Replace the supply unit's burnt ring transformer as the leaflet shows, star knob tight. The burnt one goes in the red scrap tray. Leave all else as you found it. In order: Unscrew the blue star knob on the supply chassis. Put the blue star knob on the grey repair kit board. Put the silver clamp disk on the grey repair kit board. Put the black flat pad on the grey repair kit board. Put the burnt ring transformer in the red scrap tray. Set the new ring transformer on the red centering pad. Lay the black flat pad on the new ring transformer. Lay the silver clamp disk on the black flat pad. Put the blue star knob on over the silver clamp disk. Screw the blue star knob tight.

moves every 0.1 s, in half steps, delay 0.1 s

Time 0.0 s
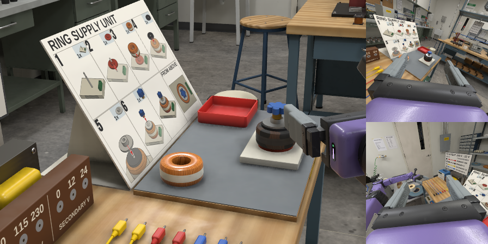C522 R603498475430507429428494570094e703525562 L541556398486507599599492515094e627553313

hold
B505500500
B517500500
B533500500
B547500500
B555500499
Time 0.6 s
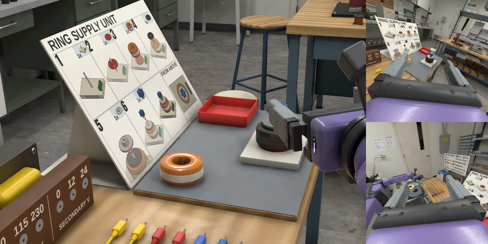C522 R590498482430507429428494570094e692525568 L529556404485507599599492515094e617553318

B556500499
B549500499
B537500500
B521500500
hold
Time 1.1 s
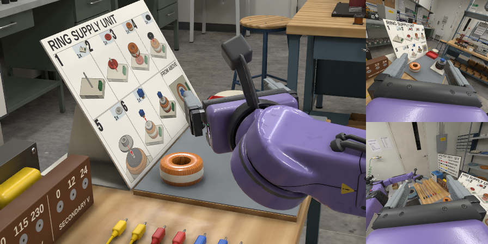C522 R572498492430507429428495570094e673525578 L510557414486507599599491515094e597553329

hold
hold
hold
hold
hold
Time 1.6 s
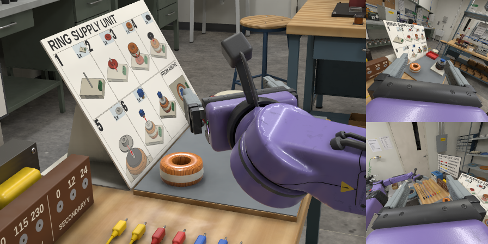C522 R573498491430507429428494570094e673525578 L511556414486507599599492515094e597553329

hold
hold
hold
hold
L501502504499500504464
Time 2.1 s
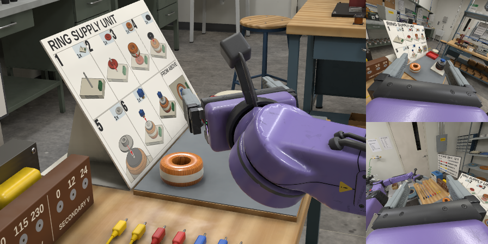C522 R573498491430507429428494570094e673525578 L511556414486507599599492515094e597553329

L505504516488502523500
L512508532478506547500
L521512551464512576500
L526516568455518597500
L527516575448526609500
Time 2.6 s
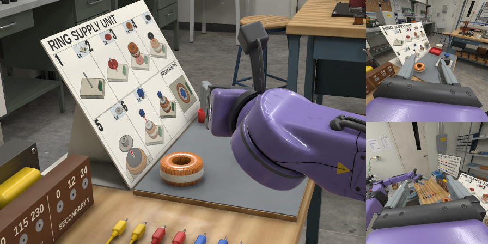C522 R573498491430507429428494570094e673525578 L514558420487517598597525509058e596553329

L529518577447532613500
L529518577444538614500
L529520577445544612500
L529518577446550610500
L529518577447556607500
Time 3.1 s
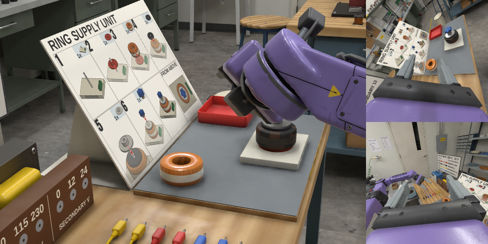C522 R573498491430507429429494570094e673525578 L520562436488544589545582465058e588551331

L529518577446562602500
L531518576447568600500
L529518575448574596500
L531516576448580592500
L529516575449584588500
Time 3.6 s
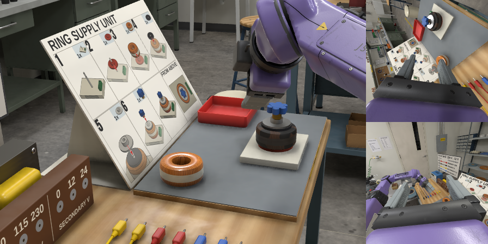C522 R573498491430507429429494570094e673525578 L525565451490566574468569435058e573546337

L529516575448588584500
L530516574450594578500
L530514574452598574500
L532516574452602568500
L530516574453606564500e420454610
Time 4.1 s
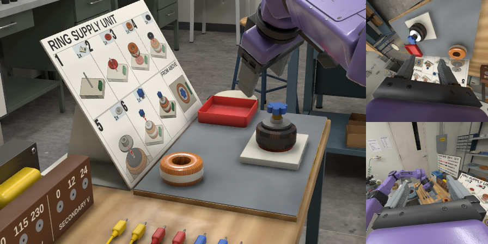C522 R573498491430507429429494570094e673525578 L531569465493584554409518462058e555536352

L530518574453608558500
L531518572455612552500
L532522572455616546500
L531524572457618540500e452476634
L531532570457620534500e460486636
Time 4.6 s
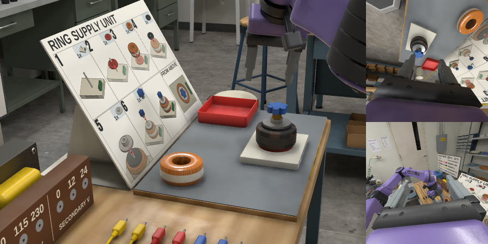C522 R573498491430507429429494570094e673525578 L536572477496594533405486527058e543528375

L528536567459622528500e469498635
L526548560459624520500e477508630
L523554550461622514500e484520621
L518556536465612509500e491526602
L514554522471594505500e494528578
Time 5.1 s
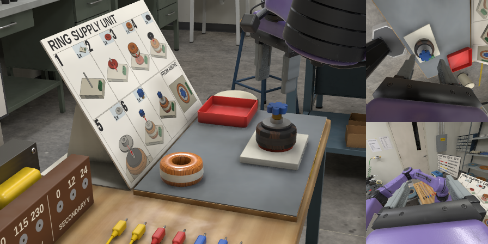C522 R573498491430507429429494570094e673525578 L541581488499600509456492589058e538530399

L508538509480564502500
hold
hold
L500502500
hold
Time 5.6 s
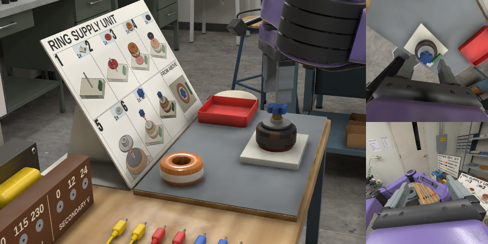C522 R573498491430507429428494570094e673525578 L542585489500600500482500598058e538532405

hold
L501518498500502500500
L499536496500504500500
L500548494
L499548496
L501538498
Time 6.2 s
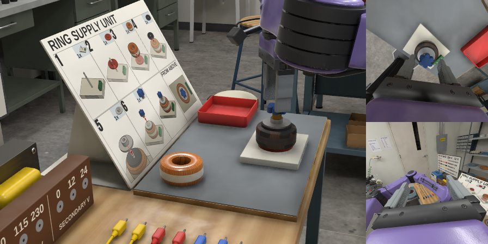C522 R573498491430507429428494570094e673525578 L542591489500600500484500599058e538535405

L500526500
L500516500
hold
hold
L501500498500500500460
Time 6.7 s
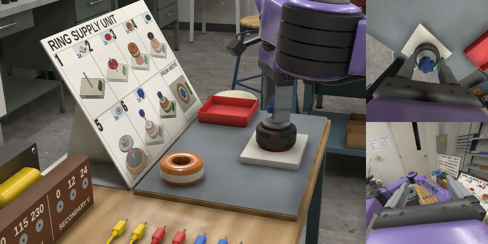C522 R573498491430507429428494570094e673525578 L541595489500600500484500599058e537537405

L501500498500500500460
L500500500500500500462
hold
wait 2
L502498501500458500500e501494498
L502498501500414500500
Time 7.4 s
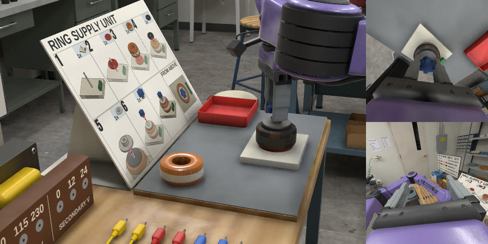C522 R573498491430507429428494570094e673525578 L541595489500600500482500598035e537537405

L501498503500376500500e506464502
L501498503500358500500
L501498503500352500500e509456505
L501498503500352500500
L499498504500352500500e513452506
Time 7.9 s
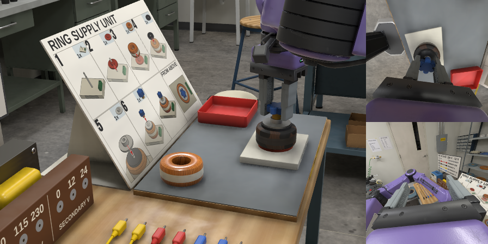C522 R573498491430507429428494570094e673525578 L542595488500600500409500542035e539529405

L499498504500352500500e515450507
L499498504500352500500
L498498506500352500500e518452510
L496498505500352500500
L496498505500352500500e521452513
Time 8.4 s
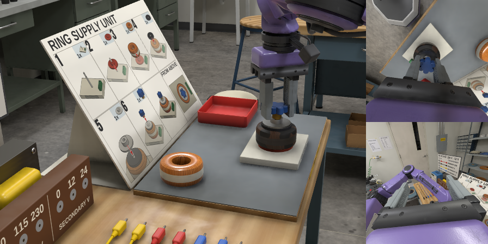C522 R573498491430507429428494570094e673525578 L542595488500600500413500450035e542520407

L496498505500350500500
L496498505500350500500e525450515
L494498504500350500500
L495498503500352500500e530450519
L495498503500352500500
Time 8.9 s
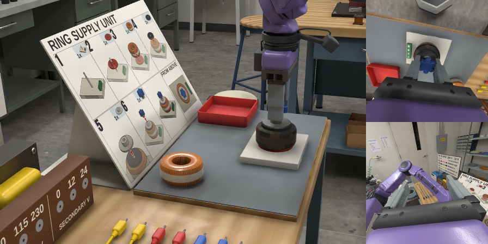C522 R574498491430507429428494570094e673525578 L542595489501600500482500402035e547510410

L493498502500352500500e537450523
L493496502499352502500
L494496500499352502500e545450530
L496498501499352502500e563438545
L496498499499358502500e585430561
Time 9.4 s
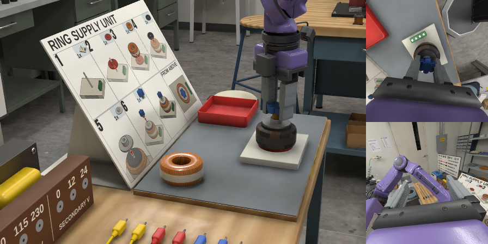C522 R573498491430507429428494570094e673525578 L542595489500600500570500429035e554500416

L496496499499394502500e580440557
L496496499499436502500
hold
hold
hold
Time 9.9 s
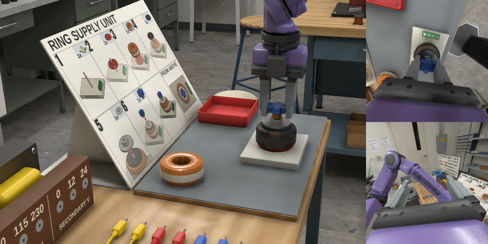C522 R573498492430507429428494570094e673525578 L542595489500600501595500468035e564493422

hold
L497496497500500500515
L497496497500500500514
hold
hold
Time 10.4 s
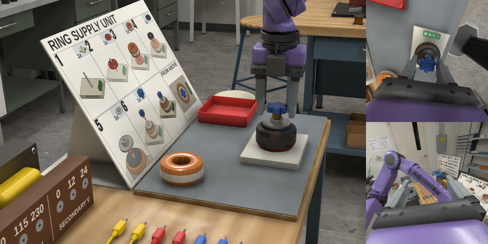C522 R573498491430507429428494570094e673525578 L542594489500600501595500469049e564493422

L500502500499508502500
L499502502499546502500e499502502
L500502500500592500500
L500500500500630500500
L500500500500648500500e448536466
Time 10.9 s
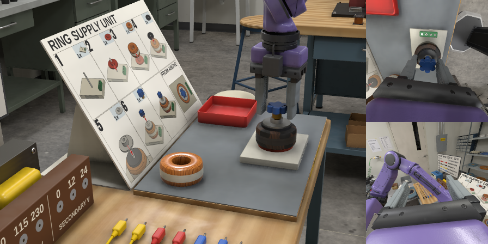C522 R573498491430507429428494570094e673525578 L542594489500600500578500438049e562494421

L500500500500656500500
L500500500500658500500e441550461
L500500500500658500500
L500500500500658500500e448556466
L498500499500660500500
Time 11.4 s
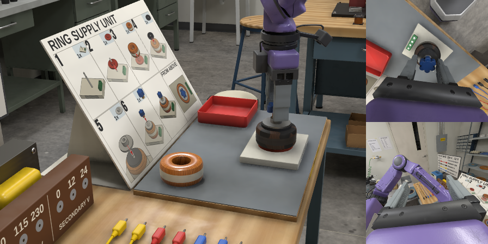C522 R573498491430507429429494570094e673525578 L542594489500600500487500401049e552503414

L498500499500660500500e457558471
L498500499500660500500
L500500500500660500500e463560477
L500500500500660500500
L500500500500660500500e470560483
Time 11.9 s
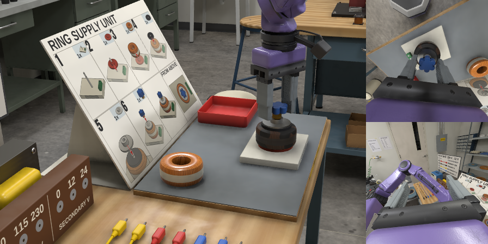C522 R573498491430507429428494570094e673525578 L542594489501600500404501472049e545513409

L498500499500658500500
L498500499500658500500e475558485
L498500499500658500500
L500500500500660500500e480556489
L500502500502660501500
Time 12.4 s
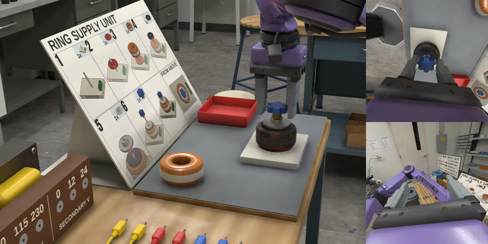C522 R573498491430507429428494570094e673525578 L542594489500600500420501561049e540524407

L500502500500660500500e485556493
L500500500500660500500
L500500500500660500500e489554494
L500500500500660500500
L500500500500660500500e492554493
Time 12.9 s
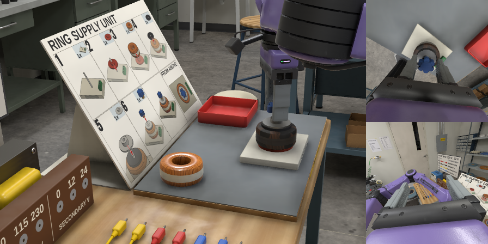C522 R573498491430507429428494570094e673525578 L542594489500600499523501597049e538534405

L500500500500660500500
L500500500500660500500e495554496
L500502500500660500500
L500502500500660500500e497552501
L500502500500660500500
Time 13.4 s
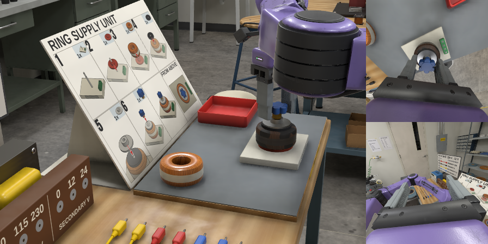C522 R573498491430507429428494570094e673525578 L542594489500600500592500538049e537543405

L500500500500652500500e501558503
L500500500500614500500
hold
hold
hold
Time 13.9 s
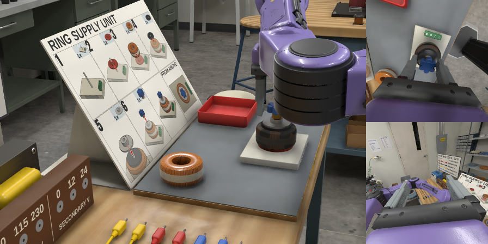C522 R573498491430507429428494570094e673525578 L542594489500600500595500470049e537551406

hold
hold
L500500500500500500460
L500500500500500500460
L500500500500500500462
hold
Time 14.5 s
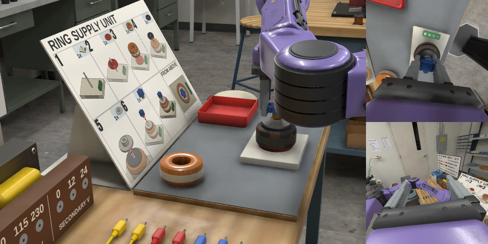C522 R573498491430507429428494570094e673526578 L542594489500600500595500469035e537551406

L498500499500492500500
L498500499500456500500e499492496
L498500499500412500500
L498498499500374500500e497462495
L498498499500356500500
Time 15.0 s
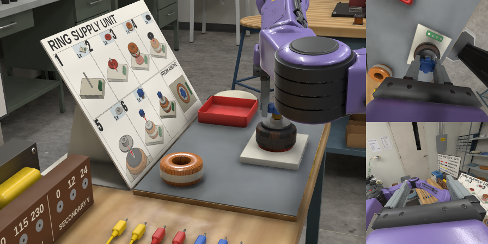C522 R573498491430507429428494570094e673525578 L542594489500600500599500511035e537548406

L498498499500348500500e499456496
L498498499500346500500
L500498500500346500500
L500498500500346500500e504452501
L500498500500346500500
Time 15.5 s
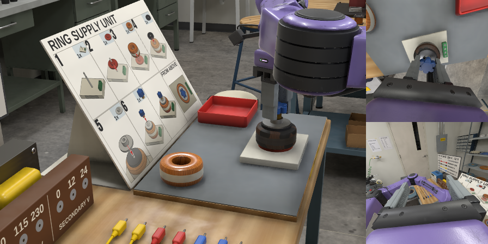C522 R573498491430507429428494570094e673525578 L542594489500600500544500590035e537539405

L500498500500346500500e506454500
L501498503500346500500
L501498503500346500500e509452505
L501498503500344500500
L501498503500344500500e513452506
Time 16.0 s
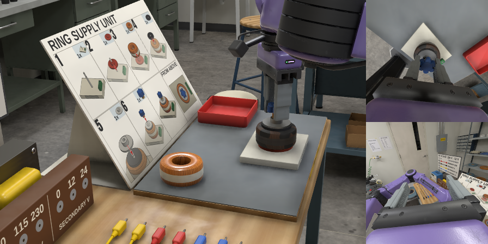C522 R573498491430507429428494570094e673525578 L542594488500600500447500585035e539530406

L501498503500344500500
L501498504500346500500e516452510
L501498504500346500500
L501498504500346500500e519450513
L501498504500346500500
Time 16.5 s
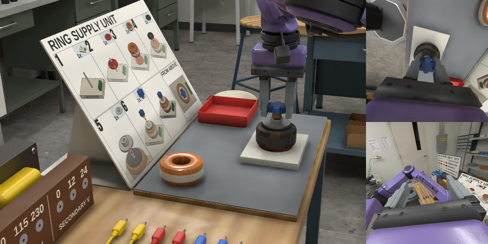C522 R573498491430507429428494570094e673525578 L542594488500600500400500501035e542520407

L499498504500346500500e524448517
L498498506500346500500
L498498506500344500500e531446521
L498498506500344500500
L498498506500344500500e536448525
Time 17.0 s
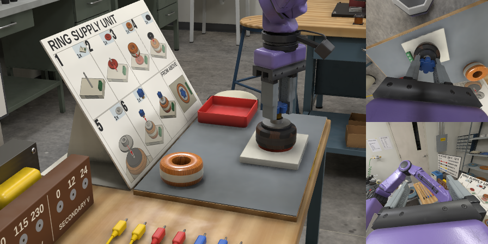C522 R573498491430507429428494570094e673525578 L542594488500600500438500421035e547510410

L497498503500346500500
L497498503500346500500e543450529
L497498503500346500500
L497496503500346500500e550450534
L497496503500344500500
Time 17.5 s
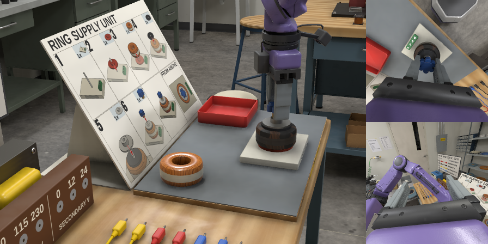C522 R573498491430507429428494570094e673525578 L542594489500600500533500406035e555500416

L497496501500346500500
L499498502500346500500e585446561
L497498501500352500500e605448576
L497496501500390500500
L497496501499434502500
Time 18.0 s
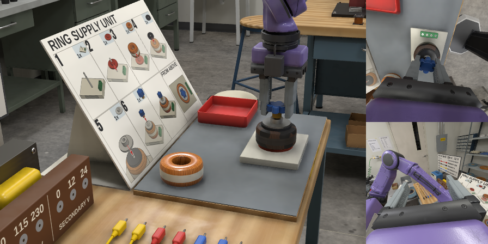C522 R573498491430507429428494570094e673525578 L542594489500600501597500474035e570490427

hold
hold
hold
hold
L498496499500500500514
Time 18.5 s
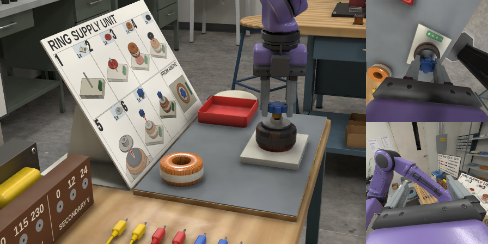C522 R573498491430507429428494570094e673525578 L542594489500600501599500487035e573489429

hold
hold
hold
L502502501497508501500
L502502501498546499500
L502502501500590500500
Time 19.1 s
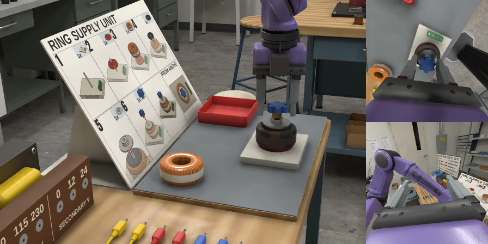C522 R573498491430507429428494570094e673525578 L542594489500600500597500477049e573489429

L500500500500626500500
L499500497500644500500
L499500497500650500500e439530456
L500500500500652500500
L500500500500652500500e436542453
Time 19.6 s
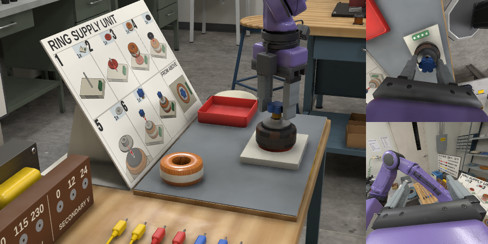C522 R573498491430507429428494570094e673525578 L542594489500600500539500408049e563494422

L498500499500652500500
L498500499500652500500
L498500499500654500500e447550463
L500500500500654500500
L500500500500654500500e452556467
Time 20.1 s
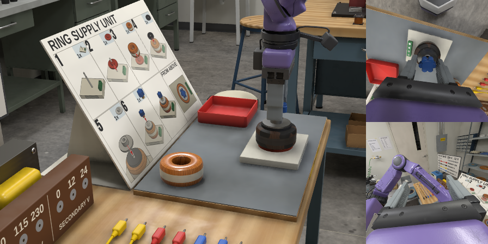C522 R573498491430507429428494570094e673525578 L542594489500600500452500412049e553502414

L498500499500652500500
L498500499500652500500e458558473
L498500499500652500500
L500500500500654500500e467558480
L500500500500654500500
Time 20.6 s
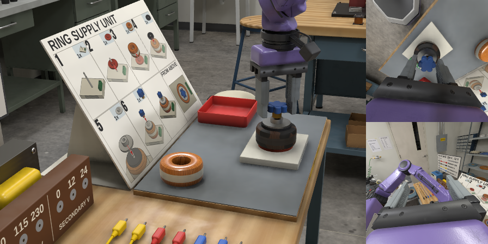C522 R573498491430507429428494570094e673525578 L542594489500600500400500504049e545513409

L500500500500654500500e474556485
L500500500500654500500
L498502499500652500500e479556488
L500502500500652500500
L498502499500652500500e482554490
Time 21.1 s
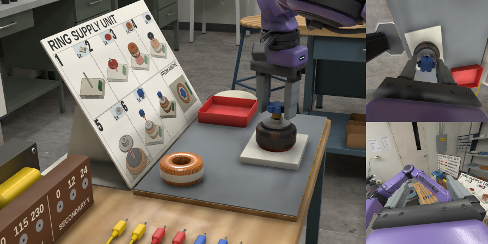C522 R573498491430507429428494570094e673525578 L542594489500600500449500586049e541523407

L500500500500654500500
L500500500500654500500e486552491
L500500500500654500500
L501500498500646500500e489552494
L498500499500610500500
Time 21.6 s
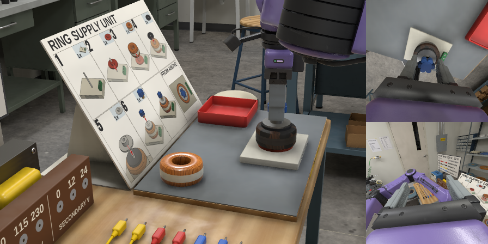C522 R573498491430507429428494570094e673525578 L542594489500600500536500593049e538532405

hold
hold
hold
hold
hold
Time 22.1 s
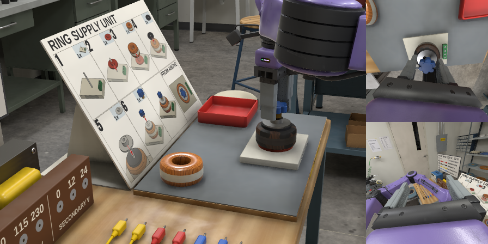C522 R573498491430507429428494570094e673525578 L541594489500600500561500579049e538535405

L500500500500500500460
L501500498500500500460
L503500499500500500460
L501500498500500500490
L501500498500492500490
L500500500500454500490
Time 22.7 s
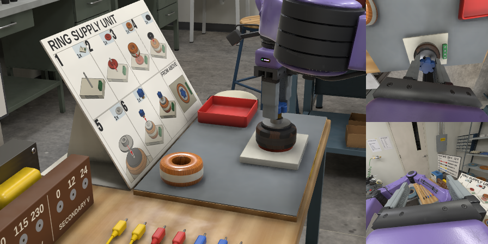C522 R573498491430507429428494570094e673525578 L542594489500600500561500579035e538535405

L500500500500410500500e506470502
L502500501500372500500
L502500501500354500500e510454501
L502500501500346500500
L502500501500344500500e513452506
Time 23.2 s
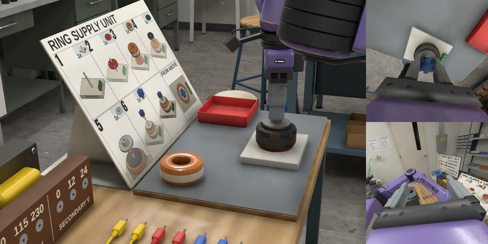C522 R573498491430507429428494570094e673525578 L541594489500600500491500600035e539528406

L501500503500342500500
L501500503500342500500e518450510
L501498503500340500500
L501498504500340500500e523448514
L501498504500340500500
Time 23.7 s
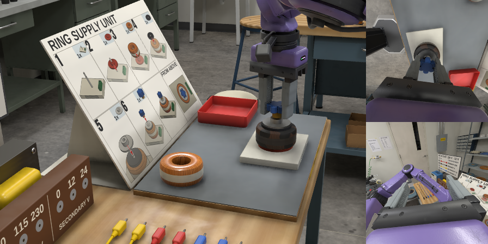C522 R573498491430507429428494570094e673525578 L542594488500600500410500544035e543518407

L500498506500342500500e527446520
L500498506500342500500
L498498506500342500500e534446524
L498498506500342500500
L496498505500340500500e541446529
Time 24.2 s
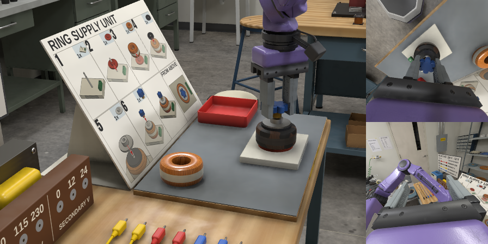C522 R573498491430507429428494570094e673525578 L542594488500600500416500445035e548507411

L496498505500340500500
L496498505500340500500e547448535
L494498504500342500500
L494498504500342500500
L495498503500342500500e560456541
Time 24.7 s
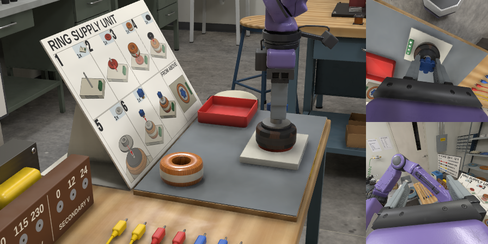C522 R573498491430507429429494570094e673525578 L542594489500600500504500400035e558497418

L495498503500340500500
L496498501500340500500e561466544
L496498501500342500500
L496498499500342500500
L496498499500350500500e579476559
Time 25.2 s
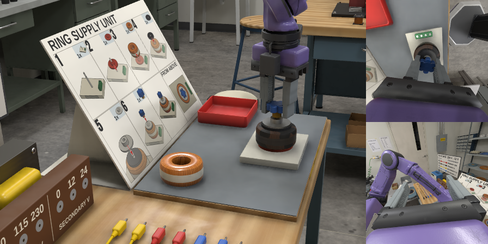C522 R573498492430507429428494570094e673525578 L542594489500600501588500453035e570490426

L496498499498388499500
L496498499498432499500
hold
hold
L499498497
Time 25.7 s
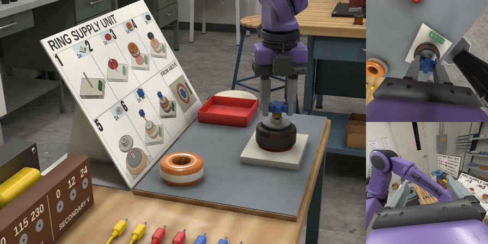C522 R573498491430507429428494570094e673525578 L542594489500600501600500501035e577488432

hold
L499498497500500500515
L499498497500502500514
hold
hold
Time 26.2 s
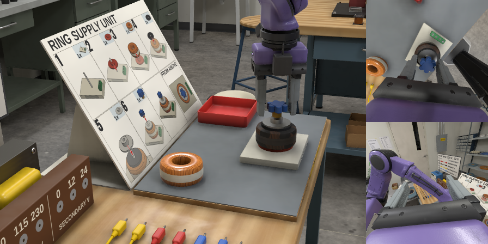C522 R573498491430507429428494570094e673525578 L541593489500600501600500501049e578488432

L502500501498508499500
L502500501498544499500
L500500500500588500500
L500500500500624500500e448512461
L498500499500644500500
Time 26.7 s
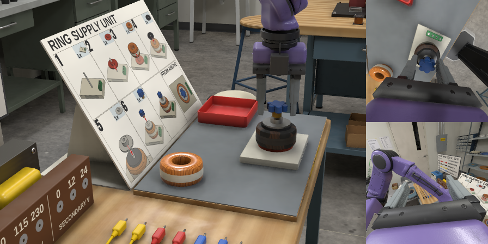C522 R573498491430507429428494570094e673525578 L542594489500600500595500468049e574489429

L500500500500650500500
L498500499500652500500e436530453
L500500500500652500500
L500500500500654500500e436540453
L498500499502654501500
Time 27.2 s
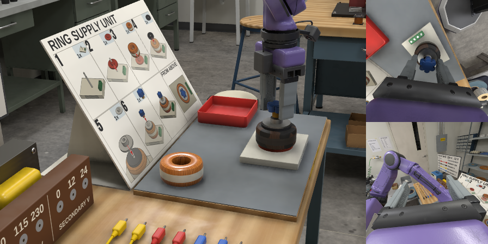C522 R573498491430507429429494570094e673525578 L542594489500600500525500403049e562494421

L498500499502654501500
L498500499500652500500e444550460
L500500500500652500500
L500500500500652500500
L498500499500652500500e455556472
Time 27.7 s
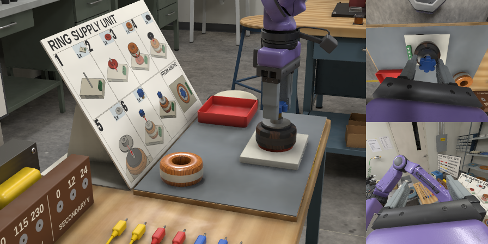C522 R573498491430507429428494570094e673525578 L542594489500600500424500435049e552503413

L498500499500654500500
L498500499500654500500
L498500499500654500500e467556480
L500500500500654500500
L500500500500654500500e472558484
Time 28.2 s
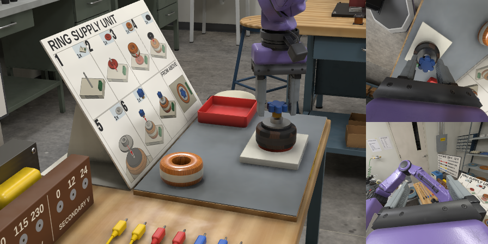C522 R573498491430507429429494570094e673525578 L542594489500600500404500529049e545514409

L500502500500652500500
L500502500500652500500e477556488
L500502500500652500500
L500500500500654500500e481554487
L498500499500654500500
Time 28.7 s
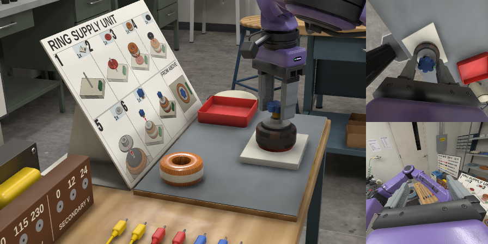C522 R573498491430507429428494570094e673525578 L542594489500600500473500596049e540524407

L500500500500654500500e485554489
L500500500500646500500
L500500500500608500500
L500500500500566500500
hold
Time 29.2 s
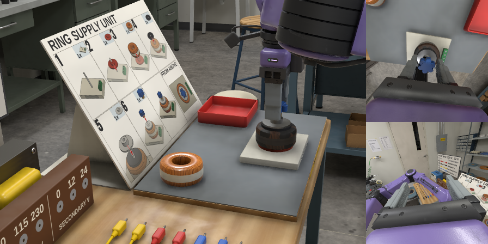C522 R573498491430507429428494570094e673525578 L542594489500600499547501588049e538531406

hold
hold
hold
L500500500500500500460
L500500500500500500460
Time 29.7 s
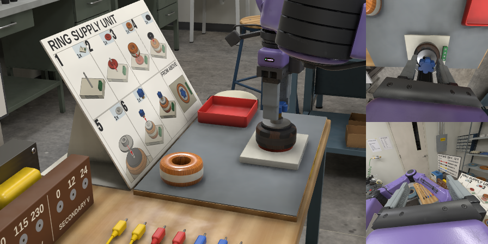C522 R573498491430507429428494570094e673525578 L542594489500600499550501587035e538532406

L500500500500500500463
hold
L500500500500492500500
L500500500502454501500e502490501
L502500501502410501500
L502500501500372500500e509462503
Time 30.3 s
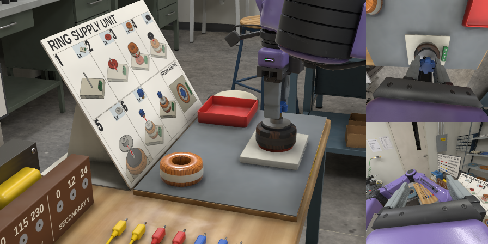C522 R573498491430507429428494570094e673525578 L541594489500600500540501591035e539530406

L502500501500354500500
L501500503502346501500e515452507
L501500503500344500500
L501500503500342500500e520446511
L501500504500342500500e521446512
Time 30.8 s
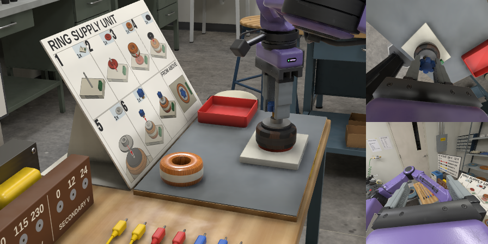C522 R573498491430507429428494570094e673525578 L542594488500600499450501586035e541521407

L501498504500342500500
L501498504499342502500e526446515
L500498506499342502500
L500498506499342502500e531446521
L498498506499342502500
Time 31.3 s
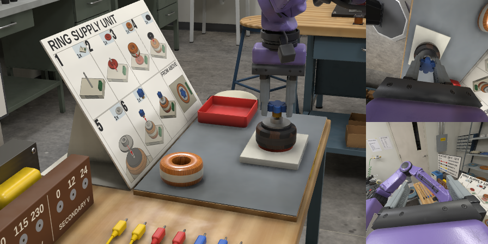C522 R573498491430507429428494570094e673525578 L542594488501600500400501491035e546511410

L498498506500342500500
L498498506500342500500e543446529
L496498505499342502500
L496498505499342502500e550450534
L496498505500342500500
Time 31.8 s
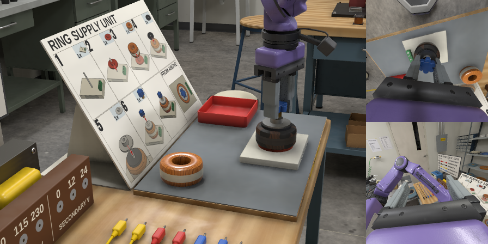C522 R573498491430507429428494570094e673525578 L542594488501600500447500415035e554500415

L494498504500342500500
L494498504500342500500e561456544
L495498503500342500500
L495498503500342500500e562466547
L495498503498342499500
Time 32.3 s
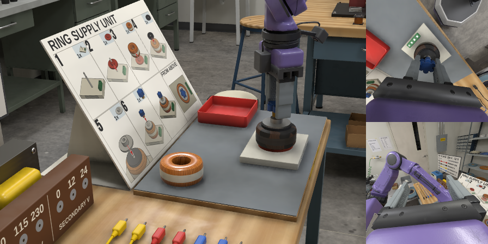C522 R573498491430507429428494570094e673525578 L542594489500600501545500411035e565492423

L496498501498342499500e564476547
L496498501498342499500
L496496499498350499500
L498496499498388499500e547490535
L498496499498432499500
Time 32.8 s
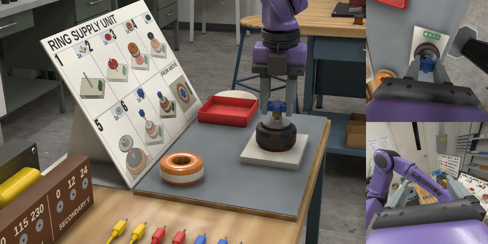C522 R573498492430507429428494570094e673525578 L542594489500600501600500498035e578488431

hold
hold
hold
hold
L498498499498500499514
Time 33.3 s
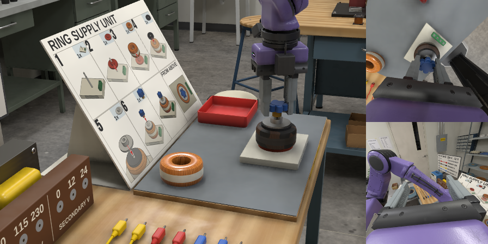C522 R573498491430507429428494570094e673525578 L542594489500600501599500511035e579488433

hold
L501498498
hold
L503500499500508500500
L500500500500548500500
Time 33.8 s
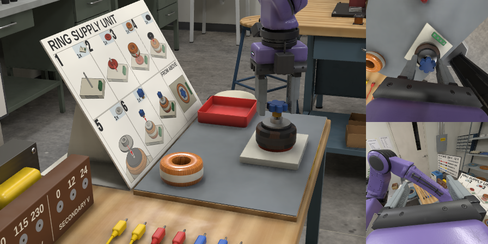C522 R573498491430507429428494570094e673525578 L542593489500600500599500511049e579488433

L500500500500592500500e460508469
L500502500500630500500
L500502500500648500500
L498500499500656500500e433524450
L500500500500658500500
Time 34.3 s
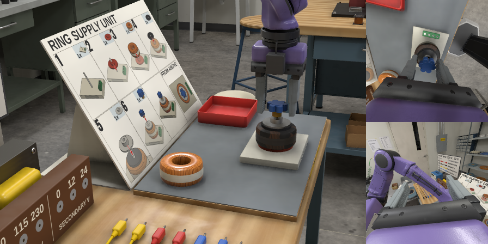C522 R573498491430507429428494570094e673525578 L542593489500600500586500448049e570490426

L500500500500660500500
L498500499500660500500e434540452
L498500499500660500500
L498500499501658498500
L498500499500658500500e442552459
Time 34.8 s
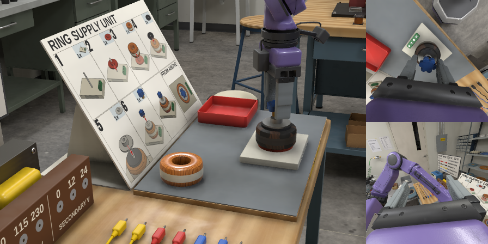C522 R573498491430507429428494570094e673525578 L542593489500600500488500401049e558497417

L500500500500658500500
L500500500500660500500
L500500500500660500500e453558469
L498500499500660500500
L498500499500658500500
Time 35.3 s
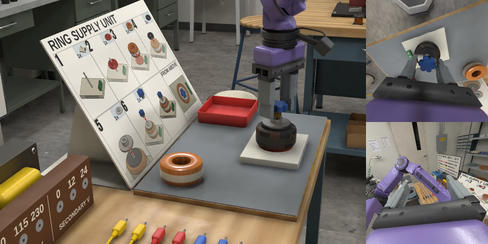C522 R573498491430507429428494570094e673525578 L542593489500600500408500461049e548508411

L498502499500658500500e465558478
L500500500500660500500
L500502500500660500500e470560481
L500500500500652500500
L498500499500612500500
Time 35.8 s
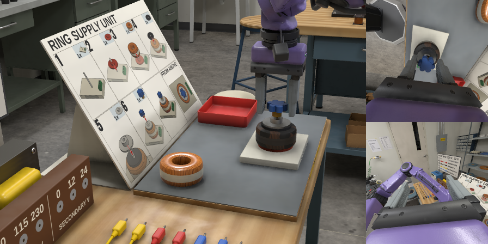C522 R573498491430507429428494570094e673525578 L542594489500600500420500560049e542518408

L498500499500568500500
hold
hold
hold
hold
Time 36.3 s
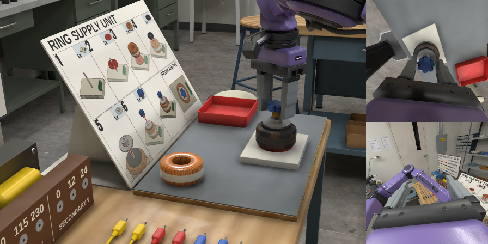C522 R573498491430507429428494570094e673525578 L542594489500600500441500581049e541521407

L500500500500500500460
L500500500500500500460
L500500500500500500460
L499500504500498500490
L499500504502492501490
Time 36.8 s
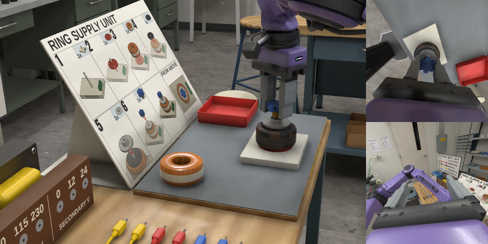C522 R573498491430507429428494570094e673525578 L542594489500600499441501581035e541521407

L499500502502456501490e504490501
L499500502500414500500
L499498504500376500500e516462510
L499498504500358500500
L499498504500350500500e525450515
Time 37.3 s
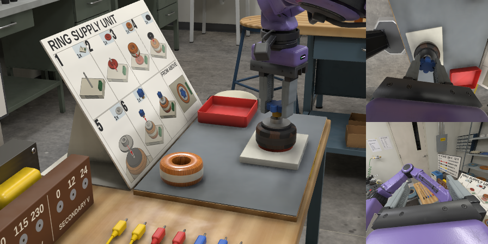C522 R573498491430507429428494570094e673525578 L542594488500600500413501550035e543516408

L499498504500348500500
L499498504500348500500e533446520
L499498504499346502500
L499498504499346502500e538446524
L497498503500346500500
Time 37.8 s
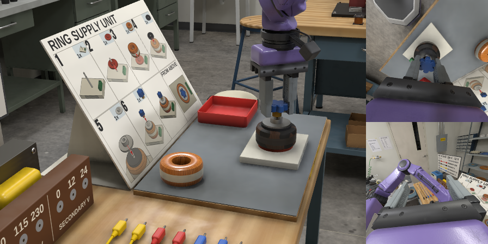C522 R573498491430507429428494570094e673525578 L542594488501600500410501456035e549506412

L497496503500346500500
L497496503500346500500e550448534
L497496503500346500500
L497496503500346500500e555456538
L497496503500346500500
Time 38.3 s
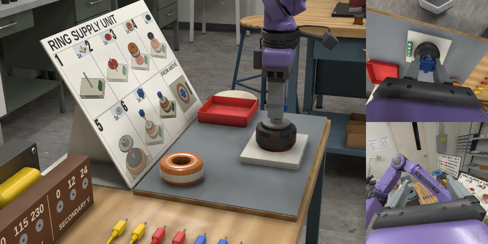C522 R573498491430507429428494570094e673525578 L542593489500600500488500401035e558497418

L497496503500346500500e560462541
L497496503499348502500
L497496501499348502500e563470545
L497496501500348500500
L497494501500354500500
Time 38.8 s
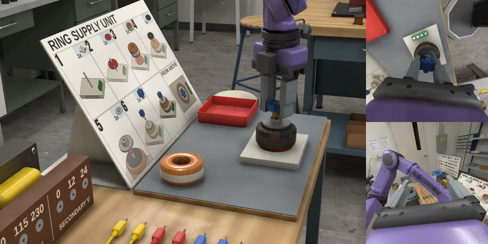C522 R573498491430507429428494570094e673525578 L542593489500600501576500435035e570490426

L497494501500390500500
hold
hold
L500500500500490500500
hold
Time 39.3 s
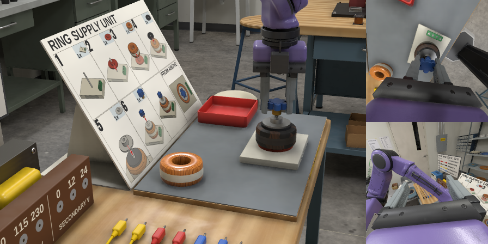C522 R573498491430507429428494570094e673525578 L542593489500600501599500488035e576488430

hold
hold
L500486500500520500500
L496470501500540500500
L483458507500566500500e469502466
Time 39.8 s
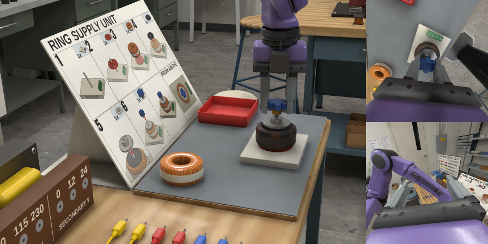C522 R573498491430507429428494570094e673525578 L541590489500600501597500477035e576488429

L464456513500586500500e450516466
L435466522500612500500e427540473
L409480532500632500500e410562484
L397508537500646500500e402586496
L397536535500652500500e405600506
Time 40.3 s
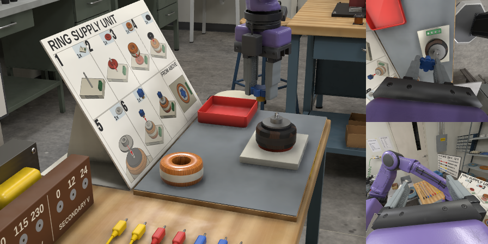C522 R573498491430507429429494570094e673525578 L530585494501600500561500421035e563495425

L417568527502654501500e415606507
L439594517501656503500e427606505
L465612509501656503500e439602500
L484616505501648503500e448594497
L495602503502610501500
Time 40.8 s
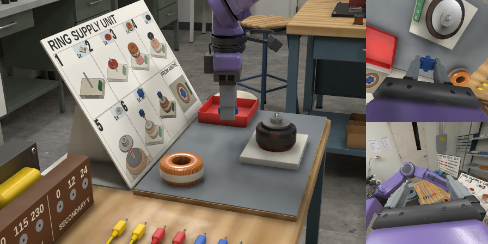C522 R573498491430507429429494570094e673525578 L519602497500600500466500406035e549515426

L499580502502566501500
L502554501
L502534501
L502518501500504500500
hold
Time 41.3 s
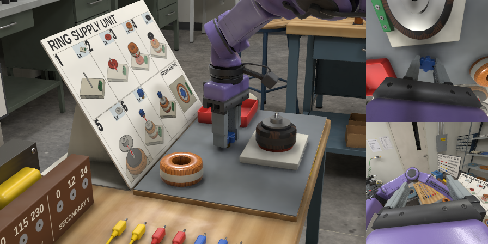C522 R574498491430507429428494570094e673525578 L518612497499600500440500420035e546522426

hold
hold
hold
hold
L502512501500500500517
hold
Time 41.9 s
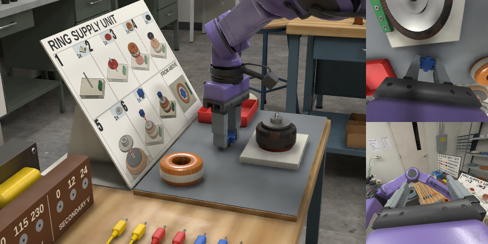C522 R573498491430507429428494570094e673525578 L519613497500600500440500420052e546522426

hold
hold
L503490499500512500500
L501480498500532500500
L500468500500560500500
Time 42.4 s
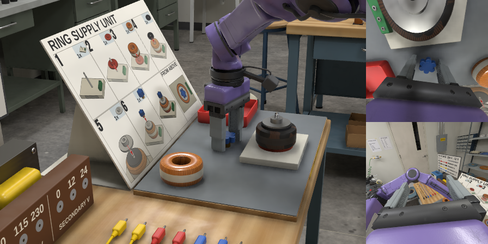C522 R573498491430507429428494570094e673525578 L519613497500600500436500423052e546522426

L500456500500584500500
L500446500503604503494e488500466
L499436502510618508500e483500450
L497432503516626514500e482498435
L498430506519632519500e482500428
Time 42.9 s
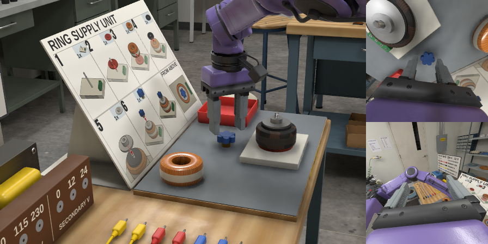C522 R573498491430507429428494570094e673525578 L518601498497600506401498486046e543522419

L501430504519632524500e485500427
L505428504519634530500e485504425
L510430501518632534500e488506424
L518432498516632539500e490508423
L528440493514630545500e493512422
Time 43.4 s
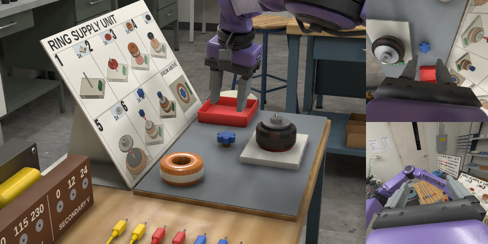C522 R573498491430507429428494570094e673525578 L520590498491597522422479559046e541522405

L538448488513628549500e495516420
L548460484509628554500e497522421
L555474481508626558500e499526422
L558486479506624563500e501530422
L560496478505620567500e504532427
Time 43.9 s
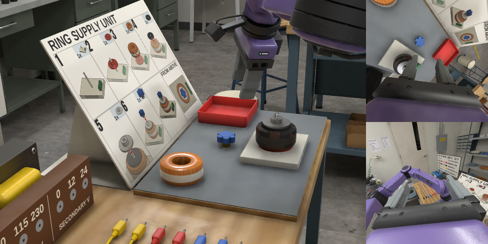C522 R573498491430507429428494570094e673525578 L529582495483589541510460591046e540526390

L560504478503618573500e505536434
L560514478501614577500e507538435
L553524482500612580500e507544441
L542538487497610583500
L528548493496592573500
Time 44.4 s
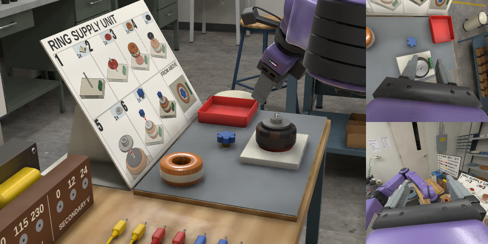C522 R573498491430507429428494570094e673525578 L539586491476579557583486554046e541533378

L516556497498560550500
L507554498
L504546499
L503532499
hold
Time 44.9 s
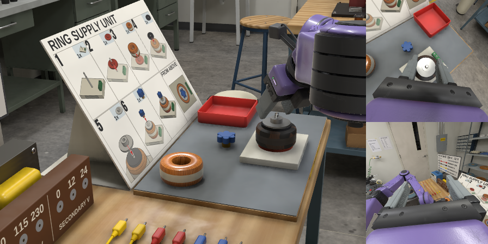C522 R573498491430507429428494570094e673525578 L541595491475575561593500537046e541538376

hold
hold
hold
L500500500500500500468
hold
hold
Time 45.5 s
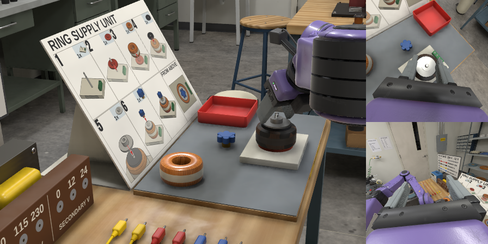C522 R573498491430507429428494570094e673525578 L541595491475575561593500537023e541539376

hold
L498498499
L498482499
L498464499
L498444499e504482493
L499436502
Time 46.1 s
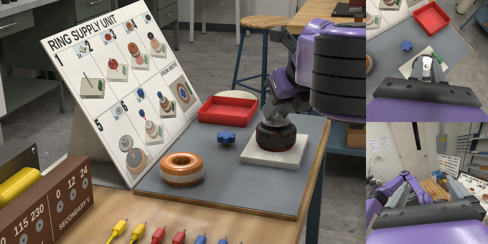C522 R573498491430507429428494570094e673525578 L541593491476575561593500537023e542537375

L503438516500494500500
L511446535498488499500
L524460572498478499500
L534476605496470499500e480454645
L540502624498466499500e487466675
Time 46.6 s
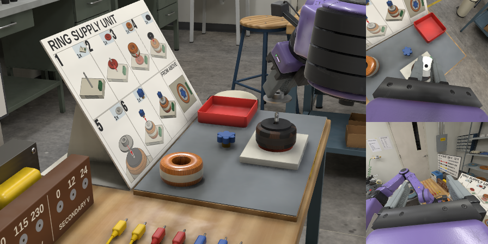C522 R573498491430507429428494570094e673525578 L543582499471576558589500545023e540530386

L540528624500464500500
L533560602502464501500
L526590574502464501500e511524635
L513616542503464503500e511542605
L506628519503466503500e508556581
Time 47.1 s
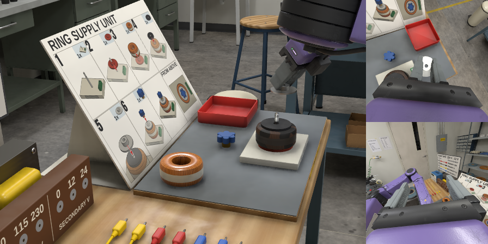C522 R573498492430507429429494570094e673525578 L548591517459577550578500563023e540530416

L500614506503474503500e506556557
L500588500
L501558498
L501538496
L501520498
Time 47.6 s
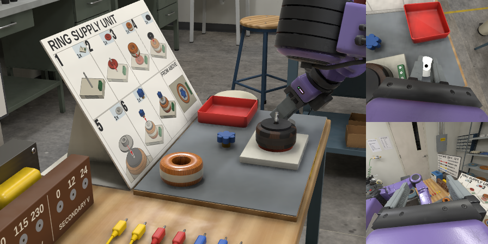C522 R573498491430507429428494570094e673525578 L549609519452575545568500573023e541538423

hold
hold
hold
L500500500500500500517
hold
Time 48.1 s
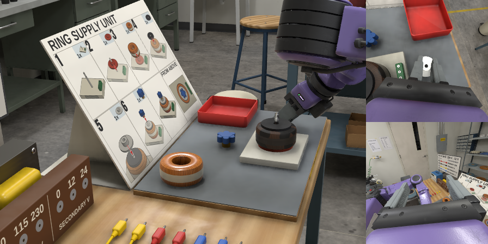C522 R573498491430507429428494570094e673525578 L549611518452575545568500573039e541539423

hold
L500500500
L500498500
L500484500
L500466500500504500528
L501430498499514497500e496464469
L502402494495528496500e493452447
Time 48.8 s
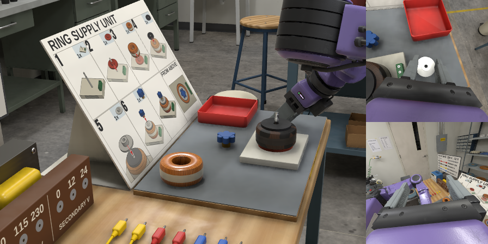C522 R573498491430507429428494570094e673525578 L549607519453575546570500572068e541536422

L498386480495536496500e489450420
L491386463495542496500e489456401
L483408437497544497500e488474373
L475434413497546497500e491496351
L468466390499546497500
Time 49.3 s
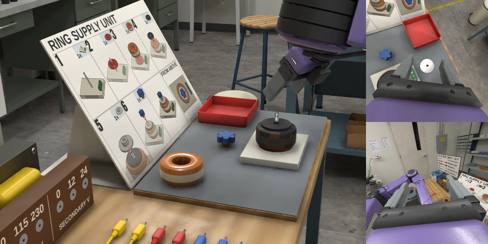C522 R573498491430507429428494570094e673525578 L547588511467578554586501552068e539529403

L465488380501546498500
L469506392502542501500
L477520418502534501500
L486532449
L494542475
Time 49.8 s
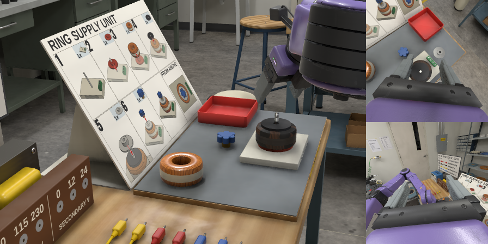C522 R573498491430507429428494570094e673525578 L542587493481577560595500530068e541535377

L497546490500504500500
L499544497e497526495
L499538497
L501532498
L500520500
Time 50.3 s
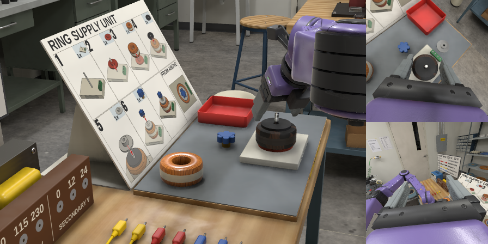C522 R573498491430507429428494570094e673525578 L541595491483577561596500527068e541539376

hold
hold
L500502500
hold
hold
L500500500500500500479
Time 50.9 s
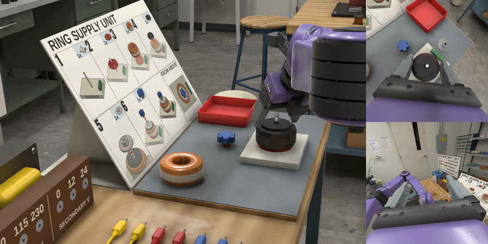C522 R573498491430507429428494570094e673525578 L541597491483577561596500527068e541539376

hold
hold
hold
L500494500
L501482498500500500490
L500468500
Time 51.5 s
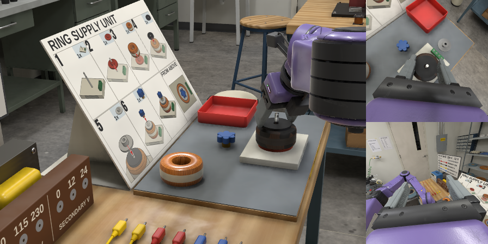C522 R573498491430507429428494570094e673525578 L541596491483577561596500527054e541539376

L500456500
L500450500
L500446500
L497446490500498500500
L489450475500492500500
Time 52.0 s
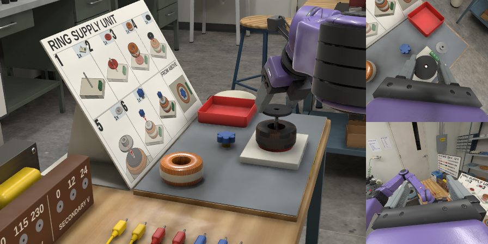C522 R573498491430507429428494570094e673525578 L541587491482577561596500527054e542535375

L475460443498484499500e524496443
L459470404498476499500e542508413
L446490374499470497500e559526387
L440512359498468499500e573536379
L445544369498466499500
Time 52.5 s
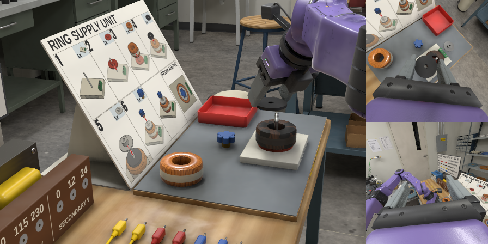C522 R573498491430507429428494570094e673525578 L534583475474577558591500540054e550536359

L455578396498468499500
L468608428500468500500
L480630459500468500500
L490628480502472501500
L497604490
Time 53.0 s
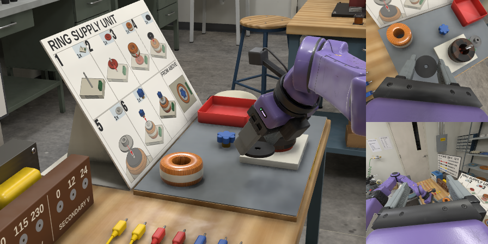C522 R573498491430507429428494570094e673525578 L527604461462578551580500560054e556543350

L499572496
L501546498
L503526499
L502514501
hold
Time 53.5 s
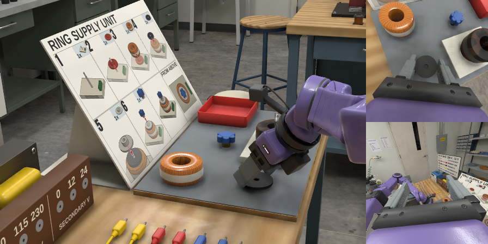C522 R573498491430507429428494570094e673525578 L527612460461577550579500562054e555546352

L500502500
hold
hold
L500500500500498500519
hold
L500500500
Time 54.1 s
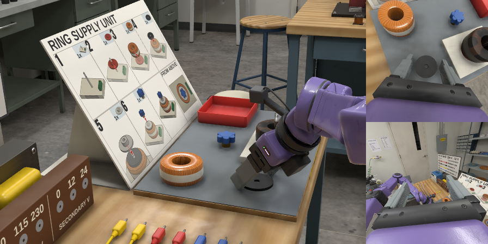C522 R573498491430507429428494570094e673525578 L527612460461577550578500562073e555546352

hold
L500494500
L500480500
L501452503500504500521
L503416505500512500500
L508390515502518501500
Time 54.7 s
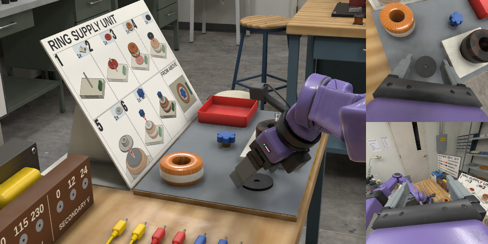C522 R573498491430507429428494570094e673525578 L527608460461577550579500562092e555544351

L517378531504522501500e504478499
L529390558504524501500
L540416588503526503500
L550446614505526504500
L558474634505526504500e429472611
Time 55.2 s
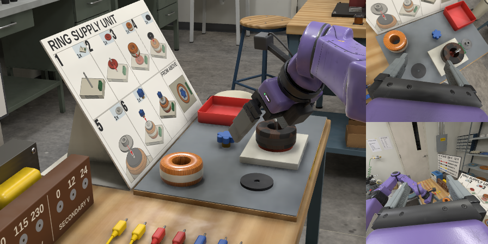C522 R573498491430507429428494570094e673525578 L531588469468576557587500550094e552538356

L557494629508524503500e437480612
L550510608506520502500e450494593
L536530574506514502500
L520552541
L509568518
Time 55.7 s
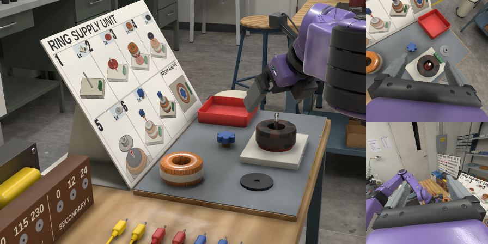C522 R573498492430507429429494570094e673525578 L541590490474573563593500537094e542537374

L503576505502502501500
L502570501
L503554499
L503536499
L501520498
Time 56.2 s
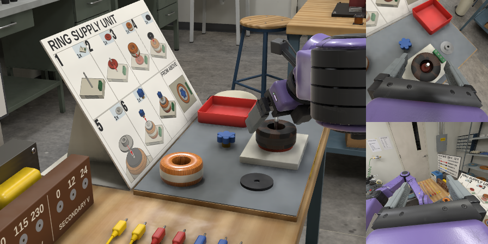C522 R573498491430507429428494570094e673525578 L541601491475573564593500537094e541542376

hold
hold
hold
hold
L500500500500500500474
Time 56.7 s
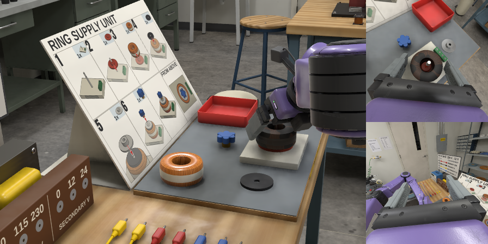C522 R573498491430507429428494570094e673525578 L541603491475573564593500537094e541542376

hold
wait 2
L500496500
L500482500
L500464500e503488492
L500432500e505474491
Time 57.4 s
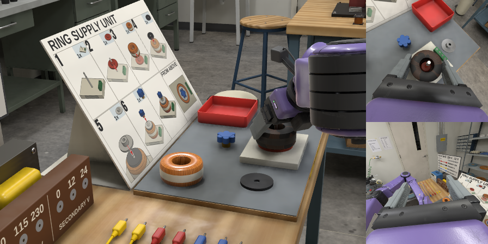C522 R573498491430507429428494570094e673525578 L541602491475573563593500537076e541542376

L502406501e508462490
L503396499e510458491
L502402501
L495424513
L487444532502502501500
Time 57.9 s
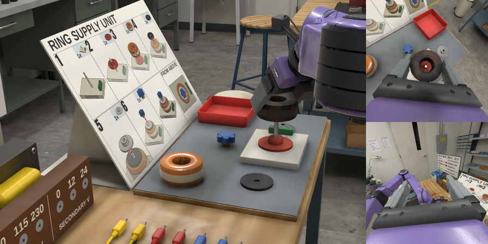C522 R573498491430507429428494570094e673525578 L541586491475573563593500537076e542535374

L474464563502504501500
L463476595
L452484623502506501500e476492614
L446488640500506500500e479500630
L444492648502506501500
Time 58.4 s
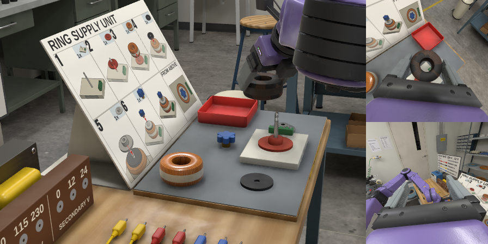C522 R573498491430507429429494570094e673525578 L532582511477574564594500533076e539532390

L443498650502506501500
L446510640502506501500
L452528623502506501500e509536621
L463550597
L474568569502504501500
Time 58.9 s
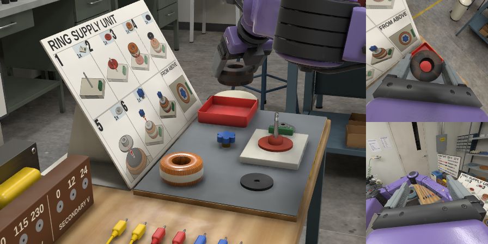C522 R573498492430507429429494570094e673525578 L523587536480574565595500530076e539537415

L484570541
L494560519
L498538506501502503500
hold
hold
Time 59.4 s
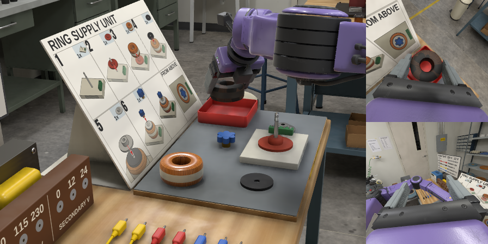C522 R573498492430507429428494570094e673525578 L521597540480573565596500529076e540542421

hold
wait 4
L503492497
hold
L503492497502500501500
hold
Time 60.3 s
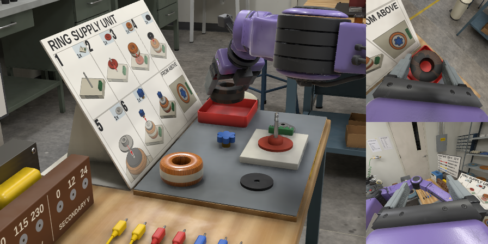C522 R573498492430507429428494570094e673525578 L521597540480573565596500528076e540542421

hold
hold
L503512497e499512497
L504530495e498522499
L504546495
L503548497
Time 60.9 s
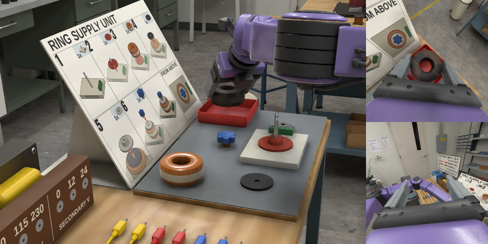C522 R573498492430507429428494570094e673525578 L522602539480573566596500528076e540545421

L503540497
L503526499
L503514497
hold
hold
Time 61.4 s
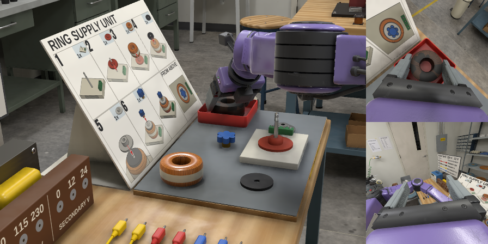C522 R573498492430507429428494570094e673525578 L522607539480573566596500528076e540547422

hold
hold
L500500500500500500514
L500500500500500500512
hold
hold
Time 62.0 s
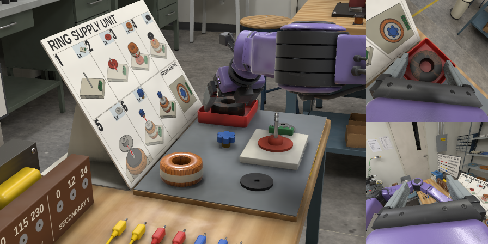C522 R573498491430507429428494570094e673525578 L522607539480573566596500528088e540547422

L500496500
L502484501
L502468501
L503456499
L497452490500498500506e496480488
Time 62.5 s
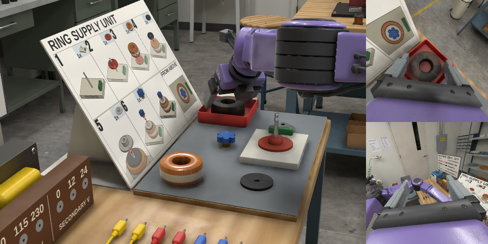C522 R573498491430507429428494570094e673525578 L522603539480573566596500528088e540545422

L488454473498494499500e493478472
L476464441497488497500e487480445
L458476399497480497500e483476414
L444484365497474497500e484474387
L436492339497470497500e489478365
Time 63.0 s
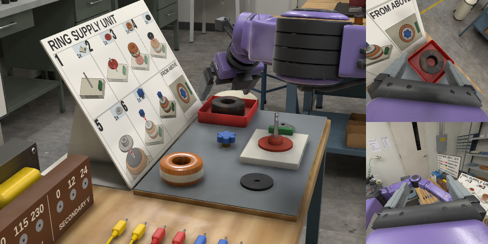C522 R573498492430507429428494570094e673525578 L517597528476574563593500536094e538541411

L432498327494468498500e498484358
L431500323494466498500e508492353
L430502320496466499500
L430502320498466499500
L431504323498466499500e537506365
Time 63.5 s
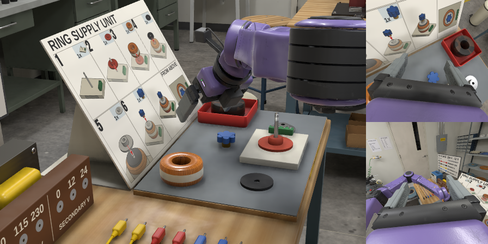C522 R573498491430507429428494570094e673525578 L504596495464575555583500555094e539539383

L433506329500468500500
L443512352500472500500
L456520388500478500500
L472520427500484500500
L484516461
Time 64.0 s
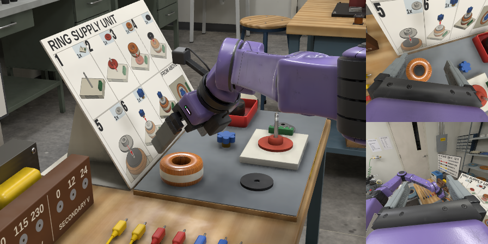C522 R573498491430507429428494570094e673525578 L493599468454575548572499569094e546541365

hold
hold
hold
hold
hold
hold
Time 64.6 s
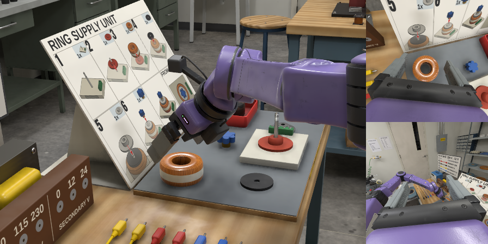C522 R573498491430507429428494570094e673525578 L493600467454575547571500570094e547541363

hold
L499500502
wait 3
L504506499
L509514499
L509526499
L504534499
L503540499
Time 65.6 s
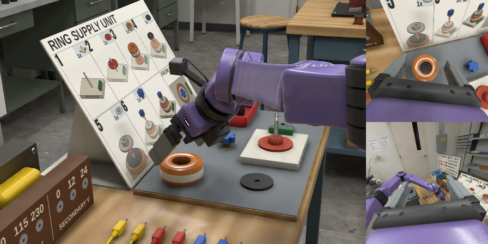C522 R573498491430507429428494570094e673525578 L494603467454575547571500570094e546542364

L500540500
L500534500
L500524500
hold
hold
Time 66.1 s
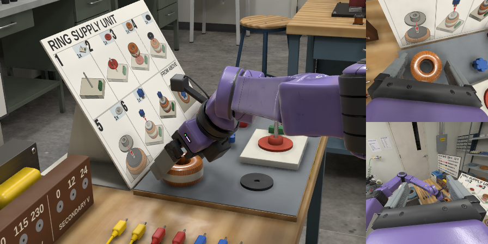C522 R573498491430507429428494570094e673525578 L494608467454575547571500570094e546544365

hold
L502500501500500500460
L502500501500500500460
L502500501500500500460
L500500500500500500490
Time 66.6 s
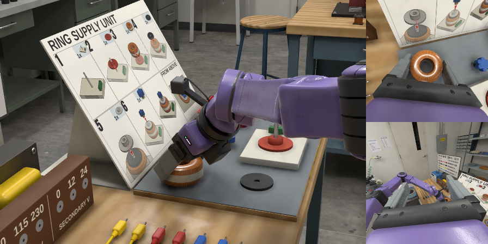C522 R573498491430507429428494570094e673525578 L494609467454575547571500570077e546544365

L500500500500500500490
L500500500500500500490
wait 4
L500488500
L500472500
L502438501498506499500e509484486
L505400504497512501500e510478484
L520370509497518501500
L537362517500522500500
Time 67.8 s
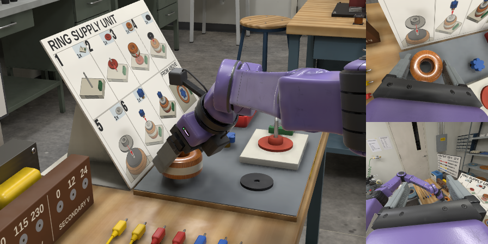C522 R573498491430507429428494570094e673525578 L494601467456576548573500568077e547541363

L560380529500524500500
L583406543500524500500
L609438558500524500500
L632464570502526501500
L649482578502528501500e484486535
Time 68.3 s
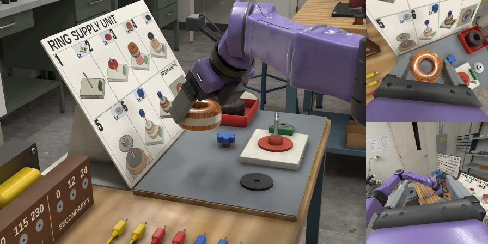C522 R573498491430507429428494570094e673525578 L509582475465576554584500555077e547535363

L656492581502528501500e479490544
L651500577502528501500e477490556
L637508570502526501500
L605518552504520501500
L573522533504514501500
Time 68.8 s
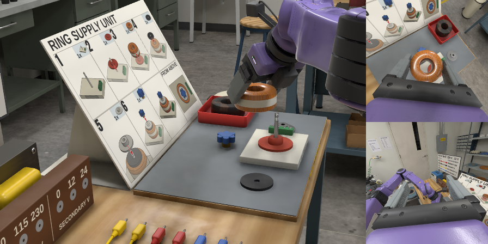C522 R573498491430507429428494570094e673525578 L536583489474576560592500540077e543533373

L541518516502510501500
hold
L508502501
hold
hold
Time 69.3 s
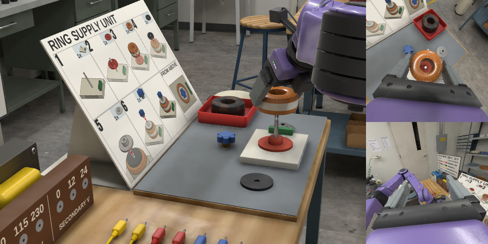C522 R573498491430507429428494570094e673525578 L541586491476575561593500536077e542534375

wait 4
L503494499
hold
hold
L503504499
L501516498
L501538498
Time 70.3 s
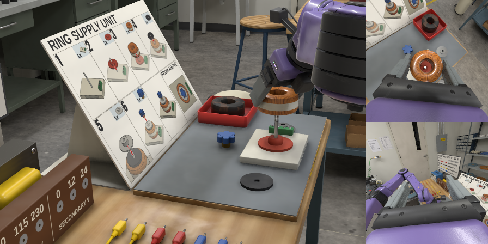C522 R573498491430507429428494570094e673525578 L541588491476575561593500536077e542534375

L501554498
L503564499
L503564497e494534504
L503556497
L503544497
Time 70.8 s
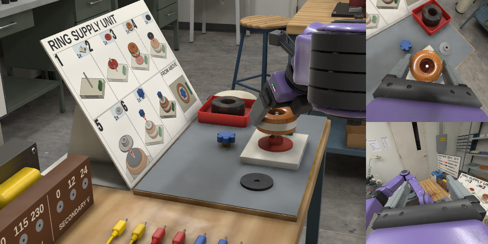C522 R573498491430507429428494570094e673525578 L541599492476575561593500536077e541539377

L503532499
L503520499
L503510499
hold
hold
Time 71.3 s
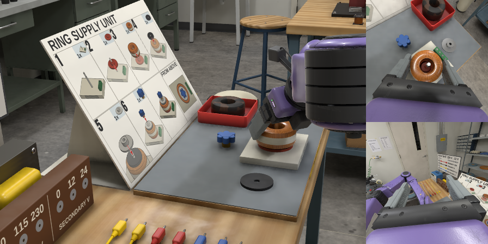C522 R573498491430507429428494570094e673525578 L541604492476575561593500536077e540541377

hold
L501500498500500500517
hold
hold
hold
L500500500
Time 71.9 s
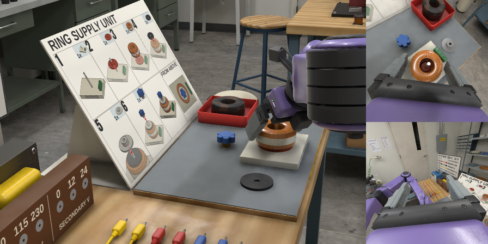C522 R573498491430507429428494570094e673525578 L541603491476575562593500536094e541541377

L500490500
L500472500
L502452501
L502434501
L500428500e507470492
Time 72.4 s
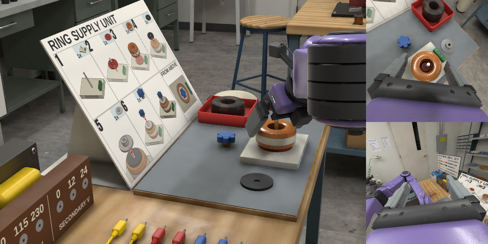C522 R573498491430507429428494570094e673525578 L541599491476575562593500536094e541538377

L499430497500498500482e508472490
L494442485500496500500e511480480
L488456468498492499500e515486469
L473468438498488499500e528494438
L461482409496482499500e540508412
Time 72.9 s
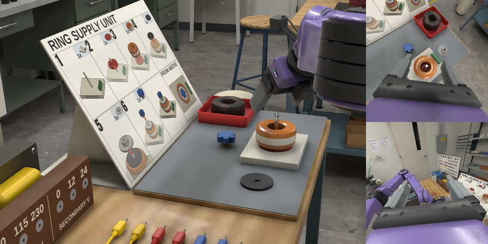C522 R573498491430507429428494570094e673525578 L540588489475575561592500538076e543535372

L449496381496478499500
L445512369497476497500
L450534380497476497500
L458558399496476499500
L469582428498478499500
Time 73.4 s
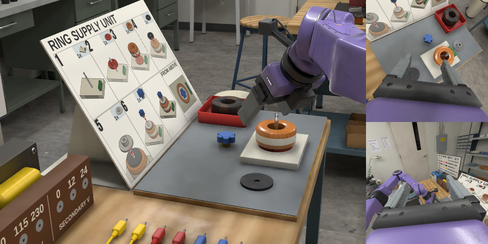C522 R573498491430507429428494570094e673525578 L530590466467577555585500552076e555540352

L480598453498478499500
L487590475498482499500
L494572487498486499500
L497544495
L501524498
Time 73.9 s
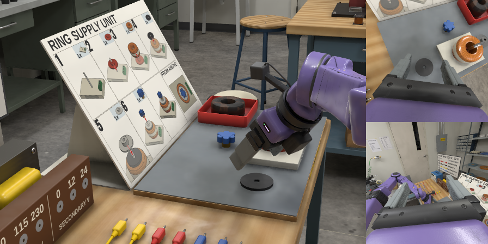C522 R573498491430507429428494570094e673525578 L527605460461577550579500561076e556544351

hold
hold
hold
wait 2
L500512500
L500522500
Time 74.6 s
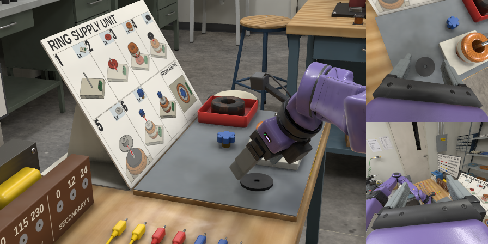C522 R573498491430507429428494570094e673525578 L527606460461577550579500562076e555544351

L500530500
L500530500
L498522499
L500514500
hold
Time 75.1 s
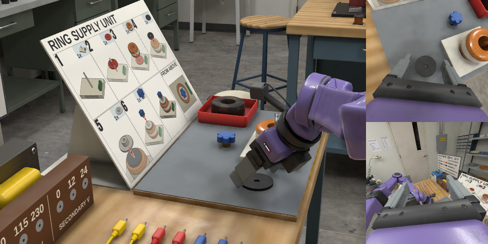C522 R573498491430507429428494570094e673525578 L527611460461577550579500562076e555545352

hold
hold
hold
L500500500500500500460
L500500500500500500460
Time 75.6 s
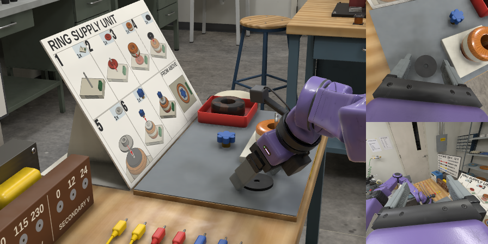C522 R573498491430507429428494570094e673525578 L527612460461577550579500562054e554545352

L500500500500500500460
L500500500500500500490
L500500500500500500490
L500500500500500500490
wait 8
L500490500
L500472500
L501434503500506500500
L504398508500514500500
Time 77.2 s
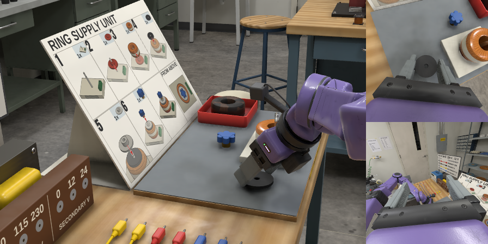C522 R573498491430507429428494570094e673525578 L527609460461578550579500561054e555544352

L511372523500520500500e508472494
L521370543498524499500e490470511
L535392577498526499500e461460552
L547424609500526500500
L560462634500526500500
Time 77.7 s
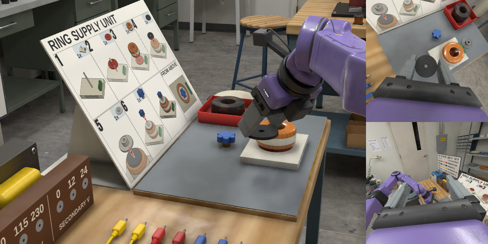C522 R573498491430507429429494570094e673525578 L532586472470578555588501548054e552538356

L564490642502526501500
L554512620502522501500e446480617
L541524586504518501500
L524522548
L511516523
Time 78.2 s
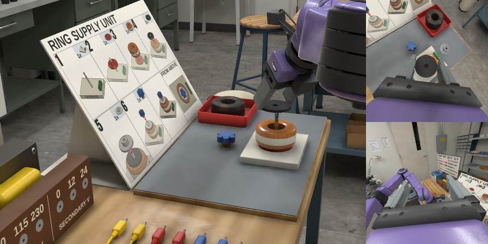C522 R573498492430507429429494570094e673525578 L541588490476578558593501537054e542533375

hold
hold
hold
hold
L500504500
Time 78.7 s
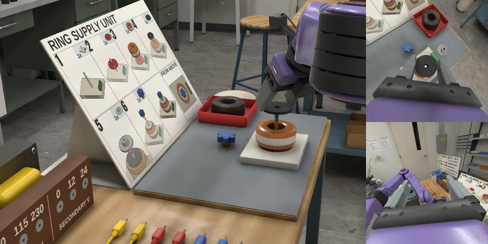C522 R573498491430507429428494570094e673525578 L541589491477577559593500536054e542534377

L500508500
L500514500
L500518500
L500524500
L501528498
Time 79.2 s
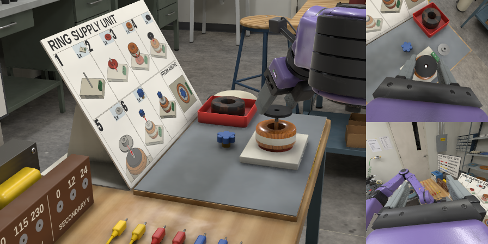C522 R573498491430507429428494570094e673525578 L541591491477577559593500536054e541535377

L501532498
L501532498
L500526500
L500520500
hold
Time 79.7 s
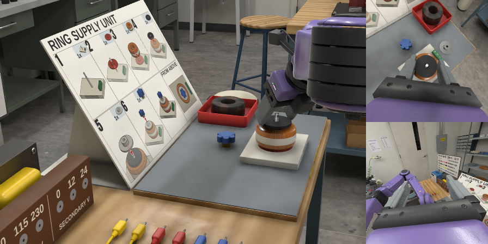C522 R573498491430507429428494570094e673525578 L541597491477577559593500536054e541537378

L500506500
hold
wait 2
L500502500500500500519
hold
hold
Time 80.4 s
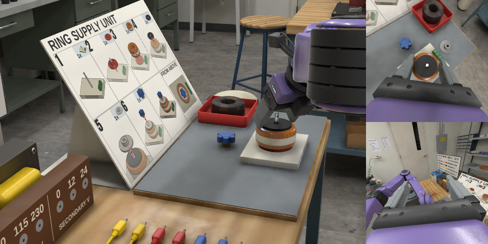C522 R573498491430507429428494570094e673525578 L541598491477577559593500537073e541537378

hold
L502494501
L502480501
L500462500e504486495
L500446500e505480491
L503444510498496499473e501474509
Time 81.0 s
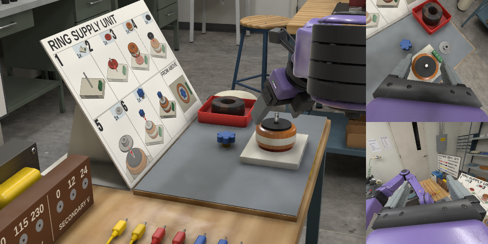C522 R573498491430507429428494570094e673525578 L541593491477577559593500536073e541535377

L508448526498490499500e495470534
L516462558498480499500e486466580
L529476596500470500500e483460631
L537498622500462500500e488464673
L540522630501458503500e499478690
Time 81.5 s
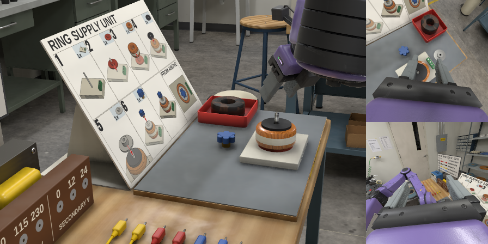C522 R573498491430507429429494570094e673525578 L544587502470578555588500548046e539529393

L536552612503458503500
L527582583505458504500
L517596550507462504500e513538610
L507590523507470504500
L501568509505480504500
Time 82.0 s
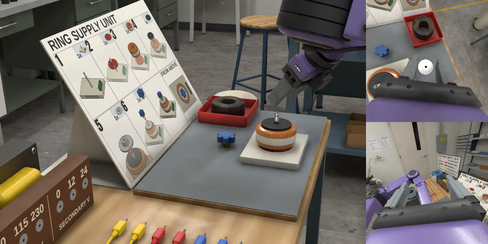C522 R573498491430507429428494570094e673525578 L549600518455576546572500569046e541532420

L501540503504488501500
L500520500502494501500
hold
hold
hold
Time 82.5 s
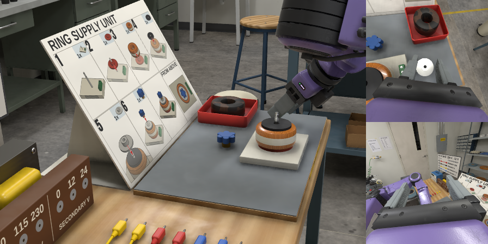C522 R573498491430507429428494570094e673525578 L549605518452575545568500573046e541534423

hold
L500512500
L500522500
L500530500
L500530500
L500522500
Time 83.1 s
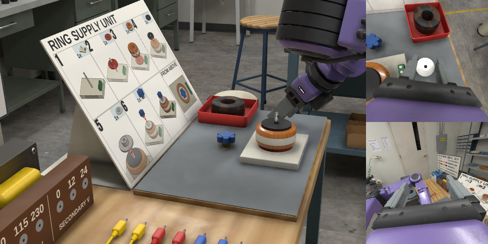C522 R573498491430507429428494570094e673525578 L549609518452575545568500573046e541536424

L500514500
L501508498
hold
hold
L500500500500500500460
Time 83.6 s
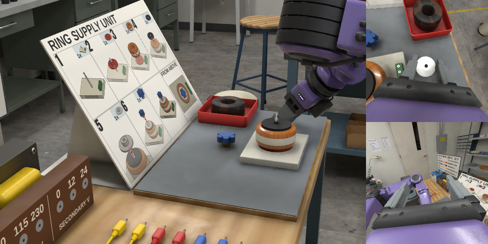C522 R573498491430507429428494570094e673525578 L549611518452575545568500573046e541537424

L500500500500500500460
L500500500500500500466
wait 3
L500488500e499498496
L500472500500502500500e499490491
L500434500498512499500e496472473
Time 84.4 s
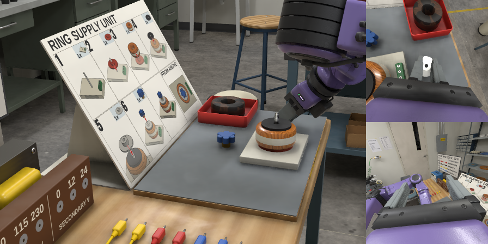C522 R573498491430507429428494570094e673525578 L549610518452575545568500573022e541536424

L503398499498522499500e495450454
L499374485498530499500e492440425
L493370464499536497500e492442400
L483392433499538497500e489464370
L473422404500538500500e492488343
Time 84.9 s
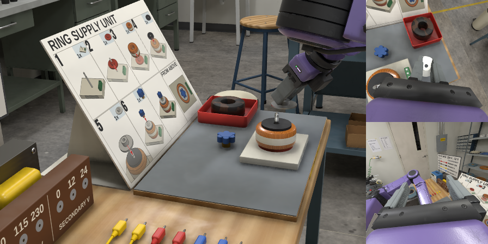C522 R573498492430507429428494570094e673525578 L548591516460576551579500562022e540527410

L465460380502538501500e500518320
L462490371502538501500e513534312
L468514390502532501500e519544344
L478526421502526501500
L488524456
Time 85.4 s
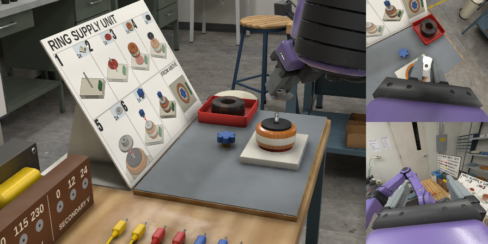C522 R573498491430507429428494570094e673525578 L542585495473575560591500541022e541532379

L494516479
hold
hold
hold
hold
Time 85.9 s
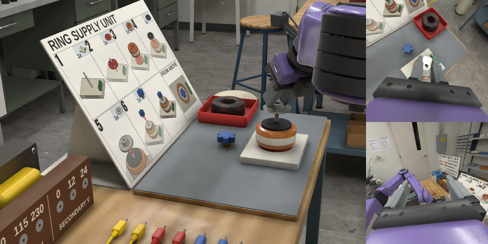C522 R573498491430507429428494570094e673525578 L541588491476575561593500537022e542534375

L500504500
L499508502
L499512502
L500514500
L500520500
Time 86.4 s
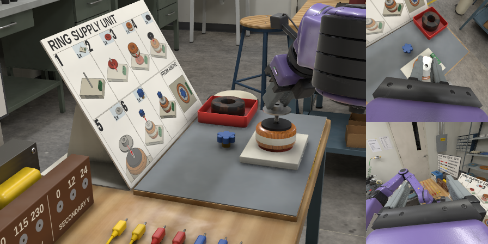C522 R573498491430507429428494570094e673525578 L541589491476575561593500537022e542534375

L501524498
L500528500
L500528500
L500524500
L500516500
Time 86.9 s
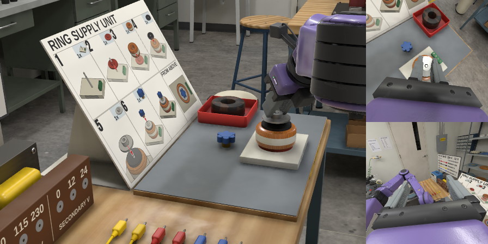C522 R573498491430507429428494570094e673525578 L541594491476575561593500537022e541536376

L500510500
hold
hold
hold
L500502500500500500518
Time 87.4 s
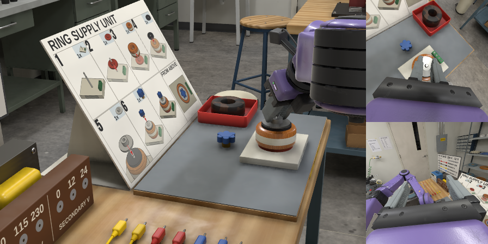C522 R573498491430507429428494570094e673525578 L541595491476575562593500537022e541537376

hold
hold
hold
L500498500
L500490500
L500480500
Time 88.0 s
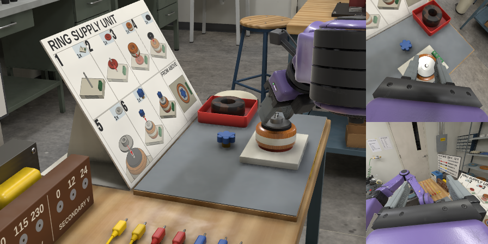C522 R573498491430507429428494570094e673525578 L541595491476575562593500537040e541537376

L500466500
L500458500499496496518
L490458503501470473500e500482506
L481466506503438448500
L470478509505410428500
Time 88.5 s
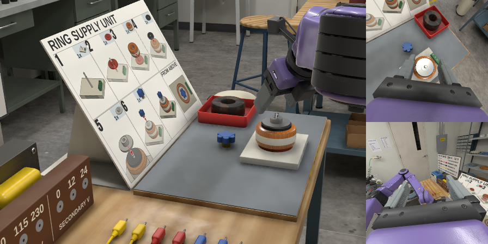C522 R573498491430507429428494570094e673525578 L539588492477578558584486552058e542533377

L462486512505394417500
L459494514505384417500e492474548
L457496515502380418500e493474552
L457500515501376422500e495472559
L455502514500372426500e496470560
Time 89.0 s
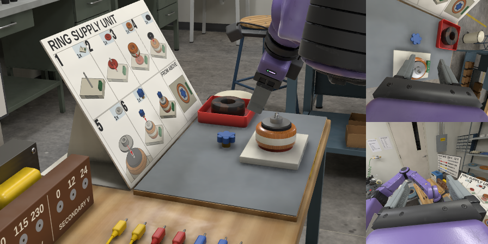C522 R573498491430507429429494570094e673525578 L531587494483588544510457590058e540528385

L455506514498370432500e500468563
L457508515496368437500e501470566
L458514513495366441500
L459520514493364447500
L463528511491362451500e508474575
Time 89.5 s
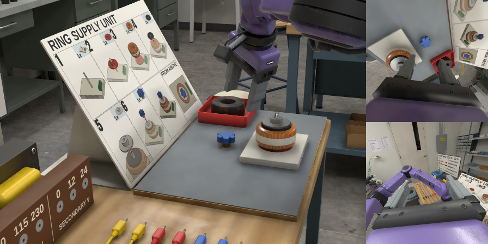C522 R573498491430507429429494570094e673525578 L523590497489595528424473559058e540523398

L467534510489362456500e510480577
L475540506488360460500e512484576
L480544504485358463500e514488577
L485548499483358469500e518488578
L490548499481358475500e520492577
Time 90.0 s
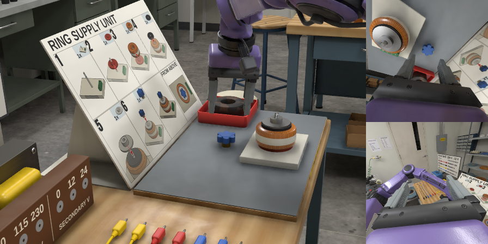C522 R573498491430507429429494570094e673525578 L519598498496599512403499474058e543519412

L495548496481364481500e520496572
L499542496482376485500e519500563
L501530496486412491500
hold
L500508500496478499500
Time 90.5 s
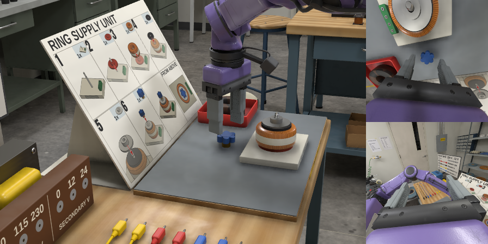C522 R573498491430507429428494570094e673525578 L519604497500600500438500421058e546519423

hold
hold
L500500500
L500502500
L501516498
L501534498
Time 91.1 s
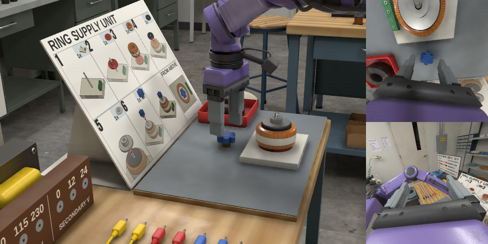C522 R573498491430507429428494570094e673525578 L518606497500600500440500420058e546519424

L501544498
L500544500
L500534500
L500524500
hold
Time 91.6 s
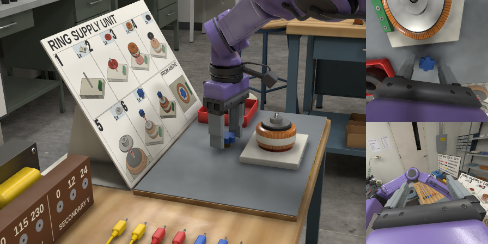C522 R573498491430507429428494570094e673525578 L518613497500600500440500420058e545523426

hold
hold
L500500500500500500460
L500500500500500500460
L500500500500500500460
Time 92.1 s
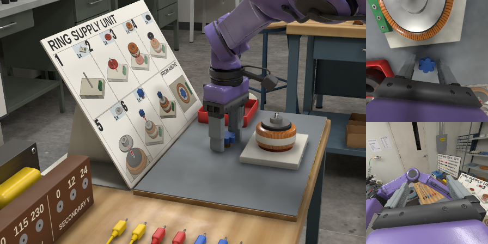C522 R573498491430507429428494570094e673525578 L518613497500600500440500420035e545523426

L500500500500500500490
L500500500500500500490
L500500500500500500490
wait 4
L500488500500484500500
L500472500500466500500
L500444500500430500500e517458499
L503420499500398500500e525440500
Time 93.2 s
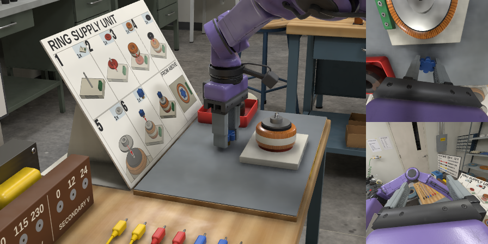C522 R573498491430507429428494570094e673525578 L518609497500600500458500409035e546520426

L507402498500372500500e536426500
L514396496500360500500e546416501
L527398490500354500500e557410500
L544406483500354500500e566406497
L565430476500352500500e576404494
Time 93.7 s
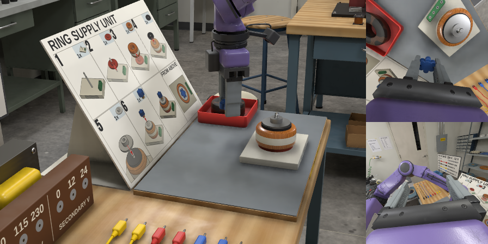C522 R573498491430507429428494570094e673525578 L521592496500600500537501407035e555505426

L584454469500352500500e585408497
L594482464501352498500
L597502463499356497500e611424523
L579518468499374497500
L555528474498400499500
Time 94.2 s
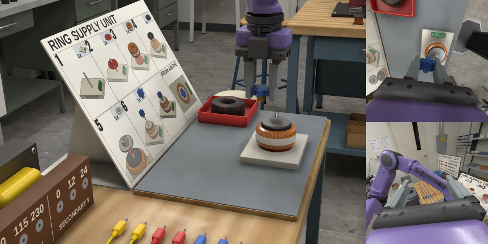C522 R573498491430507429428494570094e673525578 L538587490500600500597500475035e573489428

L530524485500434500500
hold
hold
hold
hold
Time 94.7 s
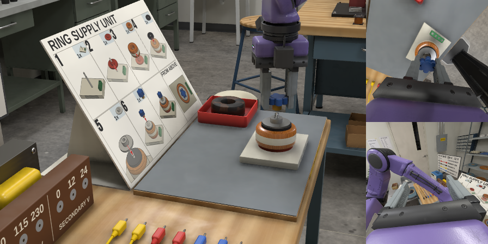C522 R573498491430507429428494570094e673525578 L542590489500600500600500504035e579487430

hold
L500504500
L499508502
L499512502
L499514502
L500514500
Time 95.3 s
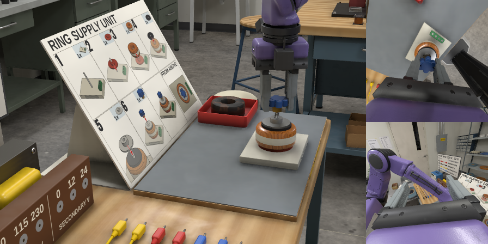C522 R573498491430507429428494570094e673525578 L542592489500600500600500504035e578487431

L500512500
L501510498
L500508500
hold
hold
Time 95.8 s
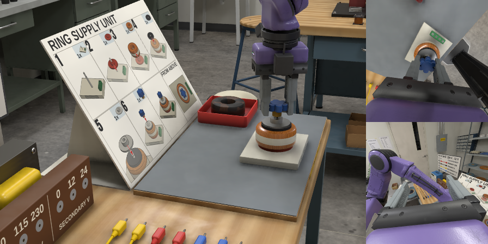C522 R573498491430507429428494570094e673525578 L542593489500600500600500504035e578488432

hold
hold
L500504500500546500500
L500504500500590500500
L500504500500630500500e444516460
L500504500500648500500
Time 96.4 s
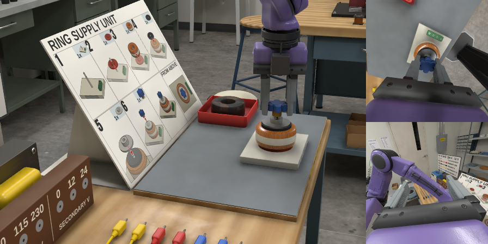C522 R573498491430507429428494570094e673525578 L542593489500600500596500471035e574489429

L500504500500656500500
L499504502500658500500e430532451
L499504502500658500500
L499504502500658500500
L499504502500658500500e436546457
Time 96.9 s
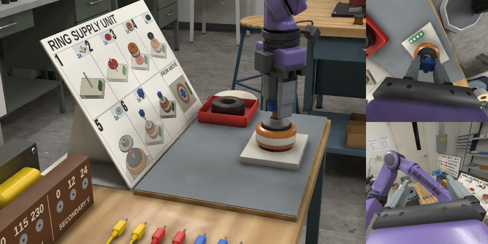C522 R573498491430507429428494570094e673525578 L542593489500600500516500401035e562494420

L499504502500658500500
L499504502500658500500e440556460
L499504502500658500500
L499504502500658500500
L499504502500658500500e453560471
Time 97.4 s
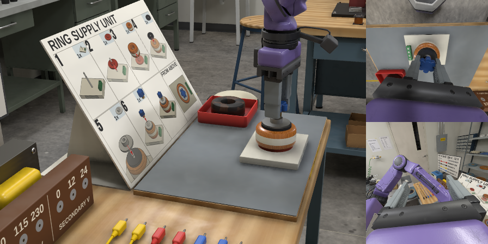C522 R573498491430507429428494570094e673525578 L542594489500600500424500435035e552503413

L499504502500658500500
L499504502500658500500e460562476
L499504502500658500500
L499504502500658500500e468560483
L499504502500658500500
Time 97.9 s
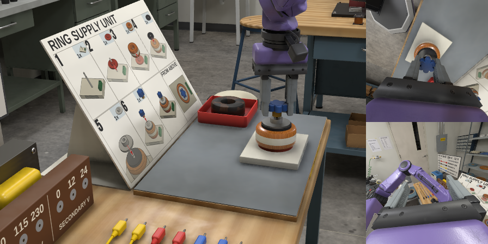C522 R573498491430507429428494570094e673525578 L542594489500600500402500521035e545514409

L499504502500658500500e473560487
L499504502500658500500
L499504502500658500500e479558488
L499504502500658500500
L499504502500658500500e484556492
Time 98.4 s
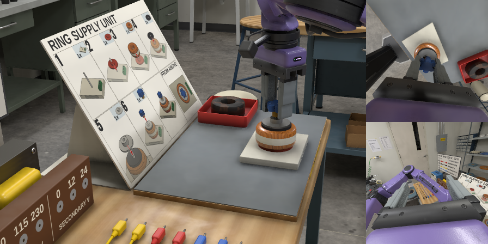C522 R573498491430507429428494570094e673525578 L542594489500600500477500597035e540524406

L499504502500658500500
L499504502500658500500e486558491
L499504502500658500500
L500504500500658500500e490558499
L500504500500658500500
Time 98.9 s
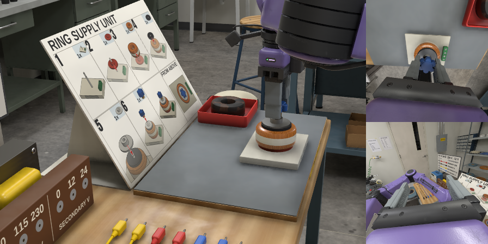C522 R573498491430507429428494570094e673525578 L542594489500600500564500577035e538534405

L500504500500658500500e494554500
L500504500500658500500
Re498500499 L500504500500658500500e497556501
L498504499500658500500
L497504501500652500500
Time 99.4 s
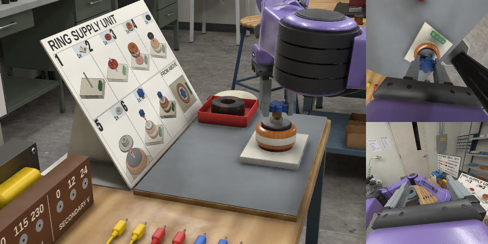C522 R573498491430507429428494570094e673525578 L542594489500600500597500476035e537543405

L497504501500614500500e501542504
hold
hold
hold
hold
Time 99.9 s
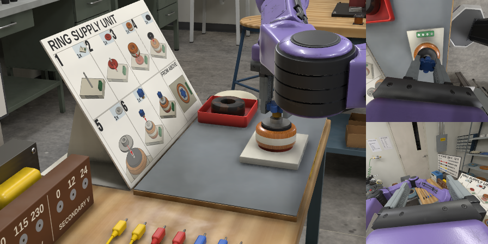C522 R573498491430507429428494570094e673525578 L542594489500600500581500441035e537548406

hold
L497504501500502500515
L497504501500502500514
hold
hold
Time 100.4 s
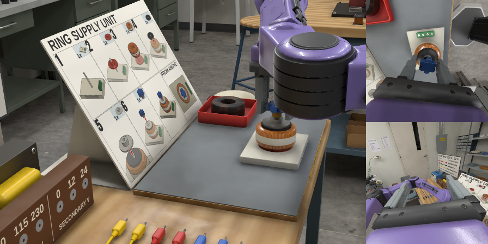C522 R573498491430507429428494570094e673525578 L542594489500600500580500440049e537548406

L503498499500492500500
L501498498500454500500
L501498498500412500500
L500500500500376500500e499462496
L500498500500358500500
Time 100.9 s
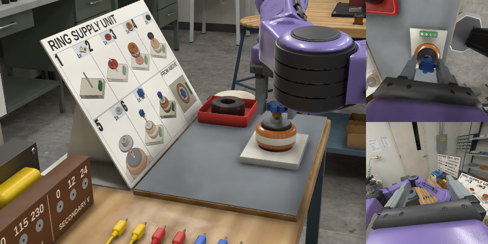C522 R573498491430507429428494570094e673525578 L542594489500600500598500479049e537545405

L500498500500350500500
L500500500500346500500e503454497
L500500500500346500500
L500500500500346500500e506456500
L500498500500346500500
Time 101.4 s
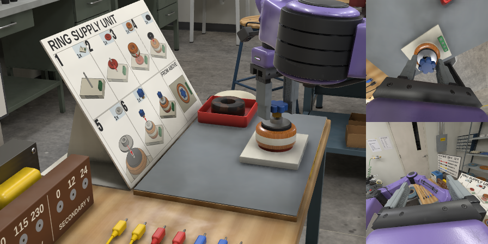C522 R573498491430507429428494570094e673525578 L542594489500600500577500563049e538536405

L500498500499346502500e509452505
L501498498500346500500
L501498498500346500500e511454506
L500498500500346500500
L500498500500346500500
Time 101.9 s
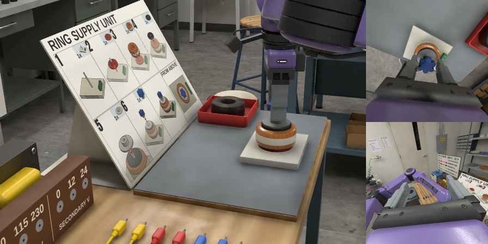C522 R573498491430507429428494570094e673525578 L542594489500600500488500599049e539526406

L500498500500346500500e518448510
L500498500500346500500
L502500501500346500500e521450513
L500498500500346500500
L500498500500346500500e526448515
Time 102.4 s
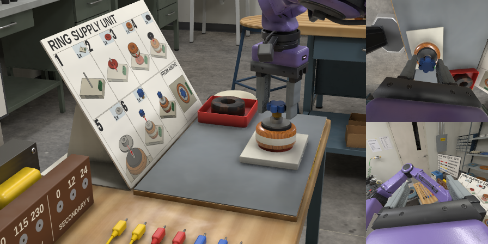C522 R573498491430507429428494570094e673525578 L542594489500600500406500533049e543516408

L500498500500346500500
L500500500500346500500e532448519
L501500498500346500500
L501498498500346500500e538448524
L499498497500348500500
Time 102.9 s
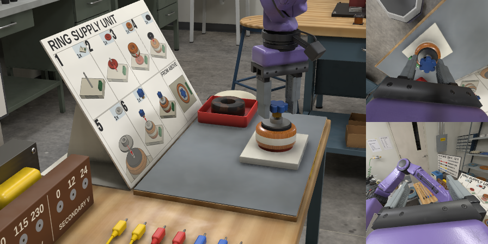C522 R573498491430507429428494570094e673525578 L542594489500600500416500446049e550506412

L500498500500346500500
L500498500500354500500e545452530
L499498502500390500500
hold
L498500499
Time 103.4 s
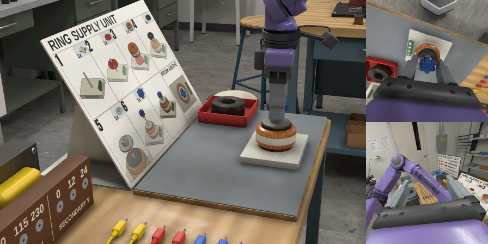C522 R573498491430507429428494570094e673525578 L542594489500600500486500401049e557498417

hold
hold
hold
L500500500500500500460
L500500500500500500460
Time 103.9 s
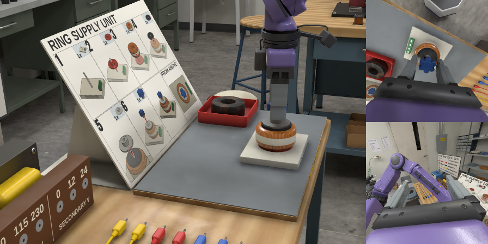C522 R573498491430507429428494570094e673525578 L542594489500600500488500401035e557498417

L499500502502500501464
hold
L499500502502508501500
L499500502500544500500
L499500502500588500500e470530477
L499500502500624500500
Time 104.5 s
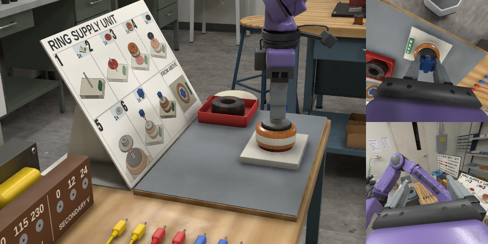C522 R573498491430507429428494570094e673525578 L542594489500600500472500404035e556499416

L499500502501644498500
L499500502501652498500e454554467
L501500503501654498500
L501500503501656498500e457560471
L501500503501656498500
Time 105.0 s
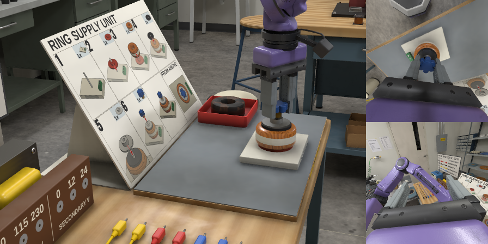C522 R573498491430507429428494570094e673525578 L542594488500600500405500468035e548508411

L501500503501656498500e465560478
L501500503500656500500
L501500503501656498500e472560484
L501500503500656500500
L501500503500656500500e477558486
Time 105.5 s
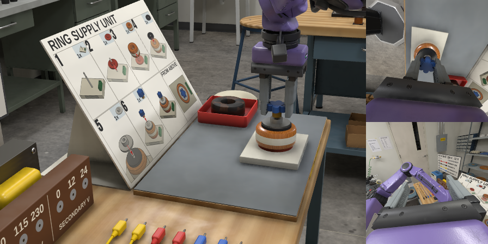C522 R573498491430507429428494570094e673525578 L542594489500600500422500563035e542519407

L502500501500656500500
L502500501498656499500e482558492
L502500501498656499500
L502500501498656499500
L502500501498656499500e489552496
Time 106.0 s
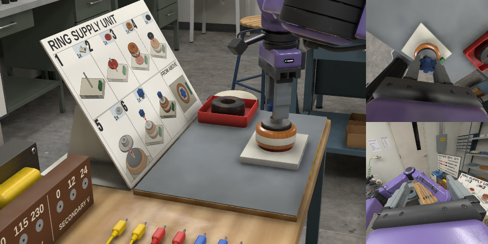C522 R573498491430507429428494570094e673525578 L542594489500600500502500600035e539529405

L502500501500656500500
L502500501500656500500e491556501
L502500501500656500500
L502500501500656500500e494552498
L502500501500656500500
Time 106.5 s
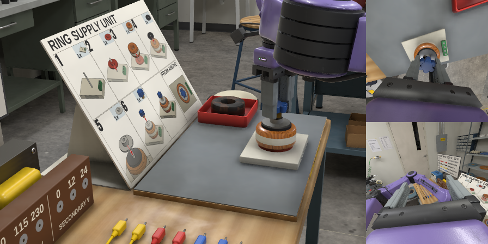C522 R573498491430507429428494570094e673525578 L542594489500600500586500551035e537538405

L502500501500656500500e497552503
L500500500500656500500
L500500500500648500500
L500500500500610500500e501534504
hold
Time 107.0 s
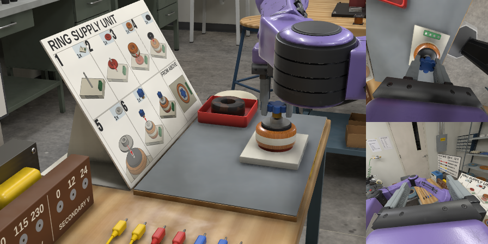C522 R573498491430507429428494570094e673525578 L542594489500600500586500449035e537547405

hold
hold
hold
hold
L500500500500502500514
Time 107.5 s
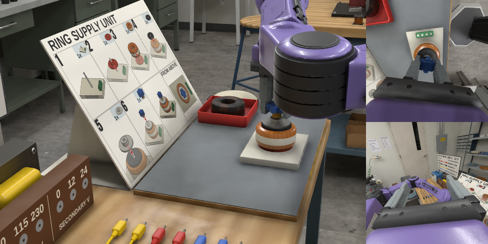C522 R573498491430507429428494570094e673525578 L542594489500600500579500439035e537548405

hold
hold
hold
hold
hold
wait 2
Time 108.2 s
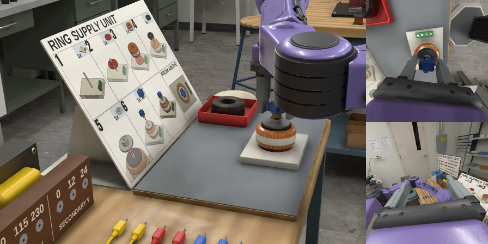C522 R573498491430507429428494570094e673525578 L542594489500600500579500439049e537548405

L500500500500492500500
L500500500500454500500
L500500500499412502500e499476496
L500500500499376502500
L500498500500358500500
L500498500500350500500e502452494
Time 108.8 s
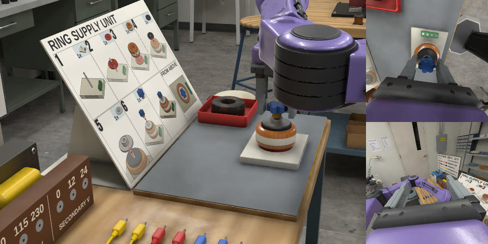C522 R573498491430507429428494570094e673525578 L542594489500600500599500487049e537543405

L501498498500346500500
L501500498500346500500e504454499
L500500500500346500500
L500500500500346500500e506456500
L500498500500346500500
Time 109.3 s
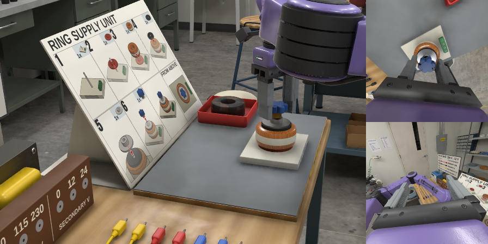C522 R573498491430507429428494570094e673525578 L542594489500600500564500577049e538534405

L500498500500346500500e509454503
L500498500500346500500
L500500500500346500500e513452506
L500500500500346500500
L500500500500346500500e516452510
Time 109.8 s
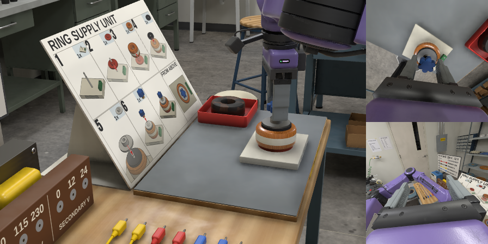C522 R573498491430507429428494570094e673525578 L542594489500600500479500598049e540525406

L498498499500346500500
L500498500500346500500e521450513
L500498500500346500500
L500498500500346500500e526448515
L500498500500346500500
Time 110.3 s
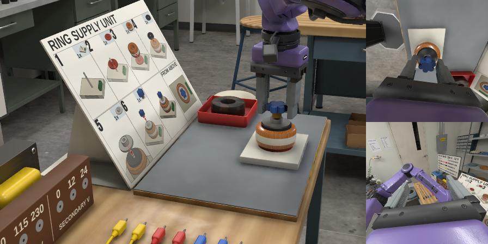C522 R573498491430507429428494570094e673525578 L542594489500600500406500535049e544515408

L500500500500346500500e532448519
L500500500500346500500
L500500500500346500500e536448525
L498498499500346500500
L498498499500346500500
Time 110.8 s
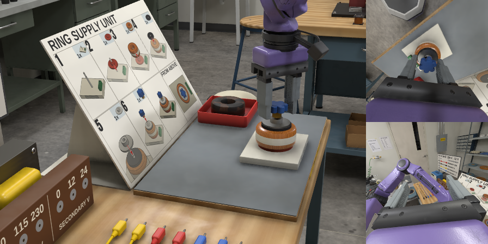C522 R573498491430507429428494570094e673525578 L542594489500600500427500431049e551504413

L499498497500354500500e545452530
L498498499500392500500
L500500500500436500500
L500500500
hold
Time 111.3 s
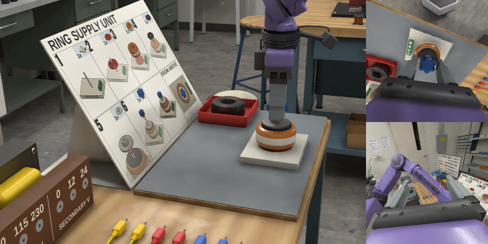C522 R573498491430507429428494570094e673525578 L542594489500600500484500401049e557498417

hold
hold
L500500500500500500460
L500500500500500500460
L500500500500500500460
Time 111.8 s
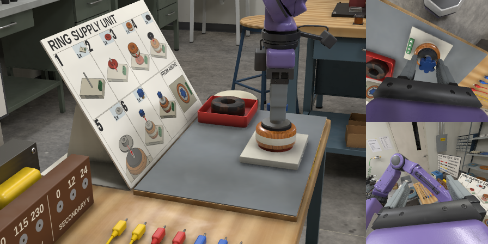C522 R573498491430507429428494570094e673525578 L542594489500600500486500401035e557498417

L499500502502500501490
L499500502500506500490
L500500500500544500490
L500500500501588498500e470530477
L500500500501626498500
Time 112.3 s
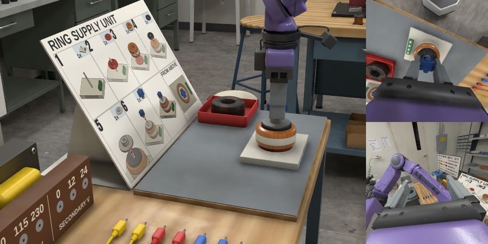C522 R573498491430507429428494570094e673525578 L542594489500600500470500404035e555499416

L499500502501644498500e452554467
L501500503501650498500
L501500503501652498500e455560472
L501500503501654498500
L501500503501654498500e463560477
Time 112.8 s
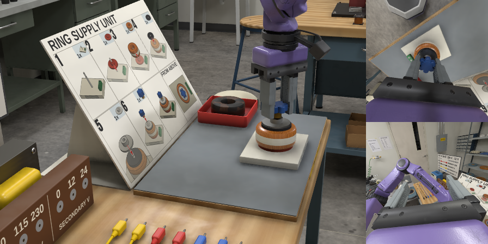C522 R573498491430507429428494570094e673525578 L542594489500600500402500479035e547509410

L501500503501654498500
L501500503500654500500e470560481
L501500503500656500500
L501500503500656500500
L502500501498656499500e478556490
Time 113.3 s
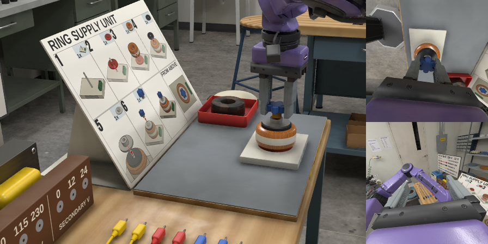C522 R573498491430507429428494570094e673525578 L542594489500600500423500564035e542519407

L502500501498654499500
L502500501498654499500
L502500501498654499500e485556495
L502500501498654499500
L502500501500654500500
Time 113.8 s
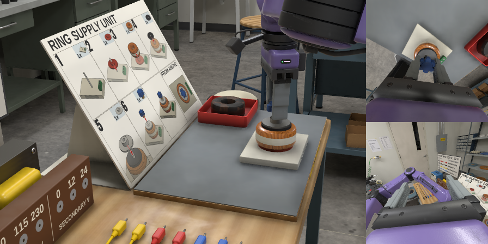C522 R573498491430507429428494570094e673525578 L542594489500600500513500599035e539529405

L502500501500654500500e491550501
L502500501500654500500
L502500501500654500500e494550500
L502500501500656500500
L502500501500656500500e496552505
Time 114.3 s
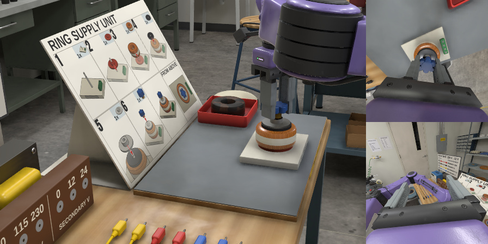C522 R573498491430507429428494570094e673525578 L542594489500600500591500542035e537538405

L502500501499654502500
L500500500500654500500e499556502
L500500500500646500500
L500500500500610500500
hold
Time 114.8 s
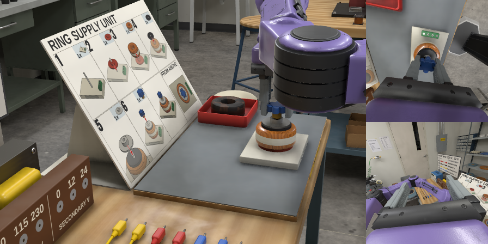C522 R573498491430507429428494570094e673525578 L542594489500600500584500445035e537548405

hold
hold
hold
hold
L500500500500502500514
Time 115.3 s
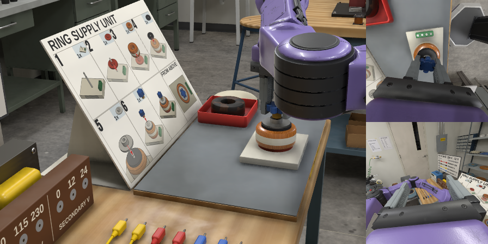C522 R573498491430507429428494570094e673525578 L542594489500600500579500439036e537548406

hold
hold
hold
L500500500500492500500
L500500500500454500500
L500500500500410500500e497474497
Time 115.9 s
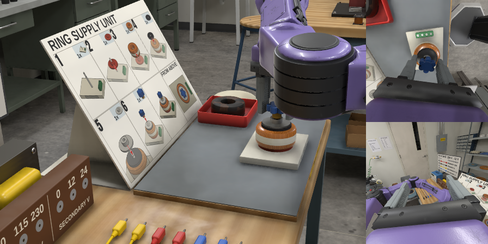C522 R573498491430507429428494570094e673525578 L542594489500600500582500442049e537548406

L500500500500376500500
L501500498500358500500e501456498
L501500498499350502500e501456496
L501500498499346502500
L500498500500346500500
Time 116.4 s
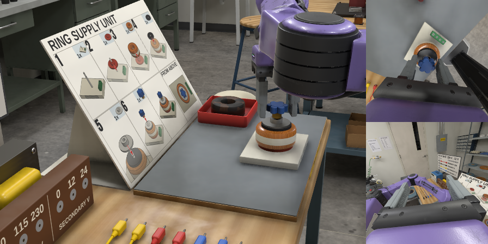C522 R573498491430507429428494570094e673525578 L542594489500600500596500526049e537540405

L500498500500346500500e506452502
L500498500500346500500
L500500500500346500500e508456503
L500500500500346500500
L500500500500346500500e511452504
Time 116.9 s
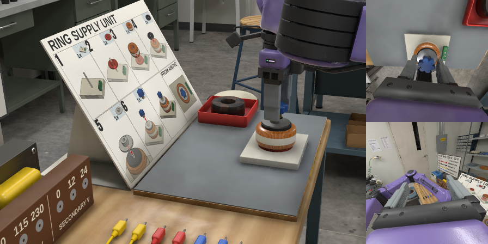C522 R573498491430507429428494570094e673525578 L542594489500600500529500596049e538531405

L500500500500346500500
L500498500500346500500e515452507
L500498500500346500500
L500498500500346500500e518450510
L500500500500346500500
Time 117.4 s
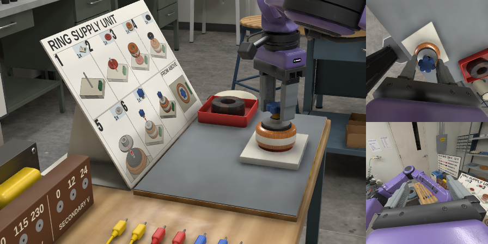C522 R573498491430507429428494570094e673525578 L542594489500600500427500569049e541521407

L500500500500346500500e521450513
L498500499500346500500
L500498500500348500500e528448518
L500498500500346500500
L500498500500346500500e535448522
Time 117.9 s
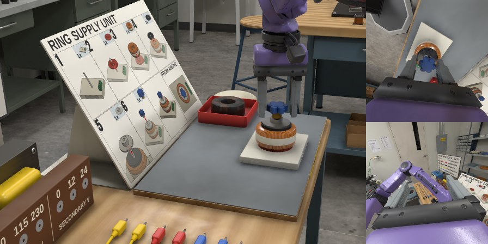C522 R573498491430507429428494570094e673525578 L542594489500600500403500476049e546511410

L500498500500346500500
L498500499500346500500e538450526
L498500499500346500500
L499500497500354500500
L500498500500392500500e535466522
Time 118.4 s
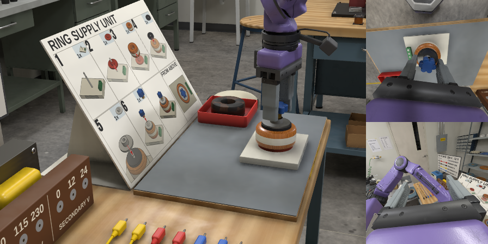C522 R573498491430507429428494570094e673525578 L542594489500600500459500409049e554501415

L500498500500436500500
hold
L498500499500490500500
hold
hold
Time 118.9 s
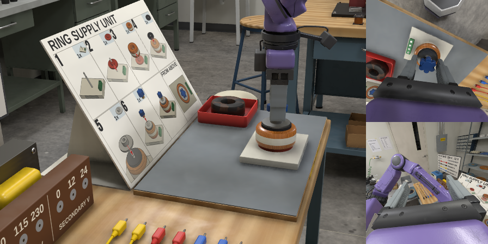C522 R573498491430507429428494570094e673525578 L542594489500600500486500401049e556499417

hold
L500500500500500500460
L501500498500500500460
L501500503502500501464
hold
L502500501502508501500
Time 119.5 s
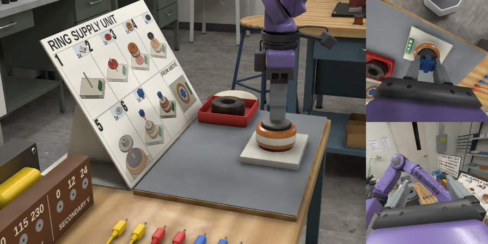C522 R573498491430507429428494570094e673525578 L542594489500600500486500401035e556499417

L502500501500544500500
L502500501500588500500e469530479
L502500501501626498500
L502500501501644498500
L502500501501652498500e455556470
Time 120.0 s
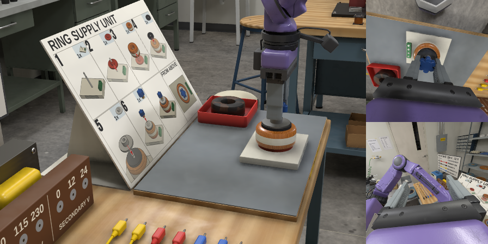C522 R573498491430507429428494570094e673525578 L542594489500600500446499416035e552503414

L502500501501654498500
L502500501501654498500e458560473
L502500501501654498500
L502500501501654498500e467560480
L502500501501656498500
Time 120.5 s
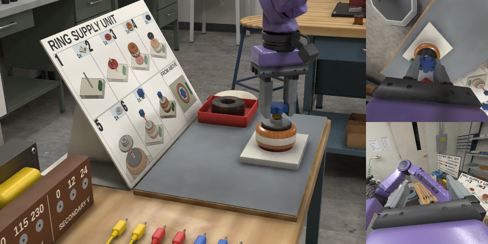C522 R573498491430507429428494570094e673525578 L542594489500600500400500499035e545513409

L502500501501656498500e474560485
L502500501498656499500
L502500501498654499500e478560490
L502500501498654499500
L502500501498654499500
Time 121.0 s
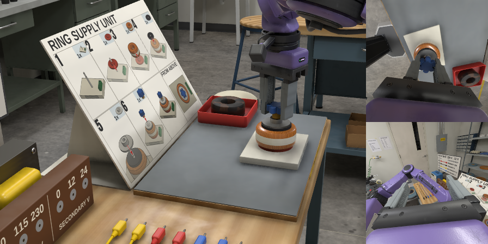C522 R573498491430507429428494570094e673525578 L542594489500600500446500584035e540524406

L502500501498654499500e487550495
L502500501498654499500
L502500501498654499500e489554496
L502500501498656499500
L502500501500656500500
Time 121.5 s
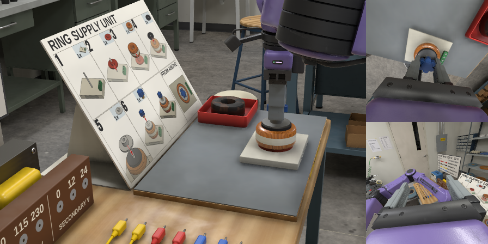C522 R573498491430507429428494570094e673525578 L542594489500600500551500586035e538534405

L502500501500656500500e494548498
L502500501500654500500e496550501
L500500500499654502500
L500500500499654502500e497552503
L500500500499654502500
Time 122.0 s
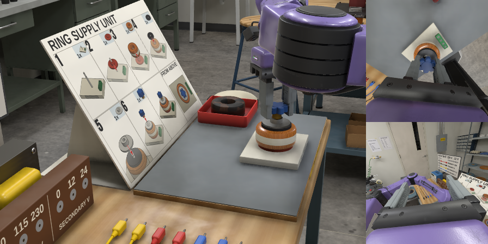C522 R573498491430507429428494570094e673526578 L542594489500600500599500512035e537542405

L500500500499646502500e501552504
L500500500499610502500
hold
hold
hold
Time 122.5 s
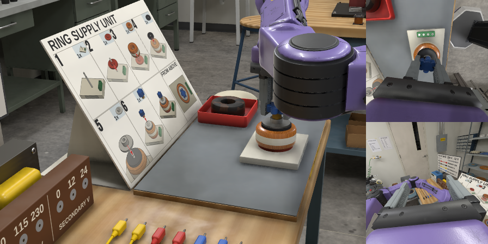C522 R573498491430507429428494570094e673525578 L542594489500600500580500440035e537549405

hold
hold
L500500500500502500515
L500500500500502500514
hold
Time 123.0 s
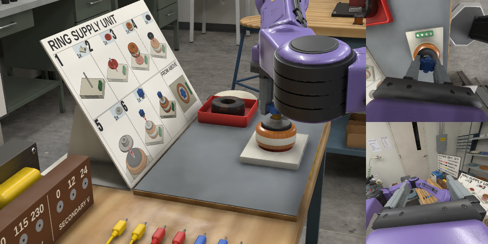C522 R573498491430507429428494570094e673525578 L542594489500600500578500438049e537549405

hold
L500500500499492502500
L500500500499452502500
L500500500500408500500
L500498500502370501500e499456496
L500500500500352500500
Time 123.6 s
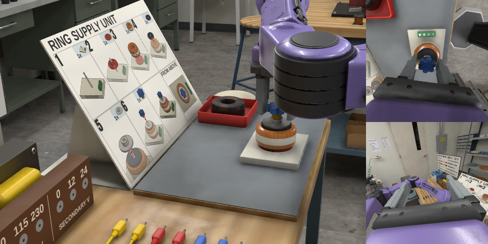C522 R573498491430507429428494570094e673525578 L542595489500600500592500460049e537545405

L500500500500344500500e501456496
L500498500500340500500
L500498500500340500500e504452499
L500498500500340500500
L501500498500340500500e506454500
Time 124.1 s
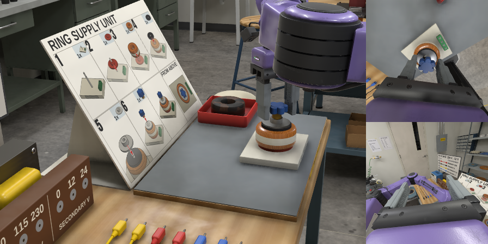C522 R573498491430507429428494570094e673525578 L542595489500600500582500557049e538536405

L500500500500340500500
L501500498500340500500e509452503
L500500500500340500500
L500498500500340500500e514450509
L500498500500340500500
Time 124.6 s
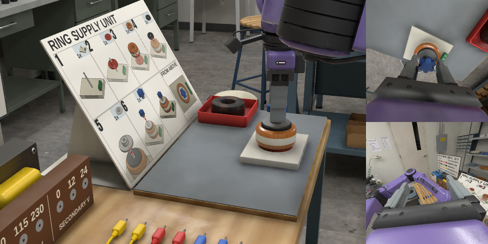C522 R573498491430507429428494570094e673525578 L542595489500600500491500600049e539526406

L500498500500340500500e518450510
L500498500500340500500
L500500500500340500500e521448513
L500498500500340500500
L500500500500340500500e526448517
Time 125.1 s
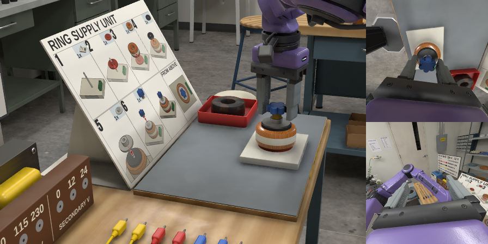C522 R573498491430507429428494570094e673525578 L542595489500600500405500533049e543516408

L498498499500348500500
L498500499500386500500
L498498499500432500500
hold
hold
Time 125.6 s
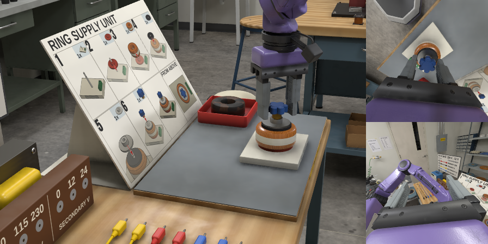C522 R573498491430507429428494570094e673525578 L542595489500600500406500465049e547509411

hold
hold
L500500500500500500460
L500500500500500500460
L501500498500500500463
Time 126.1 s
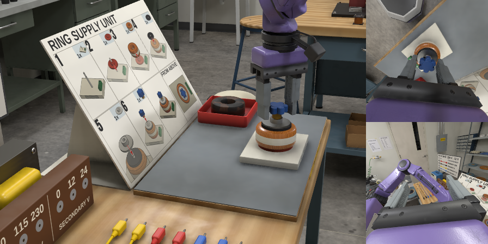C522 R573498491430507429428494570094e673525578 L542594489500600500407500463035e547509411

hold
L503500499500506500500
L503500499500544500500e488520492
L502500501500588500500
L502500501500624500500
L502500501500644500500e472554484
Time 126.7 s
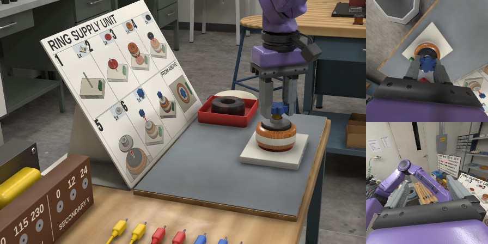C522 R573498491430507429428494570094e673525578 L542594489500600500400500495035e545512409

L500500500500650500500
L500500500500654500500e474558485
L500500500500654500500
L500500500500654500500e480554489
L500500500500654500500
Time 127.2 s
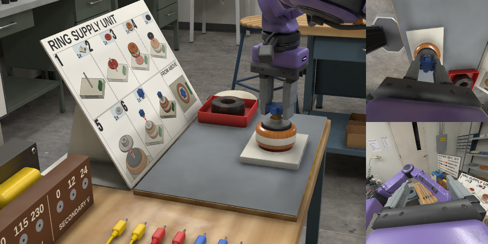C522 R573498491430507429428494570094e673525578 L542594489500600500441500581035e541522406

L500500500500654500500e484556492
L500500500500654500500
L500500500500652500500e487554494
L500500500500652500500
L500500500500650500500e492550499
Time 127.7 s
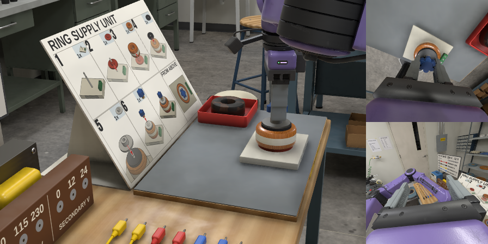C522 R573498491430507429428494570094e673525578 L542595489500600500527500596035e538532405

L500500500500632500500
L499500502500612500500
L499500502500594500500e497532503
L499500502500584500500
L499500502500562500500
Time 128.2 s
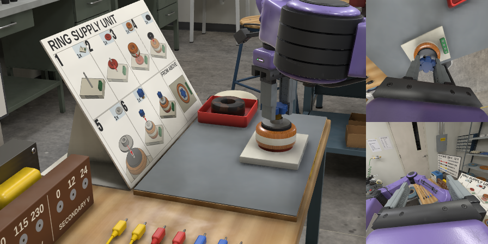C522 R573498491430507429428494570094e673525578 L542595489500600500589500545035e537539405

hold
hold
hold
hold
hold
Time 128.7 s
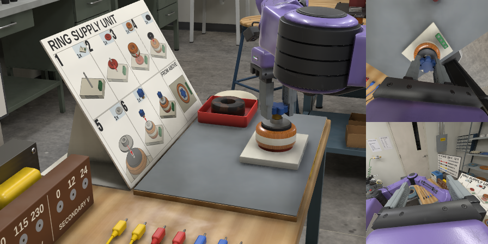C522 R573498491430507429428494570094e673525578 L542595489500600500595500531035e537540405

L499500502500504500540
L499500502500504500540
L499500502500504500540
L502500501500502500526
L503500499
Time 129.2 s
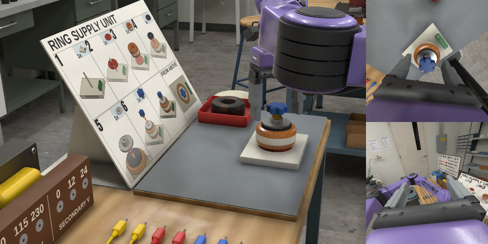C522 R573498491430507429429494570094e673525578 L542595489500600500596500529094e537540405

hold
L501498498
L500490500
L500478500
L500458500
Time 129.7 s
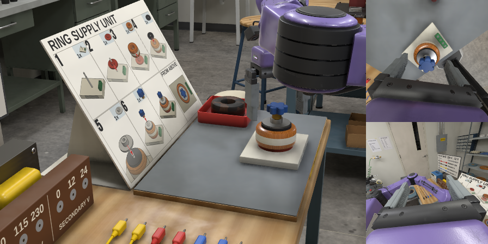C522 R573498491430507429428494570094e673525578 L542593489500600500596500529094e537540405

L500438500503500503500
L494416498519494513500e503468467
L487400494536486525500e503474436
L477394482550480534500e506482403
L467394468559478539500e511494381
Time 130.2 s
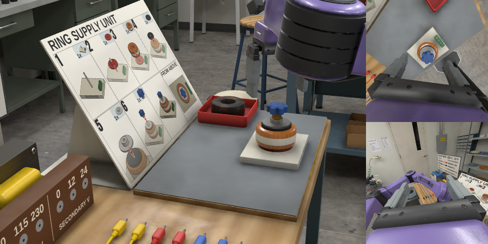C522 R573498492430507429428494570094e673525578 L540577488487598517593506536094e538534398

L459402452561478538500e519510363
L457412445562480536500
L461428447553482531500
L469446456541486522500
L480466472525492515500
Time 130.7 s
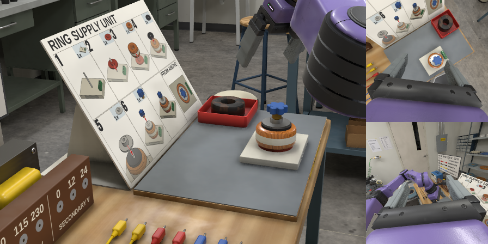C522 R573498491430507429428494570094e673526578 L533562478465581546586509550094e542537373

hold
hold
L500498500502500501500
L500500500
hold
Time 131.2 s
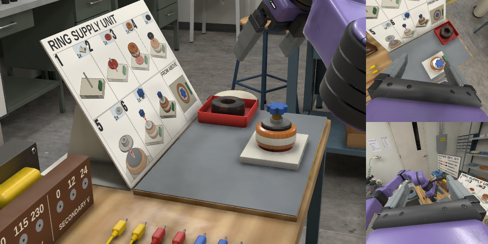C522 R573498491430507429428494570094e673525578 L532560477463579549585509551094e544537370

hold
hold
hold
hold
hold
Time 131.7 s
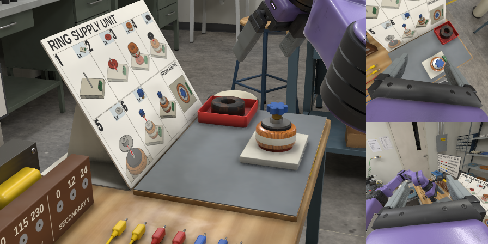C522 R573498491430507429428494570094e673525578 L532561477463579549586509551094e544537369

hold
hold
hold
hold
hold
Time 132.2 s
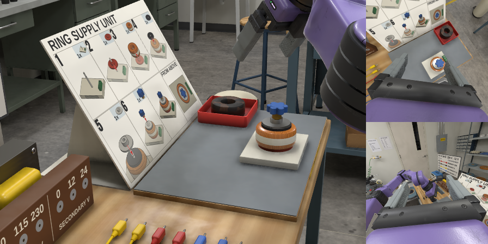C522 R573498491430507429428494570094e673525578 L532561477463579549585509551094e544537369

done
